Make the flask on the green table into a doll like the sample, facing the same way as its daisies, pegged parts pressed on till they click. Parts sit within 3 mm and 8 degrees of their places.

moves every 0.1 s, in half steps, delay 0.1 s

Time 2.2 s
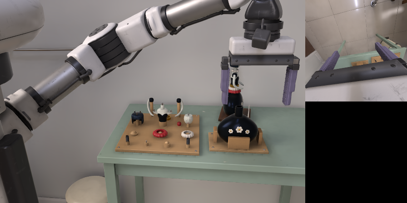C521 R552557388500600500401500511110e475531420

hold
R500494500
R500482500e500482500
R500466500e500464500
R500454500e500456500
R500448500e500454496
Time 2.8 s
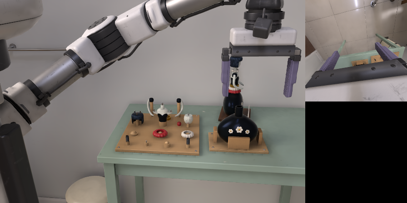C521 R552551388500600500401500511110e475526420

R500452500e500456498
R500458500e500458500
R500464500e500460502
R500474500e499466506
R500488500
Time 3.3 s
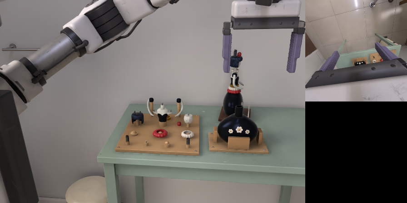C521 R552539388500600500401500511110e475515420

hold
hold
hold
hold
B501499500
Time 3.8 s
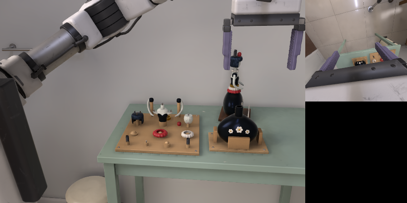C521 R552539388500600500401500511110e475512420

B508494500
B520486500
B532478500
B541472501
B545469501
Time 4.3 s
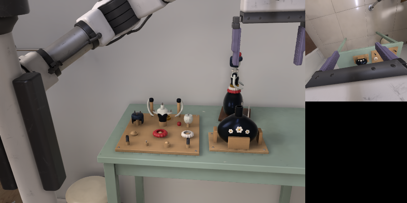C521 R560539397500600501401500511110e481512427

B545469501
B539473500
B530479500
B518488500
hold
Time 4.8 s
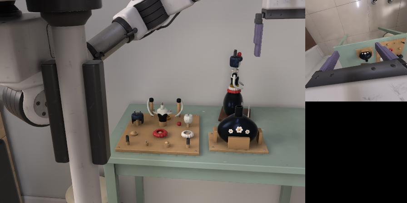C521 R577539417500600500401500511110e498512448

hold
hold
hold
hold
hold
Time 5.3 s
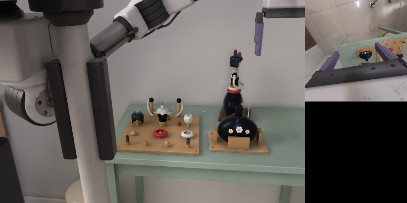C521 R577539417500600500401500511110e499512449

hold
R496482506500490500500
R487468515500480500500
R474476528500472500500
R463494539500466500463
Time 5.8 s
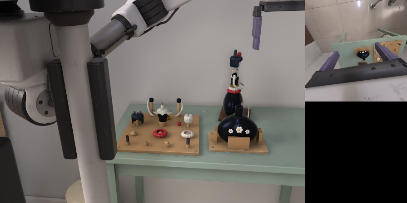C521 R574534420500600501400500498110e496510450

R456512550500464500500
R449526556500464500500
R445538559500464500500
R444546563500464500500
R442554565498466502500
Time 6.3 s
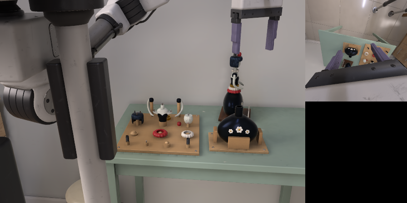C521 R562541434500600501406501467079e483511462

R440558563498466502500
R442560563500466500500
R442562563500468500500
R444564563500468500500
R445564561500468500500
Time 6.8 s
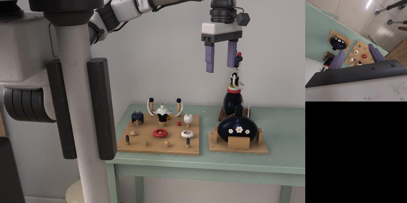C521 R546557451500600500421500439073e463517475

R445566559500470502500
R445568561500472502500
R447568560500472500500
R447568560500470500500
R447570558500472500500
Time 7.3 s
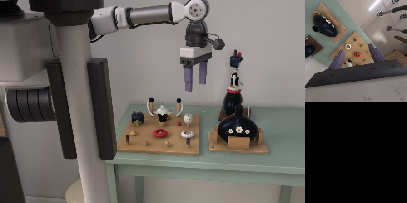C521 R531576468500600500441500419073e444525482

R449572558500472500500
R449574556500472500500
R449574556500474500500
R451576554500474500500
R451576554500474500500
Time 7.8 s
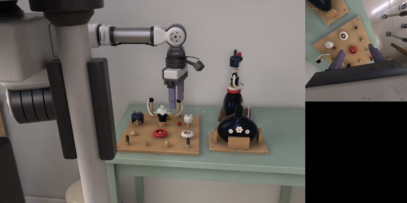C521 R517596483500600500464500407073e428535483

R453578552502474500500
R456580548502476500500
R462576541500482500500
R469570533500488500500
R480558524
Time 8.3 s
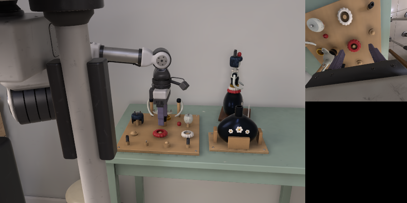C521 R504619497500600500485500401073e416546483

R489544513500498500500
R496524506
hold
hold
hold
hold
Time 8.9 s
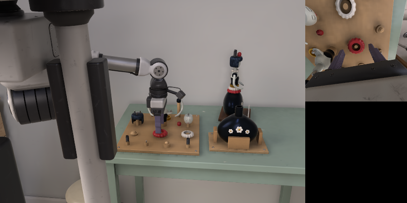C521 R503625499500600500486500401073e416550483

R500520500
R500540500
R500536500
R500520498
hold
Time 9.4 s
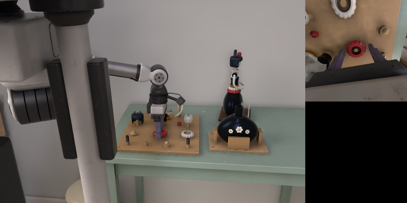C521 R503632499500600500486500401073e416553483

hold
R500500500500500500473
hold
hold
hold
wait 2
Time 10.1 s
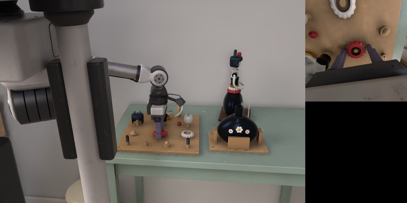C521 R503632498500600500486500401056e416553483

hold
hold
R500480500
R500456500
R502438500
R508432499500500500500
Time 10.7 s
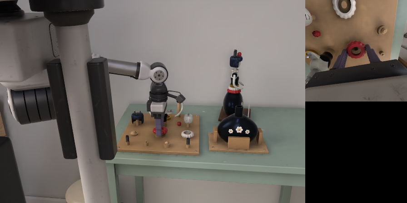C521 R503627499500600500486500401056e416550483

R529430494
R551434488
R573440486
R586446483
R592452482e586490507
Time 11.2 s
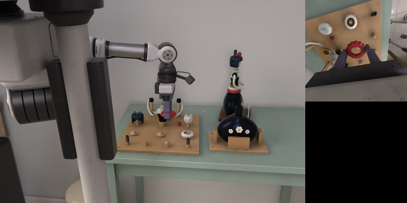C521 R516608496500600500486500401056e429540485

R594458480e588488502
R596464480e595486496
R598466480e595490492
R598470480
R600474480
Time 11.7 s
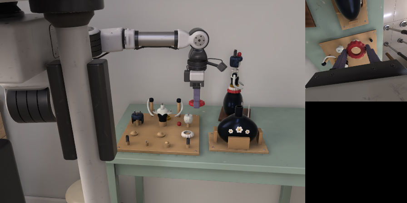C521 R539598491500600500486500401056e450538484

R600480480
R598486480
R590496482
R575506486
R549520492
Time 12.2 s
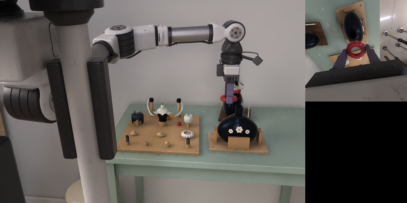C521 R566593486500600500486500401056e476537476

R524530496
R508522501
hold
hold
hold
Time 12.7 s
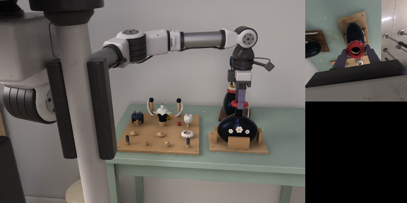C521 R573598485500600501486501401056e483540473

R500500500
R502504502
R502506504
R502510502
R502512500
R500512500
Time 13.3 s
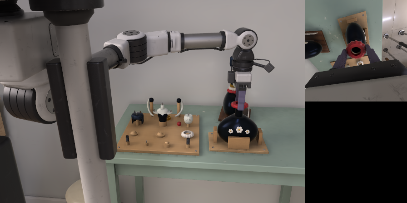C521 R573599485500600500486501401056e484541473

R500510500
R500512500
R500512500
R500512500
R500510500
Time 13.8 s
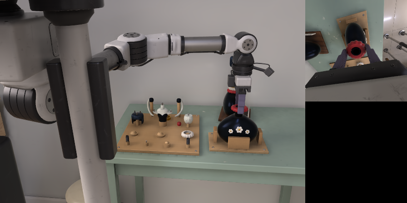C521 R573602485500600500486500401056e484543473

R500510500
R500512500
R500512500
R500510500
R500510500
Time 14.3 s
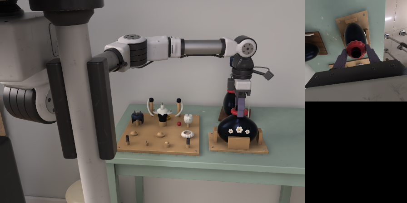C521 R573606485500600501486501401056e484544473

R500512500
R500512500
R500508500
R500504500
hold
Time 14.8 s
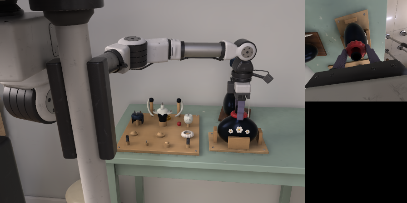C521 R573608485500600501486501401056e484545473

hold
R500502500498500500512
hold
hold
hold
hold
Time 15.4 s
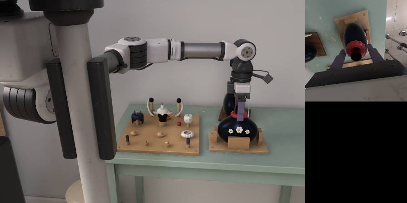C521 R573608485500600500486500401068e484546473

hold
R500490500
R500470500
R492460501500500500494
R475466506
R453484512
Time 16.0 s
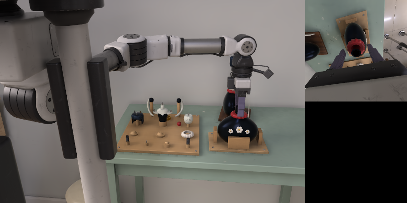C521 R572602486500600500486500401068e481542474

R433506514
R418526517
R410542520
R406550522
R406554520
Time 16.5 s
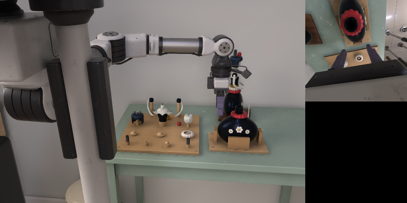C521 R554606490501600500486500401062e464543482

R414554519
R424554518
R441552513
R459544509
R476532504
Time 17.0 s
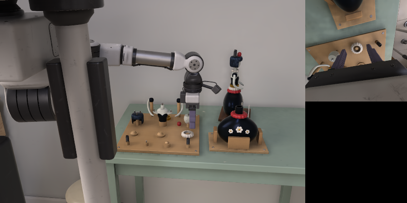C521 R532621494500600500486500401062e443549486

hold
R498504500
hold
hold
R500518502
R500534502
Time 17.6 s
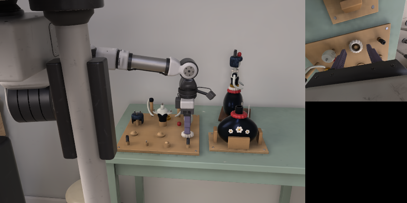C521 R529625495500600499486499401062e441550486

R500532500
R500518500502500500500
hold
hold
R500500500
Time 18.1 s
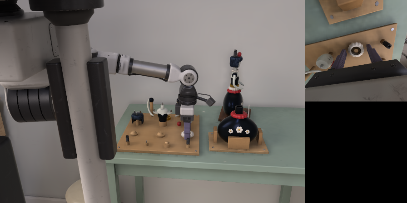C521 R529631495500600500486500401062e441553486

R500500500500500500474
hold
hold
hold
hold
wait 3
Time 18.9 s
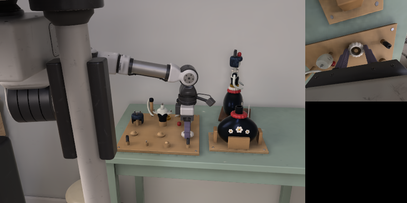C521 R529631495500600500486500401045e441553486

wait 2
R500480500
R500460500
R500442500
R504430498
R523424494
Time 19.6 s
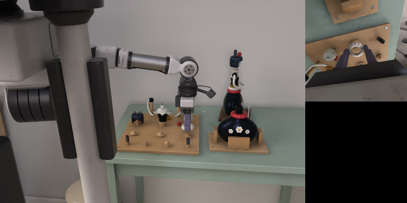C521 R529621495500600500486500401045e440549486

R545424490
R563432485
R576440484
R584448481
R586454481
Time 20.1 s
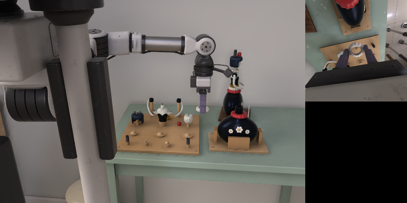C521 R544603492500600500486500401045e452540484

R588462481500500500500
R588468479
R584478481
R572490484
R549508490
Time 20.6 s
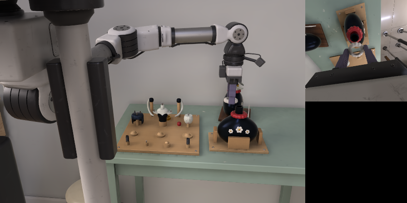C521 R568594487499600500486500401045e477537476

R529520494
R514516497
hold
hold
hold
R500502502
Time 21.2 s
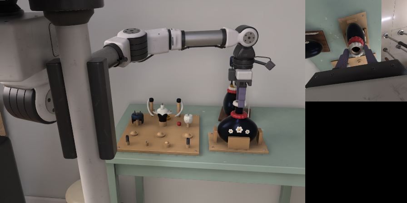C521 R573597485500600500486500401045e484539472

R500504502
R500508500
R500510500
R498512500
R498512500
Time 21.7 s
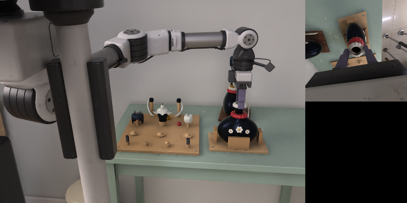C521 R574599486500600500486500401045e484540472

R500512500
R500512500
R500510500
R500510500
R500512500
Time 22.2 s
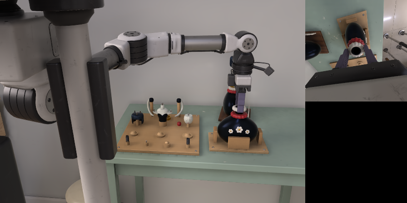C521 R573602486500600500486500401045e484542473

R500512500
R500512500
R500508500
R500504500
hold
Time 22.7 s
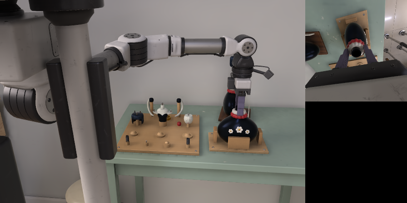C521 R573604486500600500486500401045e484543473

hold
R500502500500500500513
hold
hold
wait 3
R500490500
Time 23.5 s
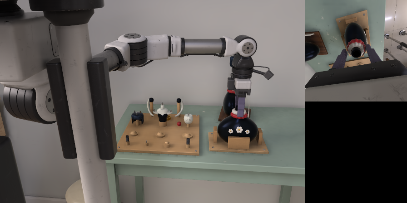C521 R573605486500600500486500401058e484543473

R500472500
R498452502500498500500
R494442505500494500500
R481444516500490500494
R459458535498482500500
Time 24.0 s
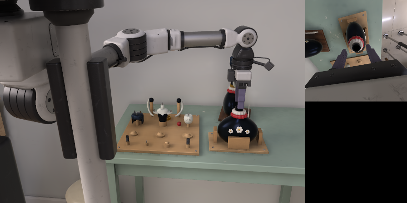C521 R573596486500600500488500401058e483539472

R437476551498478500500
R422494562500476500500
R416506567500476500500
R416514569500476500500
R416520567500478502500
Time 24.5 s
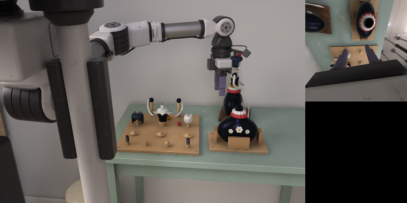C521 R553591502501600500510500401052e463535481

R418526567500478502500
R418530567500478500500
R418534567500480500500
R420538565500480500500
R424544562500480500500
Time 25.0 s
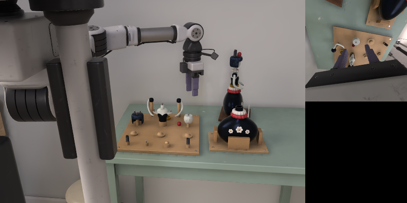C521 R533598518500600500528500404052e449538484

R425552560500482500500
R429560558500482500500
R440568549500484500500
R459572535
R474572520
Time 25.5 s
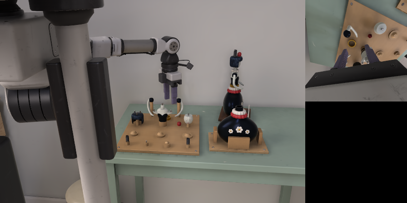C521 R514613534501600500544499410052e438546486

R489562509502498502500
R498542502
R502520500500500500500
R500504500
hold
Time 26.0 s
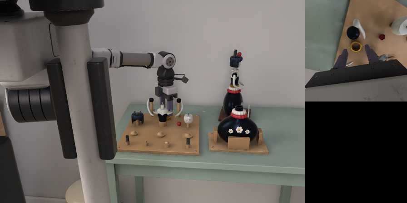C521 R510626537500600500545500411052e437553486

hold
R502516500
R502530500
R502530500
R500518500
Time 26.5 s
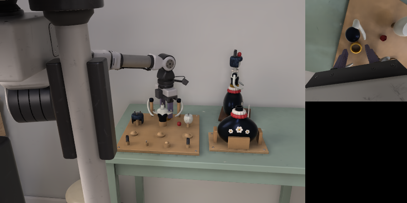C521 R511630537500600500545500411052e438554486

hold
R500502500
R500500500500500500475
hold
hold
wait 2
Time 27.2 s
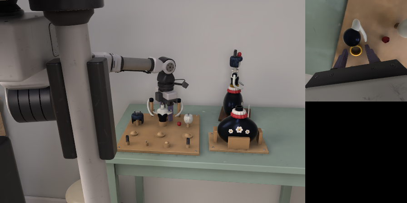C521 R511632537500600500545500411046e438556486

hold
hold
hold
R500478500
R502454498
R507436493500506500500
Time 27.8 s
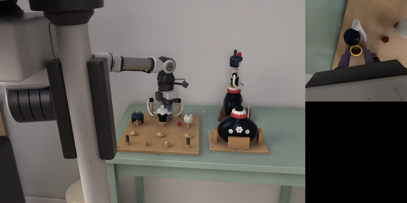C521 R511630537500600500545500411036e438555486

R517430485500512500500
R537428471500516500500
R558432453500520500500
R571440444500522500500e536478497
R575446440500522500500
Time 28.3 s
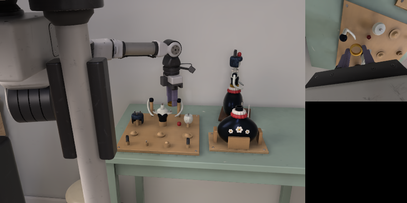C521 R518612530500600500535500406036e440545486

R578454436500522500500
R578458434500522500500
R580462435498522500500
R582466435498522500500
R582470433500520500500
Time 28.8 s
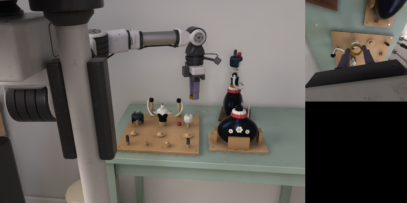C521 R539599513500600500514500401036e454540484

R582472433500520500500
R584478431500522500500
R584484433500522500500
R576494438500520500500
R567504446500516498500
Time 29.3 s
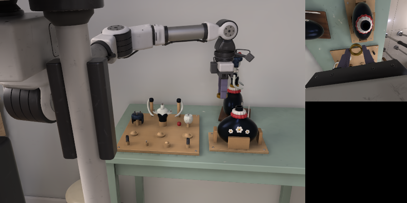C521 R562592495500600500494500400036e474537477

R547518462500510498500
R526526478
R511520491
hold
hold
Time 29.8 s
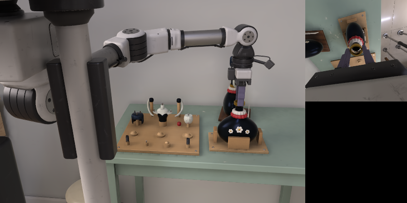C521 R573597485500600500486500401036e484540472

hold
R500502502
R500506502
R500508500
R500510500
R500512500
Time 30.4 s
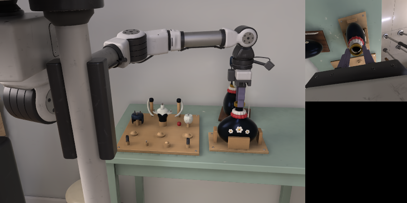C521 R573597486500600500486500401036e484540472

R500512500
R500512500
R500512500
R500512500
R500508500
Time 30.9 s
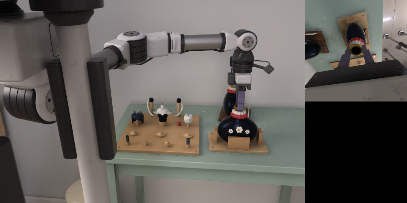C521 R573601486500600500486500401036e484542473

hold
hold
R500502500500500500512
hold
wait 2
R500502500
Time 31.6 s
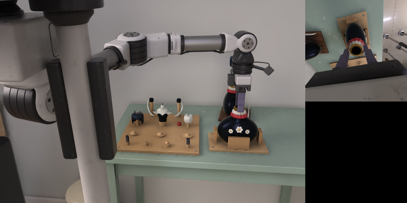C521 R573602486500600500486500401048e484542473

hold
R500494500
R500474500
R494456503
R477452512
R456460524
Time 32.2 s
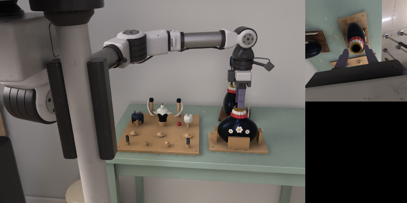C521 R572595486500600500486500401048e482538473

R431476536
R412492547
R405504552
R403512552
R403518550
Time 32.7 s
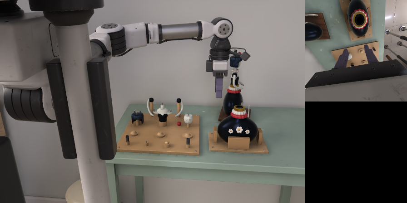C521 R554591496501600500486500401048e464536480

R403522550
R405528552
R405532552
R405536550
R410538546
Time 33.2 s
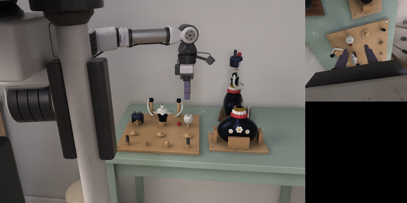C521 R527598510501600500486500401048e440539485

R420540543
R435542535
R454540524
R473534514
R489520507
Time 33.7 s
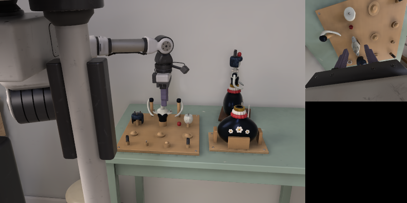C521 R508609520500600499486500401048e425544484

R498506502502500500500
hold
hold
R500518500
R500538498
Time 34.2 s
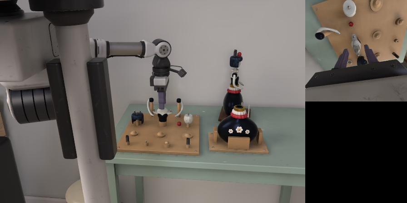C521 R506611521500600500486500401048e424545484

R500542498
R502534500
R500524500
R500516500
R500508500
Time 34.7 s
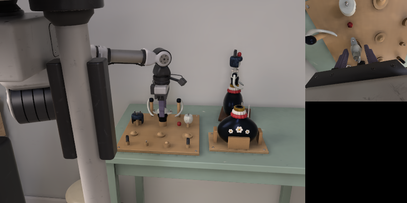C521 R506620521500600500486500401048e424549485

hold
hold
R500500500500500500474
hold
hold
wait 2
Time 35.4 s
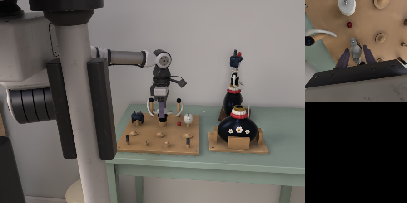C521 R506621521500600500486500401035e424550485

hold
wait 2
R500478500
R500454500
R500434500
R504424496
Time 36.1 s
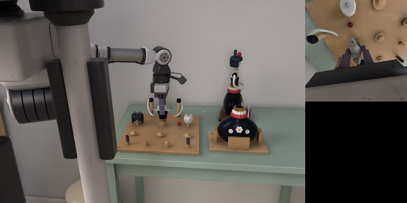C521 R506617521500600500486500401034e424547485

R523424486
R546430474
R567438466
R580444459
R588452453
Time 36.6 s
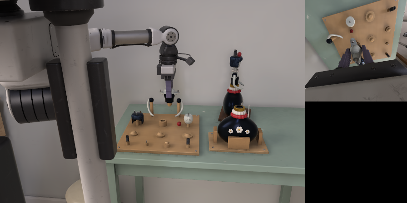C521 R515598516500600500486500401034e431538484

R590458452
R590466452
R592468452
R595472450
R595476450
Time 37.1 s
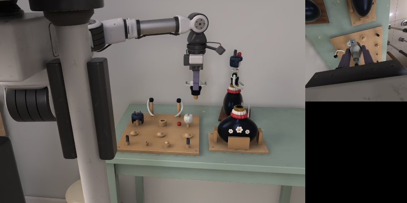C521 R540587503500600500486500401034e452532483

R595482450500502500500
R595488450
R588496453500500500500
R576506460
R553520472
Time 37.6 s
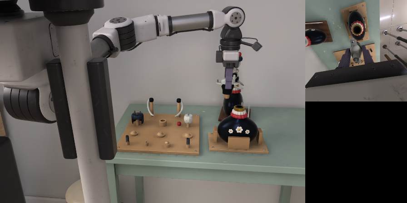C521 R566582490499600500486500401034e477532474

R529528484
R512520495
hold
hold
hold
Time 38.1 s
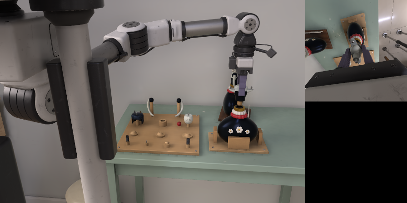C521 R573587486500600500486500401034e485534471

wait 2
R500502500
R500506500
R500510500
R500510500
R500512500
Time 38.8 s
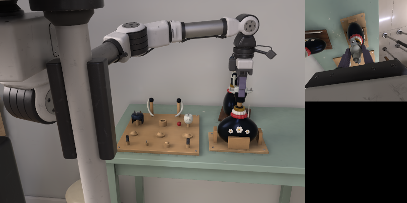C521 R573588486500600500486500401034e485535471

R500512500
R500512500
R500510500
R500510500
R500512500
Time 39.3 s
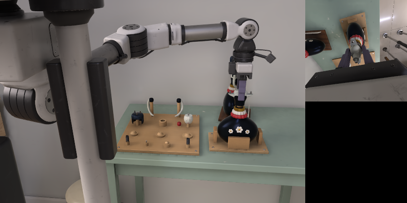C521 R573591486500600500486500401034e484536471

R500512500
R500510500
R500514500
R500520500
R500524500
hold
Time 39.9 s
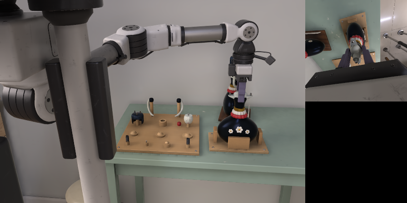C521 R573593486500600501486501401034e484537472

R500520500
R500514500
R500510500
R500504500
R500500500
R500498500
hold
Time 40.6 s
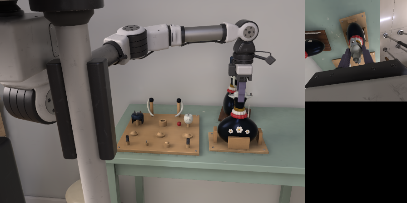C521 R573593486500600500486500401034e484537472

hold
R500488500
R500476500
R500472500
R500476498
R500486500
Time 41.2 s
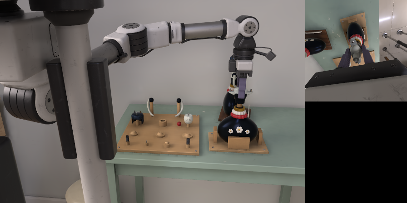C521 R573589486500600500486500401034e484535471

R500494500
hold
hold
hold
R500504500
R500508500
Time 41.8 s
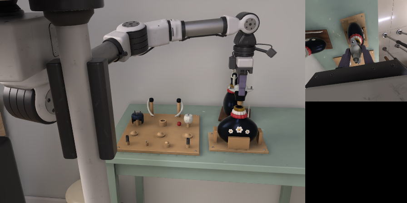C521 R573587485500600500486500401034e485534471

R500510500
R500510500
R500512500
R500512500
R500512500
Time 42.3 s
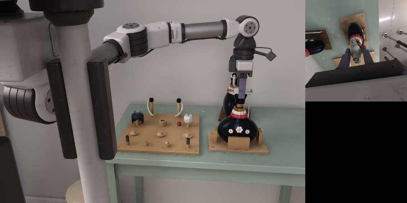C521 R573590485500600500486500401034e484535471

R500510500
R500510500
R500512500
R500512500
R500510500
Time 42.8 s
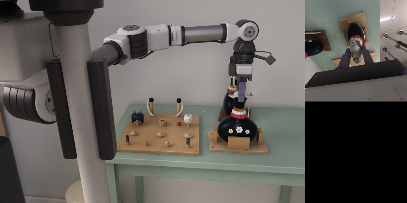C521 R573593485500600500486500401034e484537472

R500514500
R500520500
R500524500
R500530500
R500534500
R502536500
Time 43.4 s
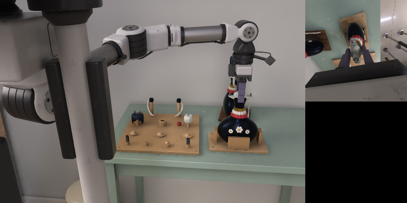C521 R573593485501600501486501401034e484537472

R502532500
R502526500
R500520500
R500514500
R502510500
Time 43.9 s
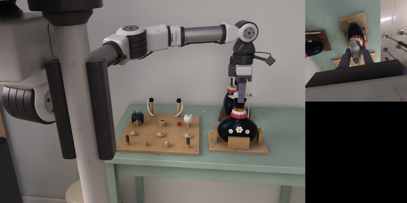C521 R573593485500600501486501401034e484537472

R502504500
R502500500
R500496500
R500494498
hold
hold
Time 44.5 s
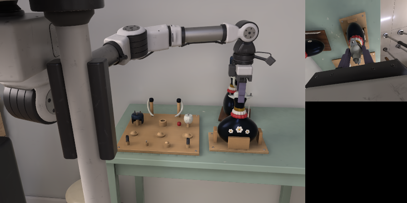C521 R574593486500600500486500401034e484537472

R500494500
R500498500
hold
hold
hold
R500500500
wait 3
R500500500500500500513
hold
hold
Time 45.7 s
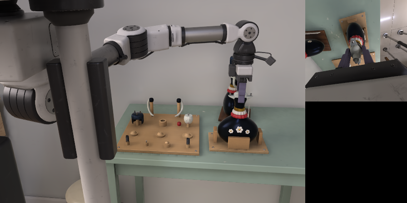C521 R574593485500600500486500401034e484537472

hold
hold
hold
R500498500
R500480500
R500456500
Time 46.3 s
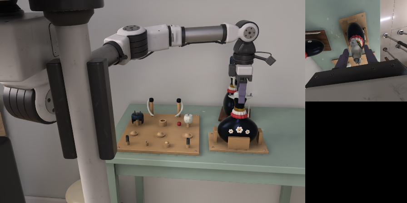C521 R574593485500600500486500401047e484537472

R498436498
R496426500
R483432511
R466448521500500500497
R443470535
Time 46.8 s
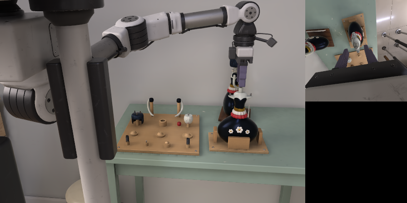C521 R572577486500600501486500401047e484529470

R422488547500500500497
R411504555
R409514554
R411522553
R411526553
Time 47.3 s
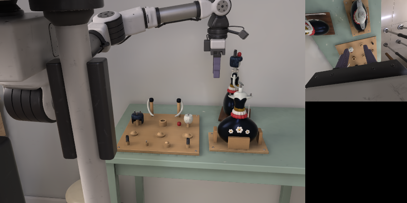C521 R552574499500600501486501401044e464527478

R411530553
R413532553
R413534553
R413538553
R415540551
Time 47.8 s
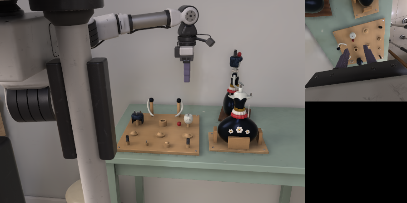C521 R528582513500600500486500401044e442531483

R415540551
R417542551
R417544549
R417548549
R419550549
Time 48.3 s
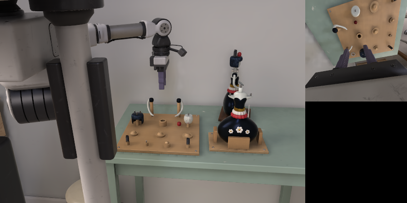C521 R504594527500600500486500401044e425537484

R422554547
R424560546
R434562539
R447562532
R468566517
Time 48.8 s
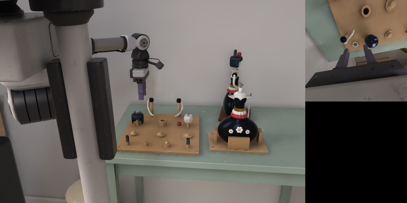C521 R484609539500600500485500401044e414545482

R489566507
R498558502
R500548500
R500528500
hold
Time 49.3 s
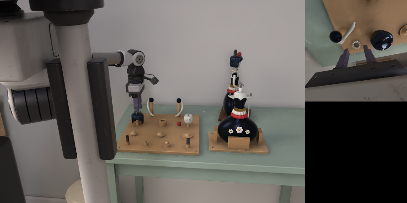C521 R480626542500600500486500401044e413553482

hold
R502516498
R502530498500498500500
R500528498
R500516500
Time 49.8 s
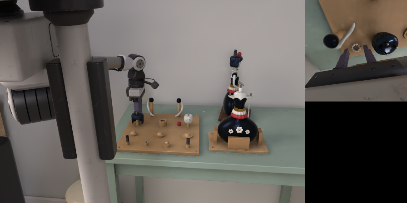C521 R480630541500600500486500401044e414555482

R500508500
hold
hold
R500500500500500500482
hold
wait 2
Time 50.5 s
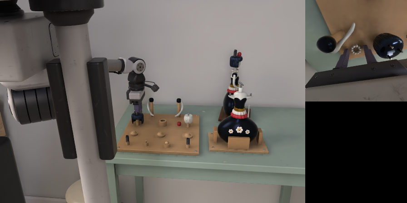C521 R480632541500600500486500401044e414557482

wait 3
R500500500500500500494
hold
hold
R500478500
R502452498
R509432489
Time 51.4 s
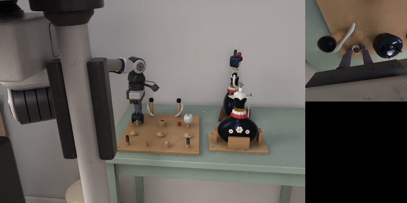C521 R480631541500600500486500401031e413556482

R518422477
R533420463
R547424448
R557430439
R562436435
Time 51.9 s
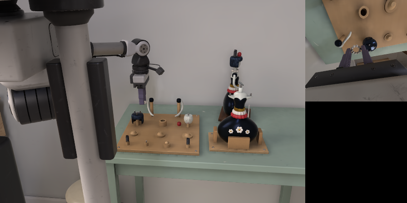C521 R487610533500600500486500401031e413545482

R568440436
R572444436
R574448438
R577450440
R581452443
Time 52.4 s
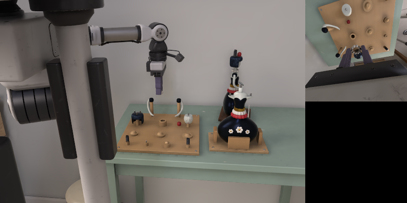C521 R505594516500600500487500401031e422535483

R583454443
R585456447
R589458449
R592462454
R594464456
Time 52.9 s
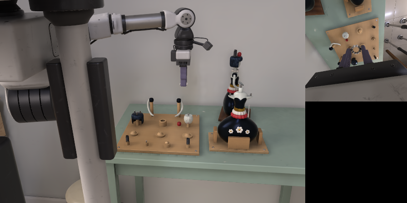C521 R528582501500600500487500401031e440528483

R596466458
R598470462
R601476465
R601484469500502500500
R595494474
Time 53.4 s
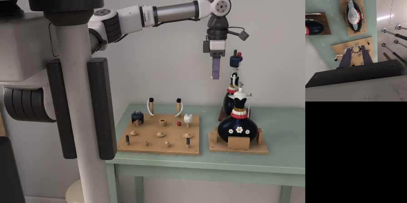C521 R558573489500600500486500401031e473525475

R580506481
R553524491
R528534496
R510524499
hold
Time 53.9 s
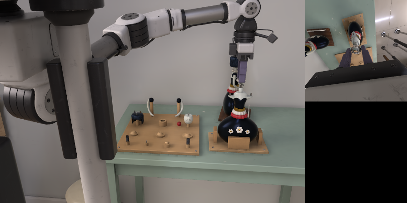C521 R573576485499600500486500401031e485529469

hold
hold
R500502502
R500504502
R500508500
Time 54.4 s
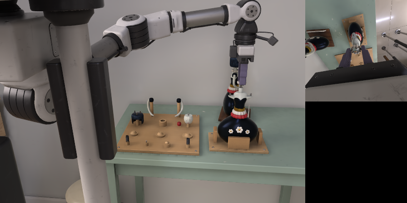C521 R574577485500600500486500401031e485529469

R500510500
R500512500
R498512500
R498512500
R500510500
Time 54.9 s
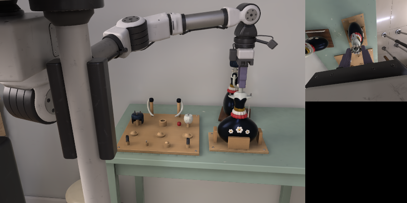C521 R573580485500600500486500401031e485530470

R500510500
R500510500
R500512500
R500512500
R500512500
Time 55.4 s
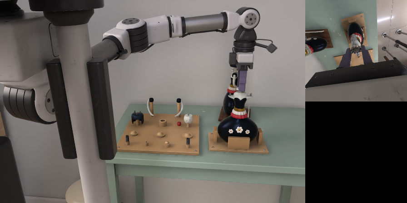C521 R573583485500600500486500401031e485532470

R500510500
R500506500
hold
hold
R500502500500500500511
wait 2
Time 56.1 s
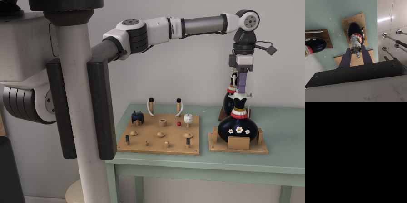C521 R573585485500600500486500401031e485533471

hold
hold
hold
R500488500
R500468500
R498450502
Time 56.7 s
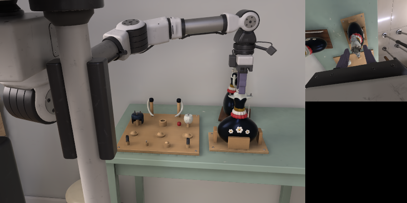C521 R573584485500600500486500401042e485532470

R493444507
R480456522500500500493
R464478541
R449500560
R438518571
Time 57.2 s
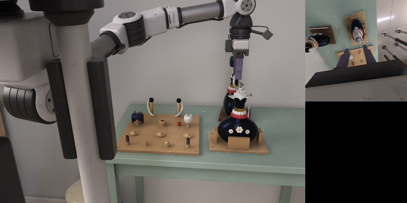C521 R569573490500600500486500401035e482527471

R431528576
R431536578
R433540577
R433544577
R433548575500498500500
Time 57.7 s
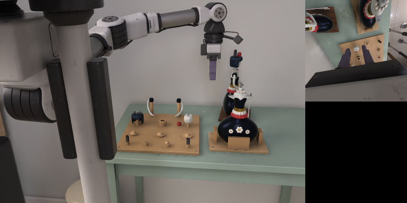C521 R551581511500600500485500401035e467531478

R435550575
R438554573
R440556569
R442558565
R449556558
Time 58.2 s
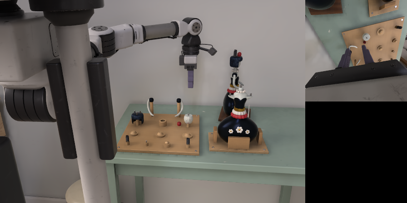C521 R534595531500600500486500401035e457539483

R462552545
R474546528
R487532515
R496514506
hold
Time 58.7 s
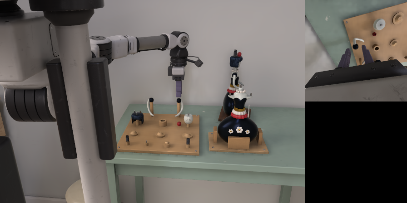C521 R524608541500600500486500401035e454546484

R500498500
hold
R500510500
R500528500
R500534500
R500524500
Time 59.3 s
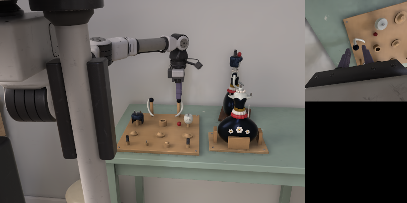C521 R524611541500600500486500401035e454547484

R500512500
hold
hold
R500500500500500500474
hold
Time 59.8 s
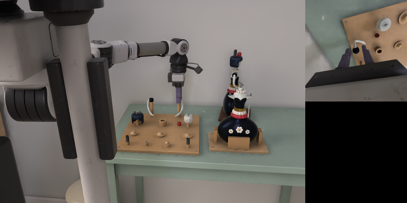C521 R524614541500600500486500401035e455549484

hold
hold
hold
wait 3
R500478500
R500452500
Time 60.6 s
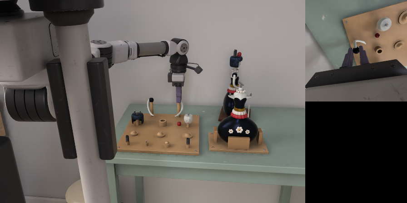C521 R524614541500600500486500401019e454549484

R498426498
R500416498
R507416493
R518420481
R537422465
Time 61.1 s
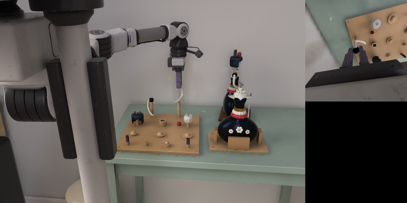C521 R525596541500600500486500401019e455540483

R553426448
R561434439
R566440433
R570446432
R570450430
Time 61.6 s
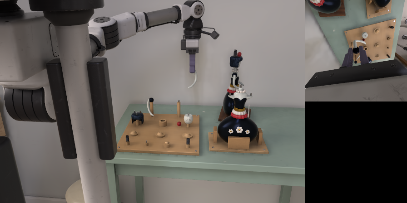C521 R539576527500600500486500401019e463530480

R572454428
R572458428
R574462428
R577466426
R577474424500502500500
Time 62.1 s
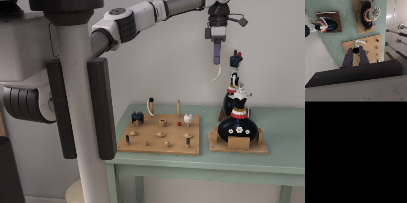C521 R559564507500600500486500401019e478524472

R577482424
R575496426
R566514433
R546540456
R524560478
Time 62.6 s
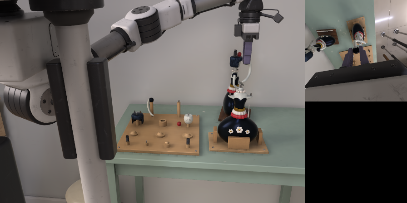C521 R579561487500600500486500401019e495524459

R511576491
R502580498
R500570500
R500552500
R500528500
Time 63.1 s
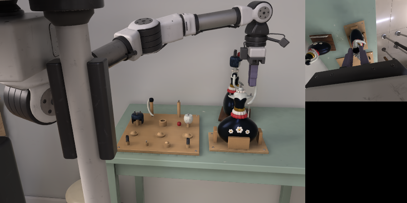C521 R582580484500600500486500401019e495532463

hold
hold
hold
R500502500500498500500
R502504500500496500500
R502506500
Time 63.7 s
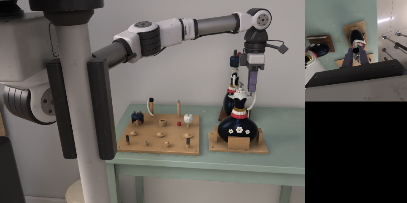C521 R582584484500600500486500401019e494534464

R500508500
R500512500
R500512500
R500512500
R500512500
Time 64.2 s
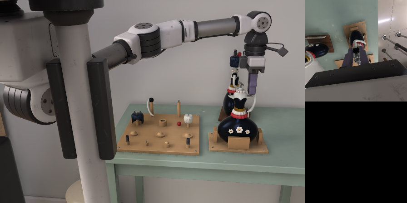C521 R582586484500600500487500401019e494535464

R500512500
R500512500
hold
R500506502
R500500502
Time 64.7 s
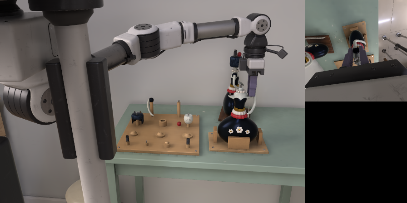C521 R582588484501600500487500401019e494536465

R500498500
R500498500
hold
hold
R500498500500500500512
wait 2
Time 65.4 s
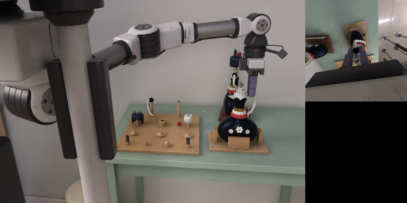C521 R582588484500600500487500401019e494536465

hold
hold
R500500500
R500490500
R500468500
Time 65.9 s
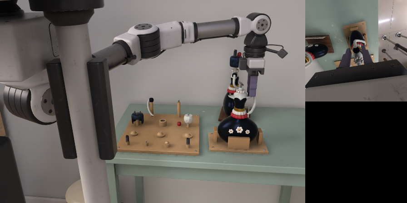C521 R582587484500600500487500401031e494536465

R494448505
R479436514
R457440530500500500504
R434456546
R417478557
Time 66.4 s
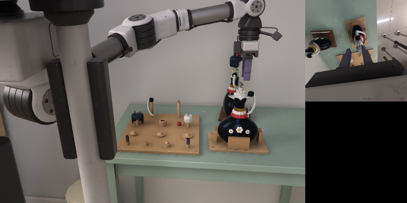C521 R575573489501600500487500401031e491529465

R410494563
R410508565
R410516565
R410522563
R410526561500502502500
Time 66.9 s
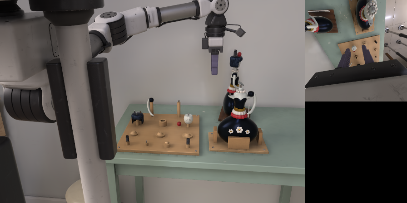C521 R551574506501600500487500401035e468527477

R412530561
R414532561
R414536561
R414540561
R415542559
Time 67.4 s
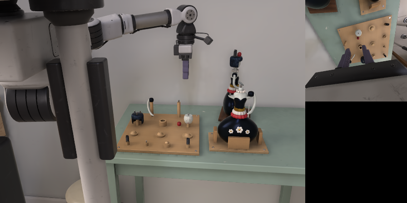C521 R527583523500600500486500401035e448531483

R417544559
R417548557
R419552557
R425556554
R436556547
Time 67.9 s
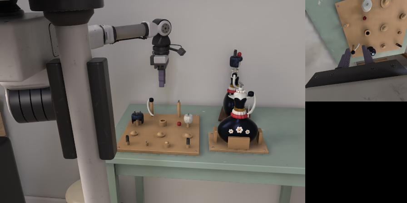C521 R505596539500600500486500401035e434538485

R449552536
R466546523
R483536513
R494518503
hold
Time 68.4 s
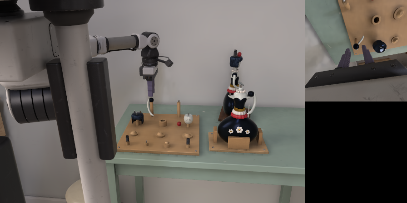C521 R495608545500600499486499401035e428545485

R500498500
hold
R500508500
R500526500
R500534500
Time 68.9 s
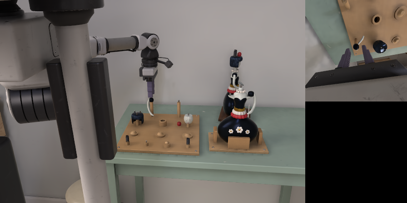C521 R495609545500600500486500401035e428545485

R500526500
R500512498
R500504498
hold
R500500502500500498474
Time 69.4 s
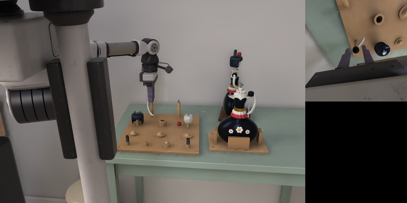C521 R494614545500600500486500401035e428548485

hold
R500500500
hold
hold
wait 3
R500480498
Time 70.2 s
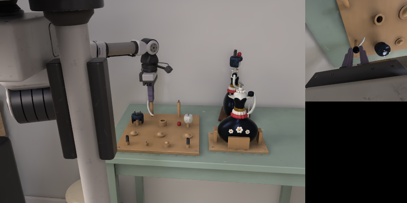C521 R494614545500600500486500401019e427548485

R500456498
R500430498
R500420500
R506418497
R517422487
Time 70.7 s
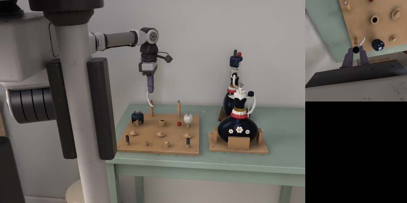C521 R494601545501600500486500401019e427541485

R537426469
R554434454
R565442445
R571450440
R576458438
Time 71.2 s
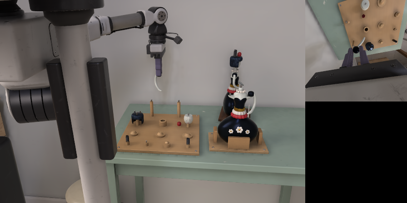C521 R508580534500600500486500401019e435530483

R578462434
R578466434
R578468434
R580472435
R580474435
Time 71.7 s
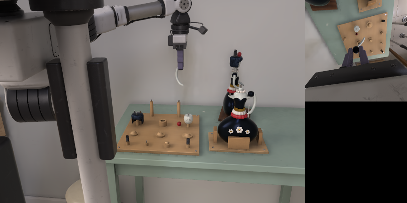C521 R527571518500600500486500401019e445525482

R580478433
R582482433
R582486433
R580490433
R576498436
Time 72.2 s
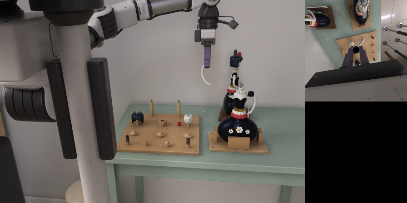C521 R549566500500600500487500401019e463522477

R569508444
R550524458
R530540475
R515556489500500500500
R504566496
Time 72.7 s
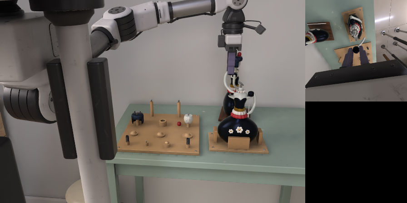C521 R565571487500600500487500401019e476526473

R500560500
R500546502
R500526500
hold
hold
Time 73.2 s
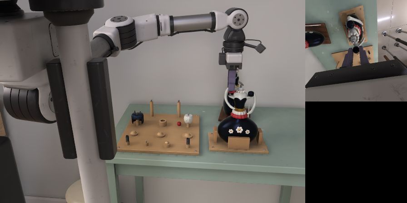C521 R565584486500600500486500401019e476530475

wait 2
R500502500
R498506500
R498510500
R500512500
R500512500
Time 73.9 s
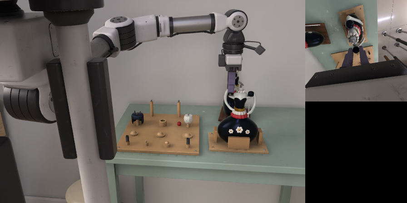C521 R565585486500600500486500401019e475531475

R500510500
R500516500
R500514500
R500512500
R502510500
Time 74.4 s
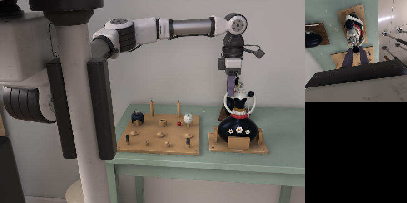C521 R565587486500600500486500401019e475532475

R502504500
R502500500
R502498500
hold
R500498500
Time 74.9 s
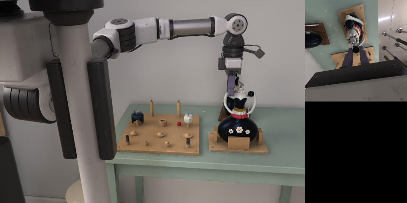C521 R565587486500600500486500401019e475532475

hold
hold
R500496500500500500512
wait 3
R500500500
hold
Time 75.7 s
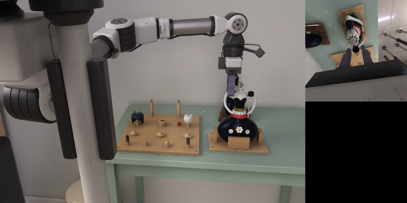C521 R565587486500600500486500401031e475532475

R500496500
R500476500
R498458502
R489458509
R476474522500500500521
R461502537
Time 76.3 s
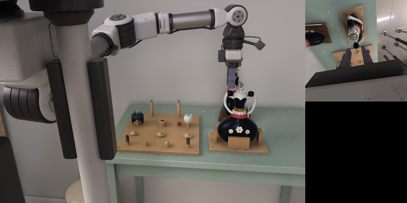C521 R564580487500600500486500401031e475529475

R452528544
R443550551
R441564555
R441572555
R441574553
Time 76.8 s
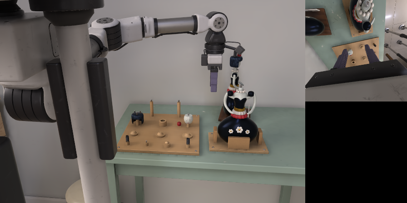C521 R550588500500600500486500401052e462533480

R443576551
R448576548
R454572542
R463566533
R476554524
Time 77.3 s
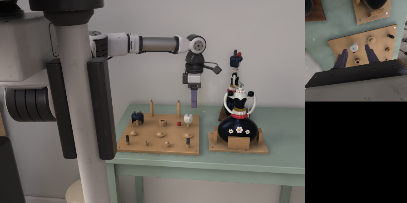C521 R536609513500600499486499401052e451543484

R485538513
R494520505
hold
hold
R500514500
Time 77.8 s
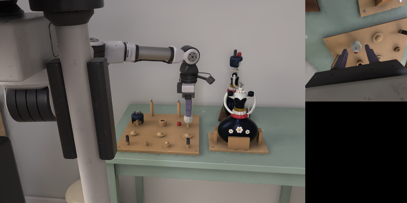C521 R532618516500600500486500401052e448547485

R500530500
R500532500
R500526498
R500518500
R500514500
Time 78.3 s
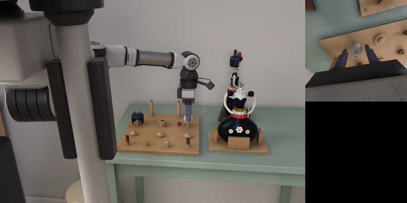C521 R532624516500600500486500401052e449550485

R500508500
hold
hold
R500500500500500500471
hold
hold
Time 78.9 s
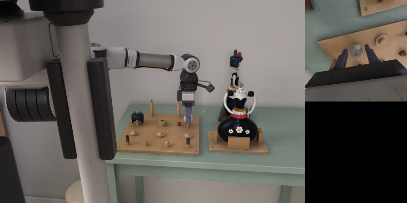C521 R532626516500600500486500401052e449551485

hold
hold
hold
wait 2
R500478500
R500456500
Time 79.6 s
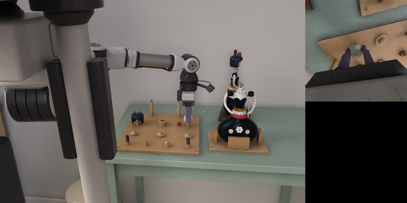C521 R532625516500600500486500401035e449551485

R502436498
R506424495
R521418484
R539414471
R549416462
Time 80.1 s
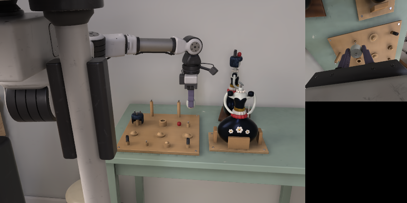C521 R535606514500600500486500401035e449542485

R556420457
R560424455
R562428453
R566430452
R569434450
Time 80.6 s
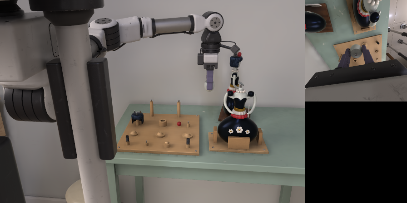C521 R551585502500600500486500401035e462532480

R569440450
R569448448
R564460451
R556478459
R536504473
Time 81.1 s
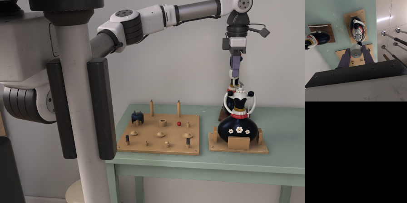C521 R570571488500600500486500401035e481526471

R519524486
R508522495
hold
hold
hold
R500502502
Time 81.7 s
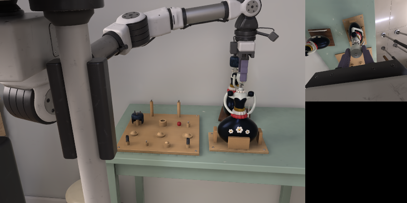C521 R574574485500600500486500401035e486527468

R500504502
R498508500
R498510500
R500512500
R500512500
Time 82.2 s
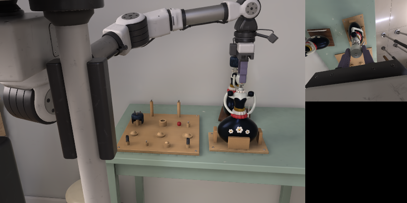C521 R573576485500600500486500401035e485528469

R500512500
R500514500
R500516500
R500520500
R500522500
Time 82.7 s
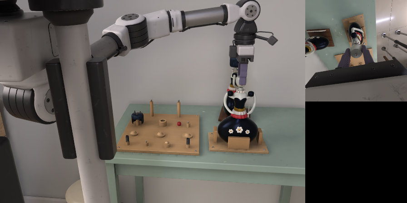C521 R573577485500600500486500401035e485529469

R500512500
R500508502
R500502502
R500498500
hold
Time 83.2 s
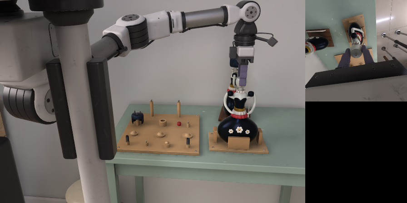C521 R573578485500600500486500401035e485529469

R500496500
hold
hold
R500496500500500500513
hold
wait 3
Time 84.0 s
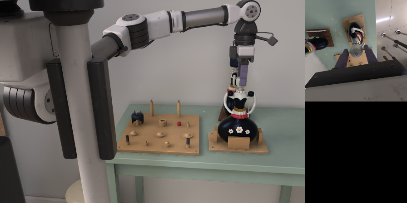C521 R573577485500600500486500401048e485529469

R500502500
R500494500
R500474500
R498456500
R492446503
R475450510500500500516
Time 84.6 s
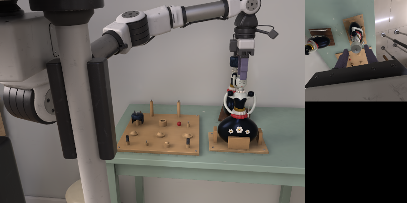C521 R573571486500600500486500401048e486527468

R452468520
R429490528
R415508535
R408520538
R408528538
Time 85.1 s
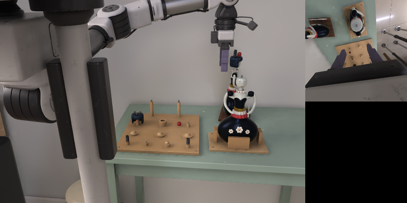C521 R556567492500600500487500401064e471522474

R408534538
R408538538
R411540536500500500500
R411544536
R413546537
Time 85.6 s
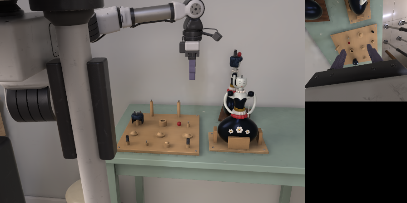C521 R531577503500600500486500401064e446525481

R413548537
R415548535
R415550535
R415554535
R417556535
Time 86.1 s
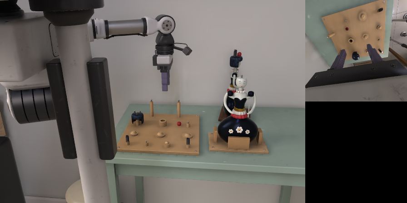C521 R508590512500600500486500401064e424531482

R419558533
R421560531
R427560530
R435560527
R450556522
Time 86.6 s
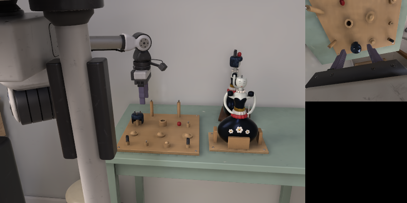C521 R486606521500600500486500401064e408540480

R469548513
R483534507
R492516503
R498504502
hold
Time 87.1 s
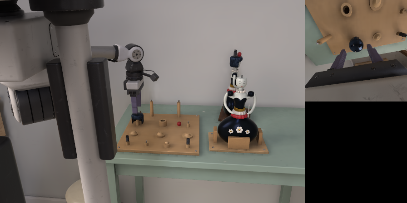C521 R480616524500600500486500401064e403545478

hold
R500516498
R500532498
R502536498
R502528500
R500520500
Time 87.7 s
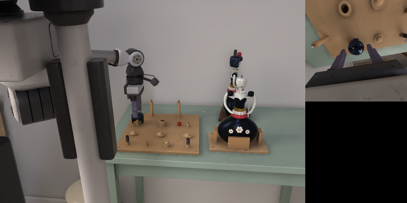C521 R480622523500600500486500401064e403548479

R500514500
R500508500
hold
hold
R500500500502500500473
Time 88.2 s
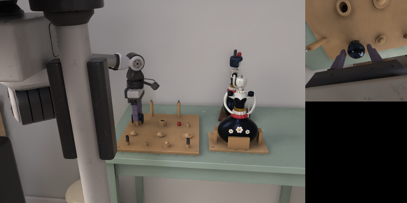C521 R480624523500600500486500401064e403549479

hold
hold
hold
hold
hold
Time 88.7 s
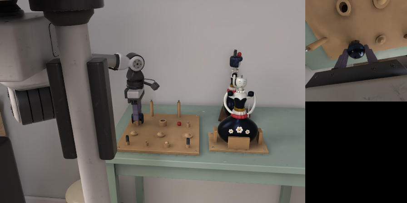C521 R480624523500600500486501401048e403549479

hold
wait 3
R500478500
R500452500
R500428498
R502416498
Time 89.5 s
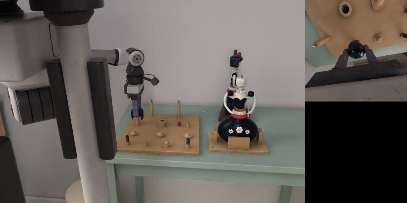C521 R480617523500600501486501401048e403547478

R512410495
R527408488
R548412480
R567422474
R577430468
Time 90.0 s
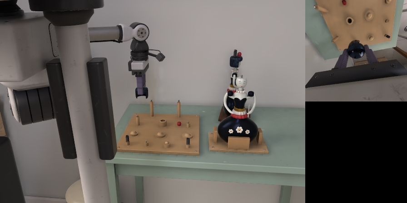C521 R488593520500600501486501401048e406534478

R583436465498500500500
R587440463
R589446464
R589450464
R591452464
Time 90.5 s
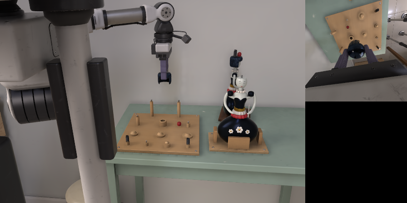C521 R511577510500600500486500401048e424526481

R594454462
R596458462
R596460462
R596462462
R596466460
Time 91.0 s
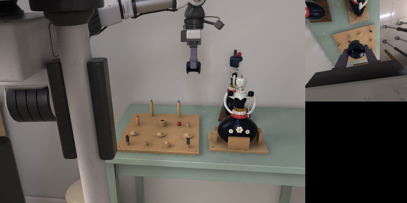C521 R537565500500600500487500401048e448520479

R598470460500498500500
R600476460
R598482460
R590492462
R577504468
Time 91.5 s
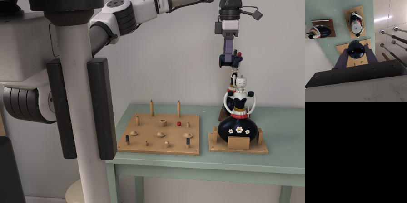C521 R564558489499600500487499401048e476518470

R552522480
R527532490
R510522497
R502508498
hold
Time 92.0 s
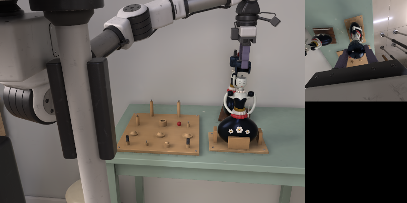C521 R574563485500600500487500401048e488522465

hold
hold
R500502502500504500500
R500506502500506500500
R500508502
R500510500
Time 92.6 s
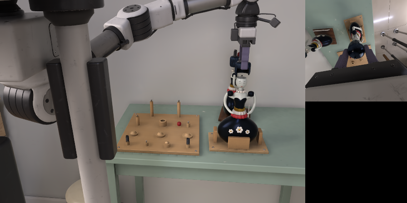C521 R574564486500600500485500401048e488522465

R500510500
R500510500
R500510500
R500512500
R500512500
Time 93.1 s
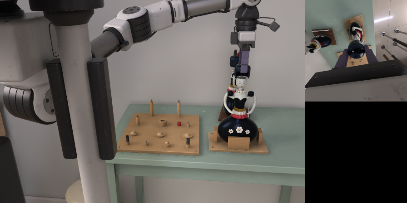C521 R574567486500600500485500401048e487524466

R500510500
R500510500
R500512500
R500512500
R500512500
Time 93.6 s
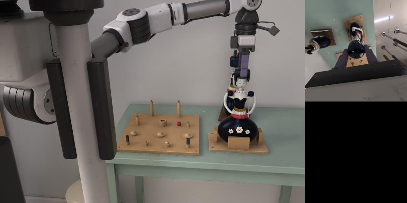C521 R574570486500600500485500401048e487525467

R500510500
R500510500
R500510500
R500512500
R500512500
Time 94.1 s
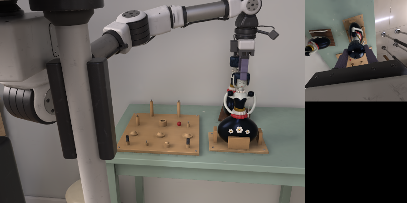C521 R574573485500600500485500401048e486526468

R500512500
R500518500
R500522500
R500526500
R500520500
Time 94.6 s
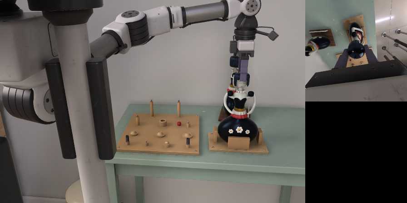C521 R574573485501600501485501401048e486527468

R502516500
R502510502
R500506500
R500500500
R500498500
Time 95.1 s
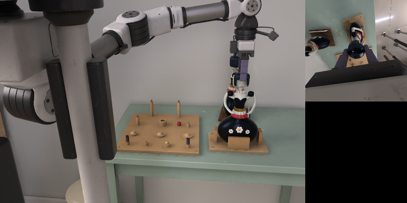C521 R574573485500600500485500401048e486527468

hold
hold
R500498500500500500513
hold
hold
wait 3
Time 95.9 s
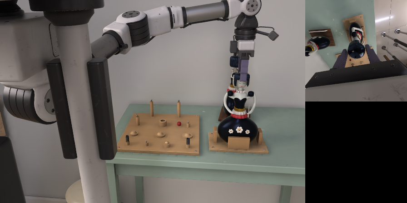C521 R574573486500600500485500401061e486527468

R500492500
R500472500
R496456500
R486450499
R468458499500500500465
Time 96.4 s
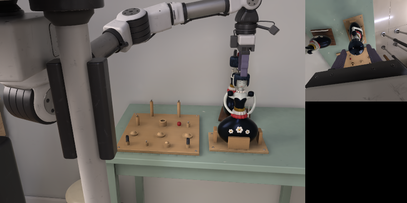C521 R573568486500600500485500401061e486524467

R442476499
R420500499
R406518498
R400530497
R400540497
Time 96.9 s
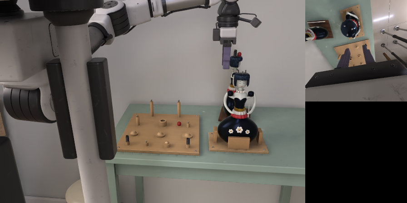C521 R556564485500600501485501401031e468519474

R400544497
R402548498
R404550498500498500500
R406552498
R406554498
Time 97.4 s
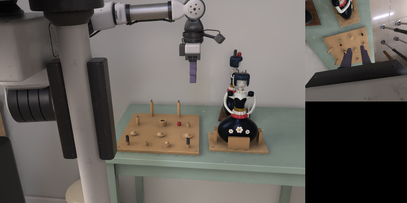C521 R530576484501600501485501401026e439522481

R408556498
R410556498
R410558496
R412560496
R412562498
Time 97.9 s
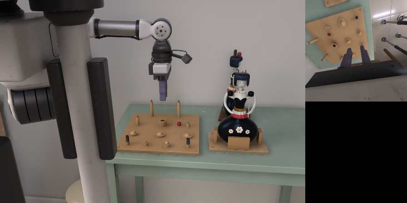C521 R504591484501600500486500401026e414528479

R414564499
R416568499e426534472
R424568499500498502500e430538472
R434564498
R448558498
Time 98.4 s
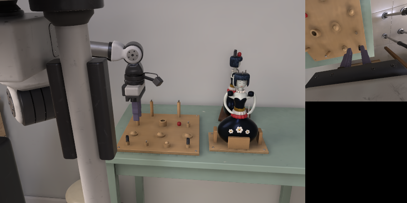C521 R481609483500600500486500401026e393537472

R466550499
R482538500
R492518499
hold
hold
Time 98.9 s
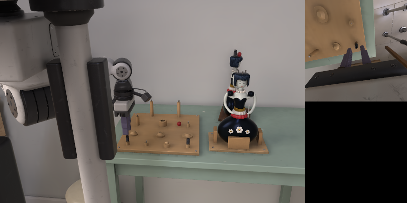C521 R473620483500600500486500401026e386542469

hold
R502520500
R502536498
R502532498
R500518500
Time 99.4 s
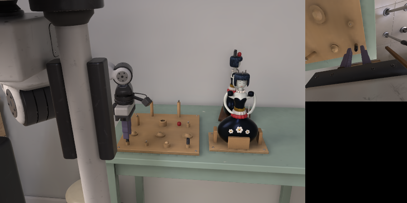C521 R473625482500600500486500401026e387544469

hold
hold
R500500500500500500474
hold
hold
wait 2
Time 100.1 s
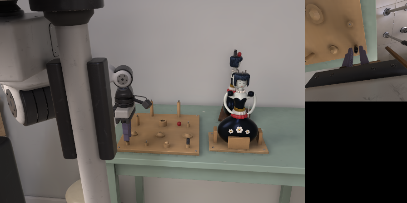C521 R473626482500600500486500401013e387545470

hold
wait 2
R500480500
R500456500
R502436500
R508424501
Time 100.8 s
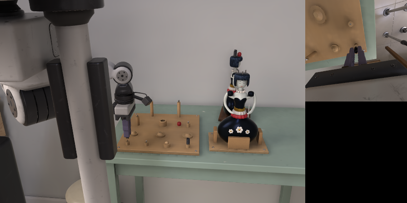C521 R474622482500600500486500401011e387543469

R528416500
R548414500
R564420503
R574426504
R580430503
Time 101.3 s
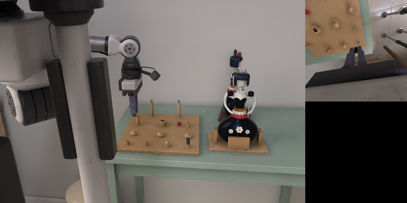C521 R483600483500600500486500401011e394532472

R582434503
R584438503
R586442503
R590444506
R590444506
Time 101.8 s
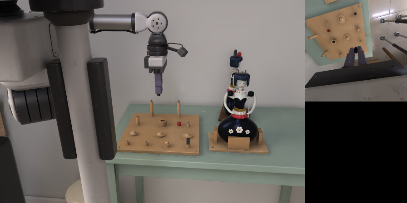C521 R505582484499600500486500401011e416523478

R590446504
R592450504500500498500
R594452504
R594456504
R594458504
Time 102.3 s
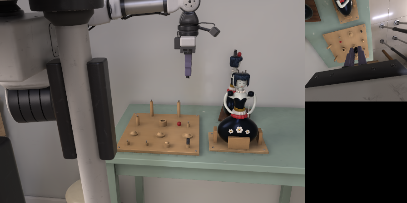C521 R531568485500600500487500401011e441518479

R596460504
R598464504
R598470506
R590480506
R580494505
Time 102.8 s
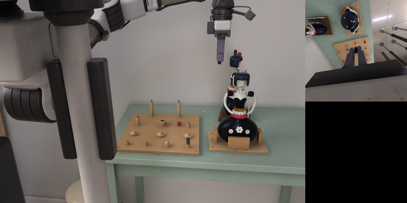C521 R557557486500600500487500401011e470516472

R558510505
R536522503
R516518503
hold
R500502502
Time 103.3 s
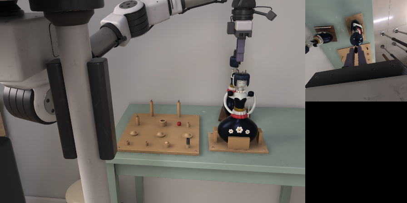C521 R571559487500600500486500401011e485520465

hold
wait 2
R500502500
R500506500
R500510500
R500512500
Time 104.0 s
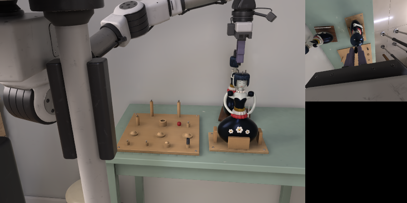C521 R571560487500600501487501401011e485520466

R500512500
R500512500
R500510500
R500510500
R500512500
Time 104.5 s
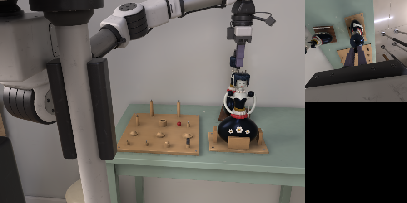C521 R571563487500600501487501401011e485521467

R500512500
R500512500
R500512500
R500512500
R500514500
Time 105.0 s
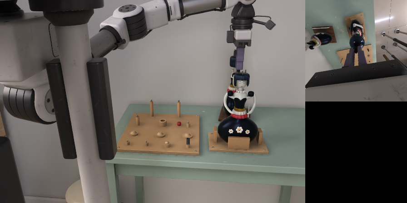C521 R571565487500600501486501401011e484522467

R502516502
R502512502
R502508500
R502502500
R502498500
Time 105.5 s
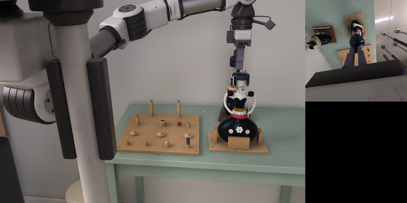C521 R571565487500600501486501401011e484522467

R500498500498500500500
hold
hold
hold
R500488500
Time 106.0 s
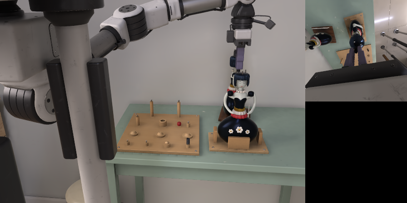C521 R571565487500600500486500401011e484522467

R500476500
R500470500
R502474500
R500484500
hold
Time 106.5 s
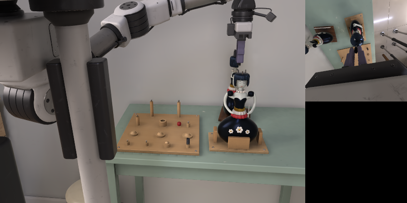C521 R571559487500600500486500401011e485520466

R500500500
hold
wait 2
R500502500
R500508500
R500512500
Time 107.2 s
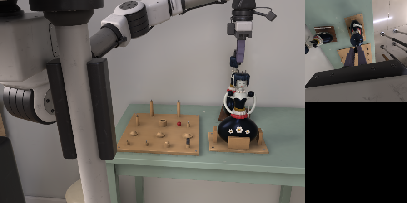C521 R571559487500600500486500401011e486520465

R500512500
R500510500
R500510500
R500512500
R500512500
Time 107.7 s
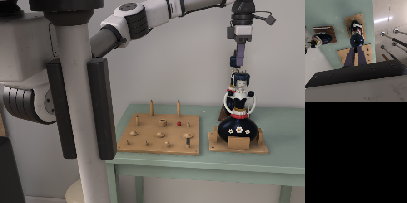C521 R571562487500600500486500401011e485521466

R500512500
R500512500
R500512500
R500510500
R500510500
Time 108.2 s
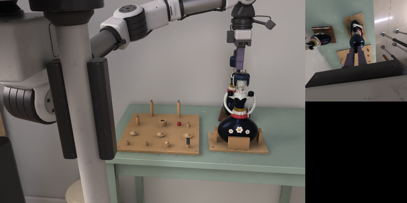C521 R571565487500600500486500401011e484523467

R500516500
R500520502
R502524502
R502528500
R502524500
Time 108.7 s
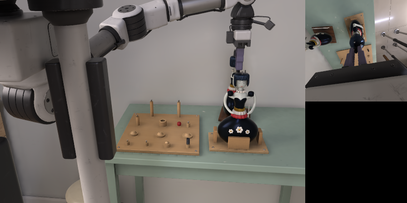C521 R571566487501600500487500401011e484523468

R502518500
R504514500
R504508500
R502504500
R502498500
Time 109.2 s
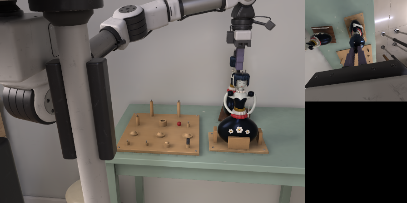C521 R571566487500600500487500401011e484523467

R502496500
R500494500
hold
hold
R500500500
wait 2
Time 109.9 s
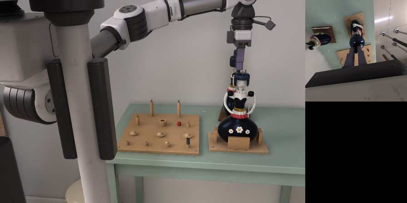C521 R571566487500600500486500401011e484523467

hold
hold
R500498500500500500511
hold
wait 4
R500490500
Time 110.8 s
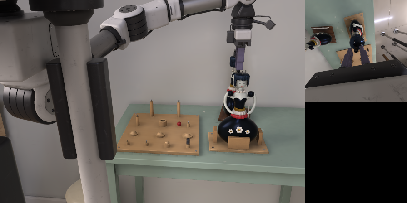C521 R571565487500600500486500401022e484523467

R500470500
R492458497
R481464492
R463488491500500500504
R447516487
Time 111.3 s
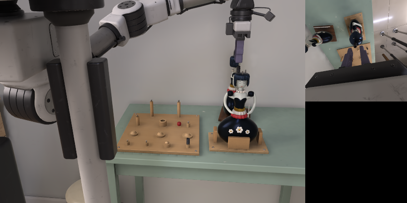C521 R569558487500600500486500401022e483519467

R435540484500500500500
R431558480
R429570480
R433576482
R437578483
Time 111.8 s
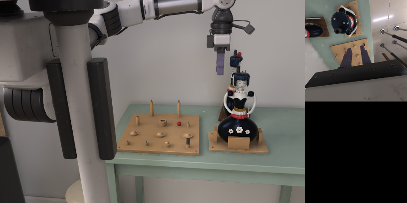C521 R552570482500600500486500401026e462520477

R441582483
R445586485
R449588488500500500500
R453590488
R459592488
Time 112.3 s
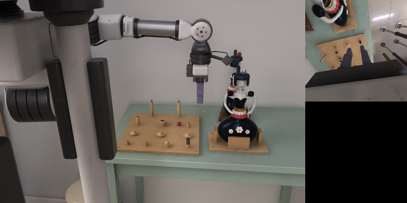C521 R536593478500600500486500401026e446528482

R469590491
R478584494
R486570495
R492554497
R496536500
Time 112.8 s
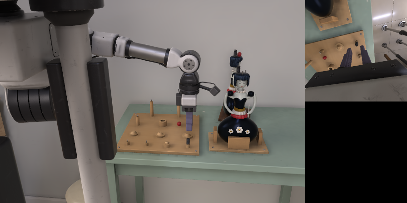C521 R528616475500600500486500401026e440538485

hold
hold
hold
hold
R500520500
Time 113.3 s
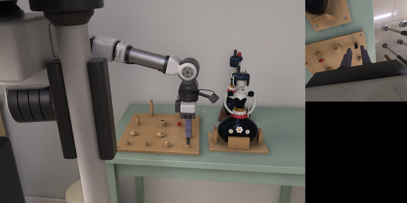C521 R528620475500600500486500401026e440540485

R500536500
R500532500
R500518500
hold
hold
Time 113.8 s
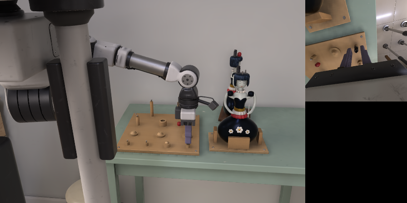C521 R528627475500600500486500401026e441544485

R500500500500500500474
hold
hold
hold
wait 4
R500478500
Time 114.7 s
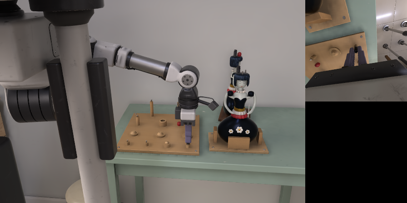C521 R528627475500600500486500401011e441544485

R500454500
R500432500
R504416500
R514404503
R524400506
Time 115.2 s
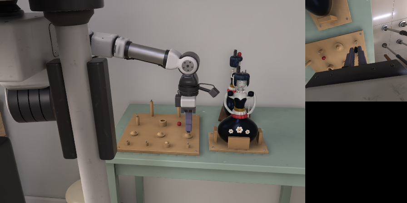C521 R528610475500600500486500401011e440534484

R536400507
R543402510
R551406510
R557410511
R563412513
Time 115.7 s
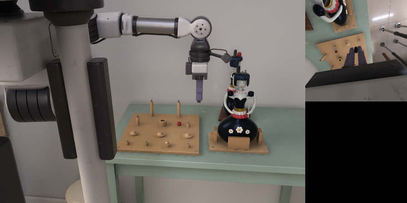C521 R538586478500600500486500401011e448525481

R567416516
R571422516
R577426517
R581434519
R581444519
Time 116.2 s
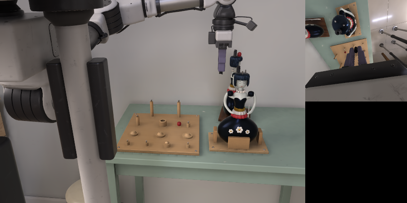C521 R557563482500600500486500401011e468518473

R577466519
R567490516
R545516512
R523532508
R510526505500500500500
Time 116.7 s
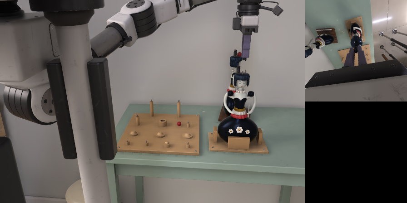C521 R576556486500600500486500401011e492519460

R502510502
hold
hold
R500502500
R500508500
R500510500
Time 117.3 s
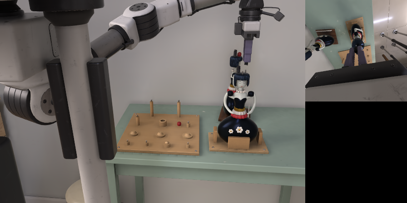C521 R577559486500600500486500401011e493521461

R500512500
R498512502
R498512502
R500512500
R502512498
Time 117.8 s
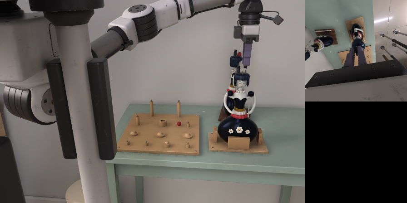C521 R576562487500600500486500401011e492522462

R500510500
R500514500
R500518500
R500524502
R498528502
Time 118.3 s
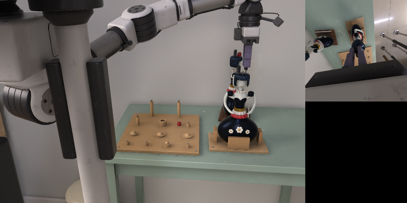C521 R577563486501600500486500401011e491523463

R500528502
hold
R500512502
R500506502
R498502502
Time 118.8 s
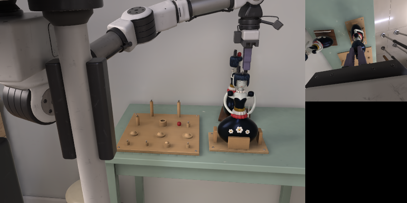C521 R577565486500600500486500401011e491524463

R498498500
R500496500
hold
hold
hold
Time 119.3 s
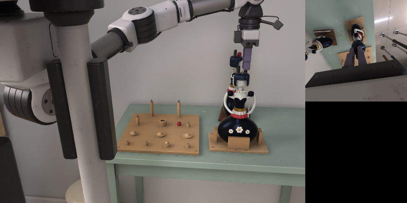C521 R577565486500600500486500401011e491524463

R500496500500500500511
hold
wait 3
R500502500
R500490500
R498468500
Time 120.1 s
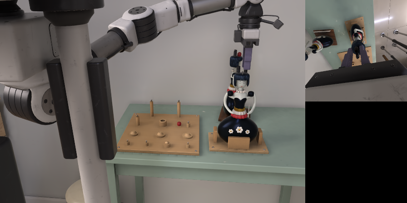C521 R577565486500600500486500401022e491524463

R494452503500494500500
R483450511500486500500
R466468521500478500509
R447498532500472500500
R434530539500470500500
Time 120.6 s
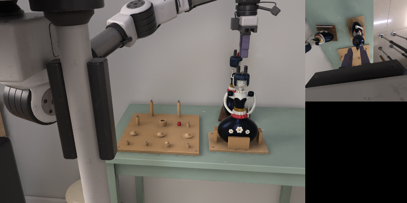C521 R573555489500600500496500400022e490519462

R428552544500468500500
R428566544500470500500
R430574542500472500500
R432576542500472500500
R434580541500474500500
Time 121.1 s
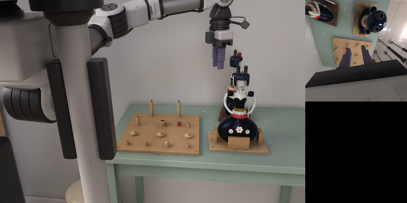C521 R554569500500600500524500403031e468522475

R436582539500476500500
R439584537500478500500
R443586535500478500500
R445588535500478500500
R445590533500480500500
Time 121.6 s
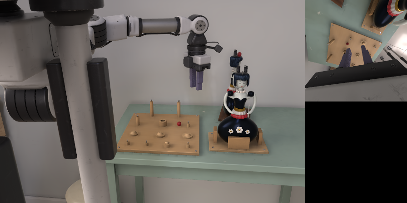C521 R537592510500600500546500411031e451530482

R449594532500482500500
R456592526500484500500
R466586521500488500500
R477574514
R487560507500498500500
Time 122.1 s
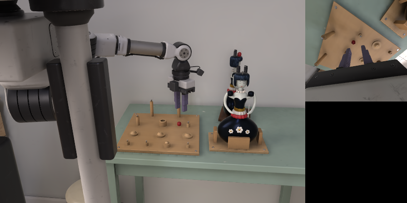C521 R524617518500600500559500420031e441542485

R496538504
R500516502
hold
hold
hold
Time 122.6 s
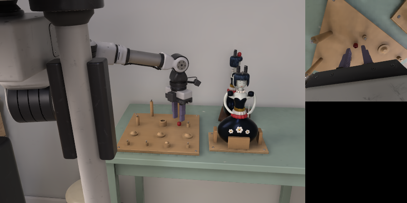C521 R522626519500600500560500420031e441546486

R498518500
R498536500
R498534500
R500518500
R500508500
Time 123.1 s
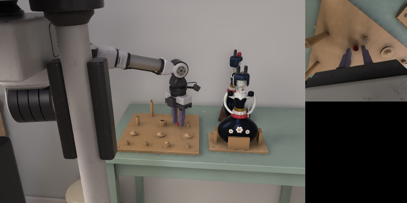C521 R522632519500600500560500420031e441549486

hold
hold
R500500500500500500476
hold
hold
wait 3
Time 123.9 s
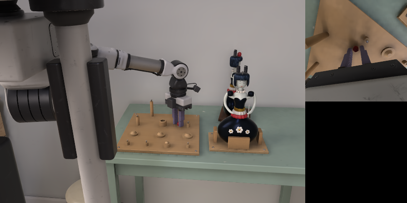C521 R522632519500600500560500420017e441550486

hold
hold
R502478500500498500500
R504454496500494500500
R511434491500488500500
R521422484500484500500
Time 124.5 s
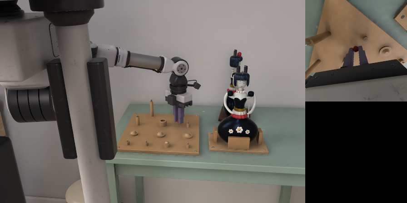C521 R522627519500600500562500421016e441547486

R534412475500480500500
R543408468498478500500
R545408466498478502500
R547410464500476502500
R551412462500476500500
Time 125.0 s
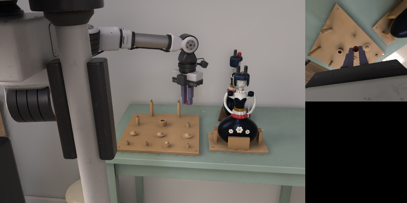C521 R532604512500600500575500434016e446535484

R554414460500478500500
R556416459500478500500
R556418459500478500500
R558418457500476500500
R558420457500476500500
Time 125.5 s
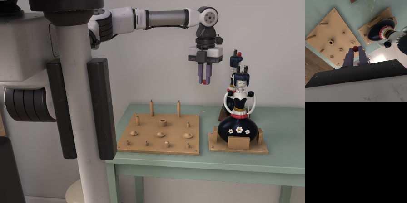C521 R546580501500600500588500452016e459523479

R560424455500476500500
R562428453500476500500
R564434453500474500500
R562446453500476500500
R556470459500480500500
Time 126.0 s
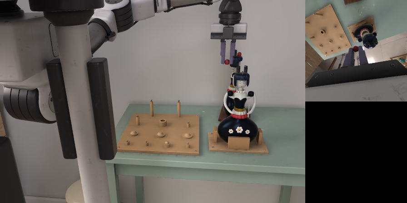C521 R563560489500600500597500475016e476515469

R545498468500484500500
R528522482
R511534493
R502526498
hold
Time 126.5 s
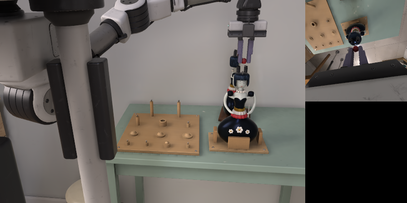C521 R573561481500600500599500486016e486517464

hold
hold
R500502500
R500508500500498500500
R498512502
R498512502
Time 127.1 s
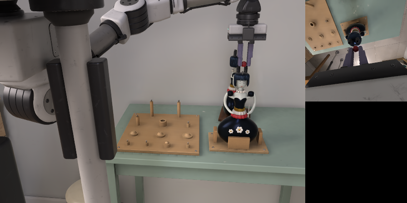C521 R573562481500600500599500486016e486517464

R498510500
R500510500
R500512502
R500512502
R500512500
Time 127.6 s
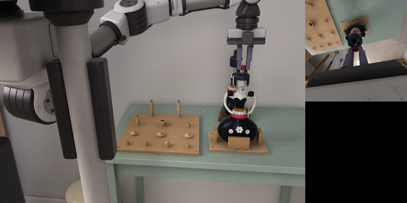C521 R573565482500600500599500486016e485518465

R500510498
R500514500
R500516502
R500512500
R500512500
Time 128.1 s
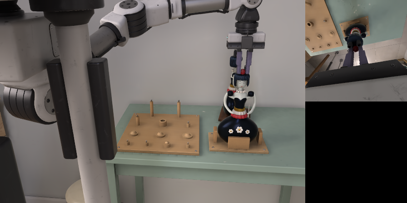C521 R573568482500600500599500486016e484519466

R500516502
R500512502
R500508502
R502504502
R502500502
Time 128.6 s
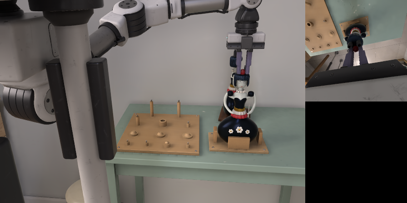C521 R573568481500600500599500486016e484519466

R500498502
hold
hold
hold
R500486500
R500472500
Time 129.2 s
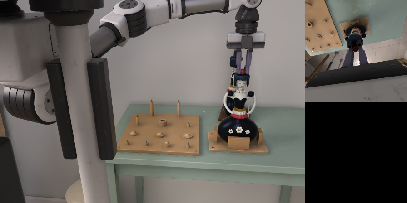C521 R573568482500600500599500486016e484519466

R500468498
R500474498
R500484500
hold
hold
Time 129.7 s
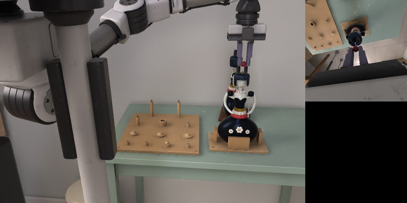C521 R573561482500600500599500487016e485517464

hold
R500504500
R500508500
R500510502
R500512502
R500512500
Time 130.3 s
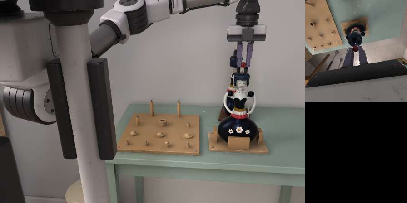C521 R573562482500600500599500487016e485517464

R500512500
R500512500
R500512500
R500510500
R500510500
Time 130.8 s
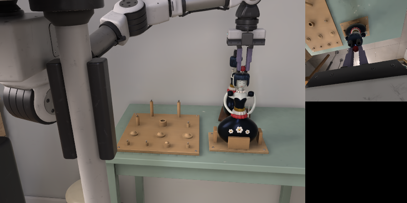C521 R573565482500600500599500486016e485518465

R500512500
R500512500
R502510500
R502512500
R500518500
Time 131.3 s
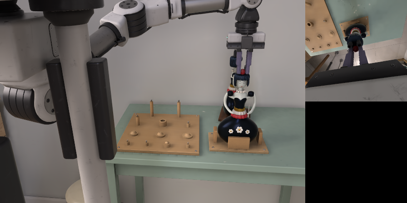C521 R573568482500600500599500486016e484519466

R500522502
R502526504
hold
R502520504
R502516504
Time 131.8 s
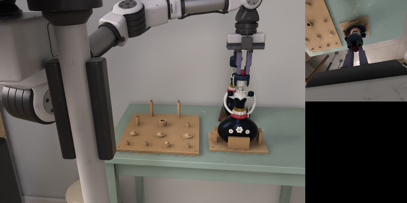C521 R573568481501600501599500486016e484519466

R500510504
R500506502
R500502502
R500498502
hold
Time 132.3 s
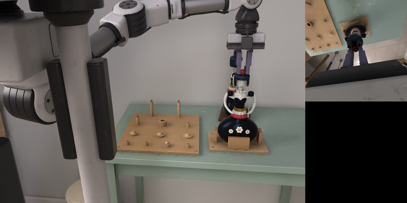C521 R573568482500600500599500486016e484519466

hold
R500498500500500500510
R500498500500500500508
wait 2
R500498500
R500488500
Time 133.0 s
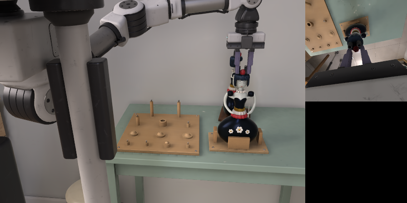C521 R573568482500600500599500486026e484519466

R500472500
R498458498
R494452496
R481452488
R466452477
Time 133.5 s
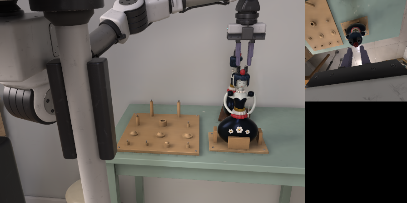C521 R572559481500600500599500487024e485516464

R454456472e452476516
R448462469e448482518
R454478472e454490518
R464492477e466506519
R479500486e481512516
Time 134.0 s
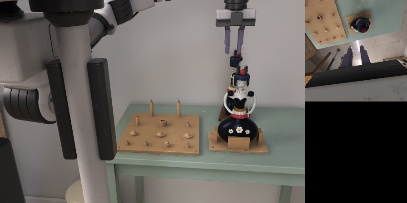C521 R561549474500600500599500487024e473510467

R492502495e493508507
R498500498
hold
R500500500
hold
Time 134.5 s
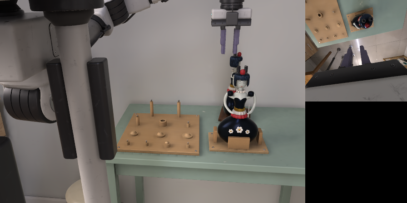C521 R558549472500600500599500487024e470511469

hold
hold
hold
hold
hold
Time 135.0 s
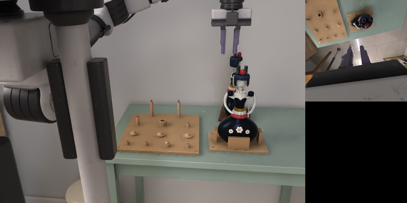C521 R558549472500600500599500487024e470511469

hold
hold
hold
hold
hold
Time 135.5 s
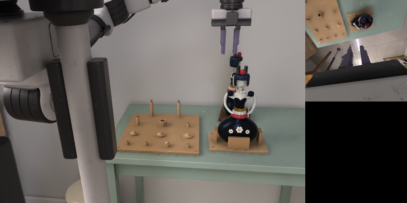C521 R558549472500600500599500487024e470511469

done
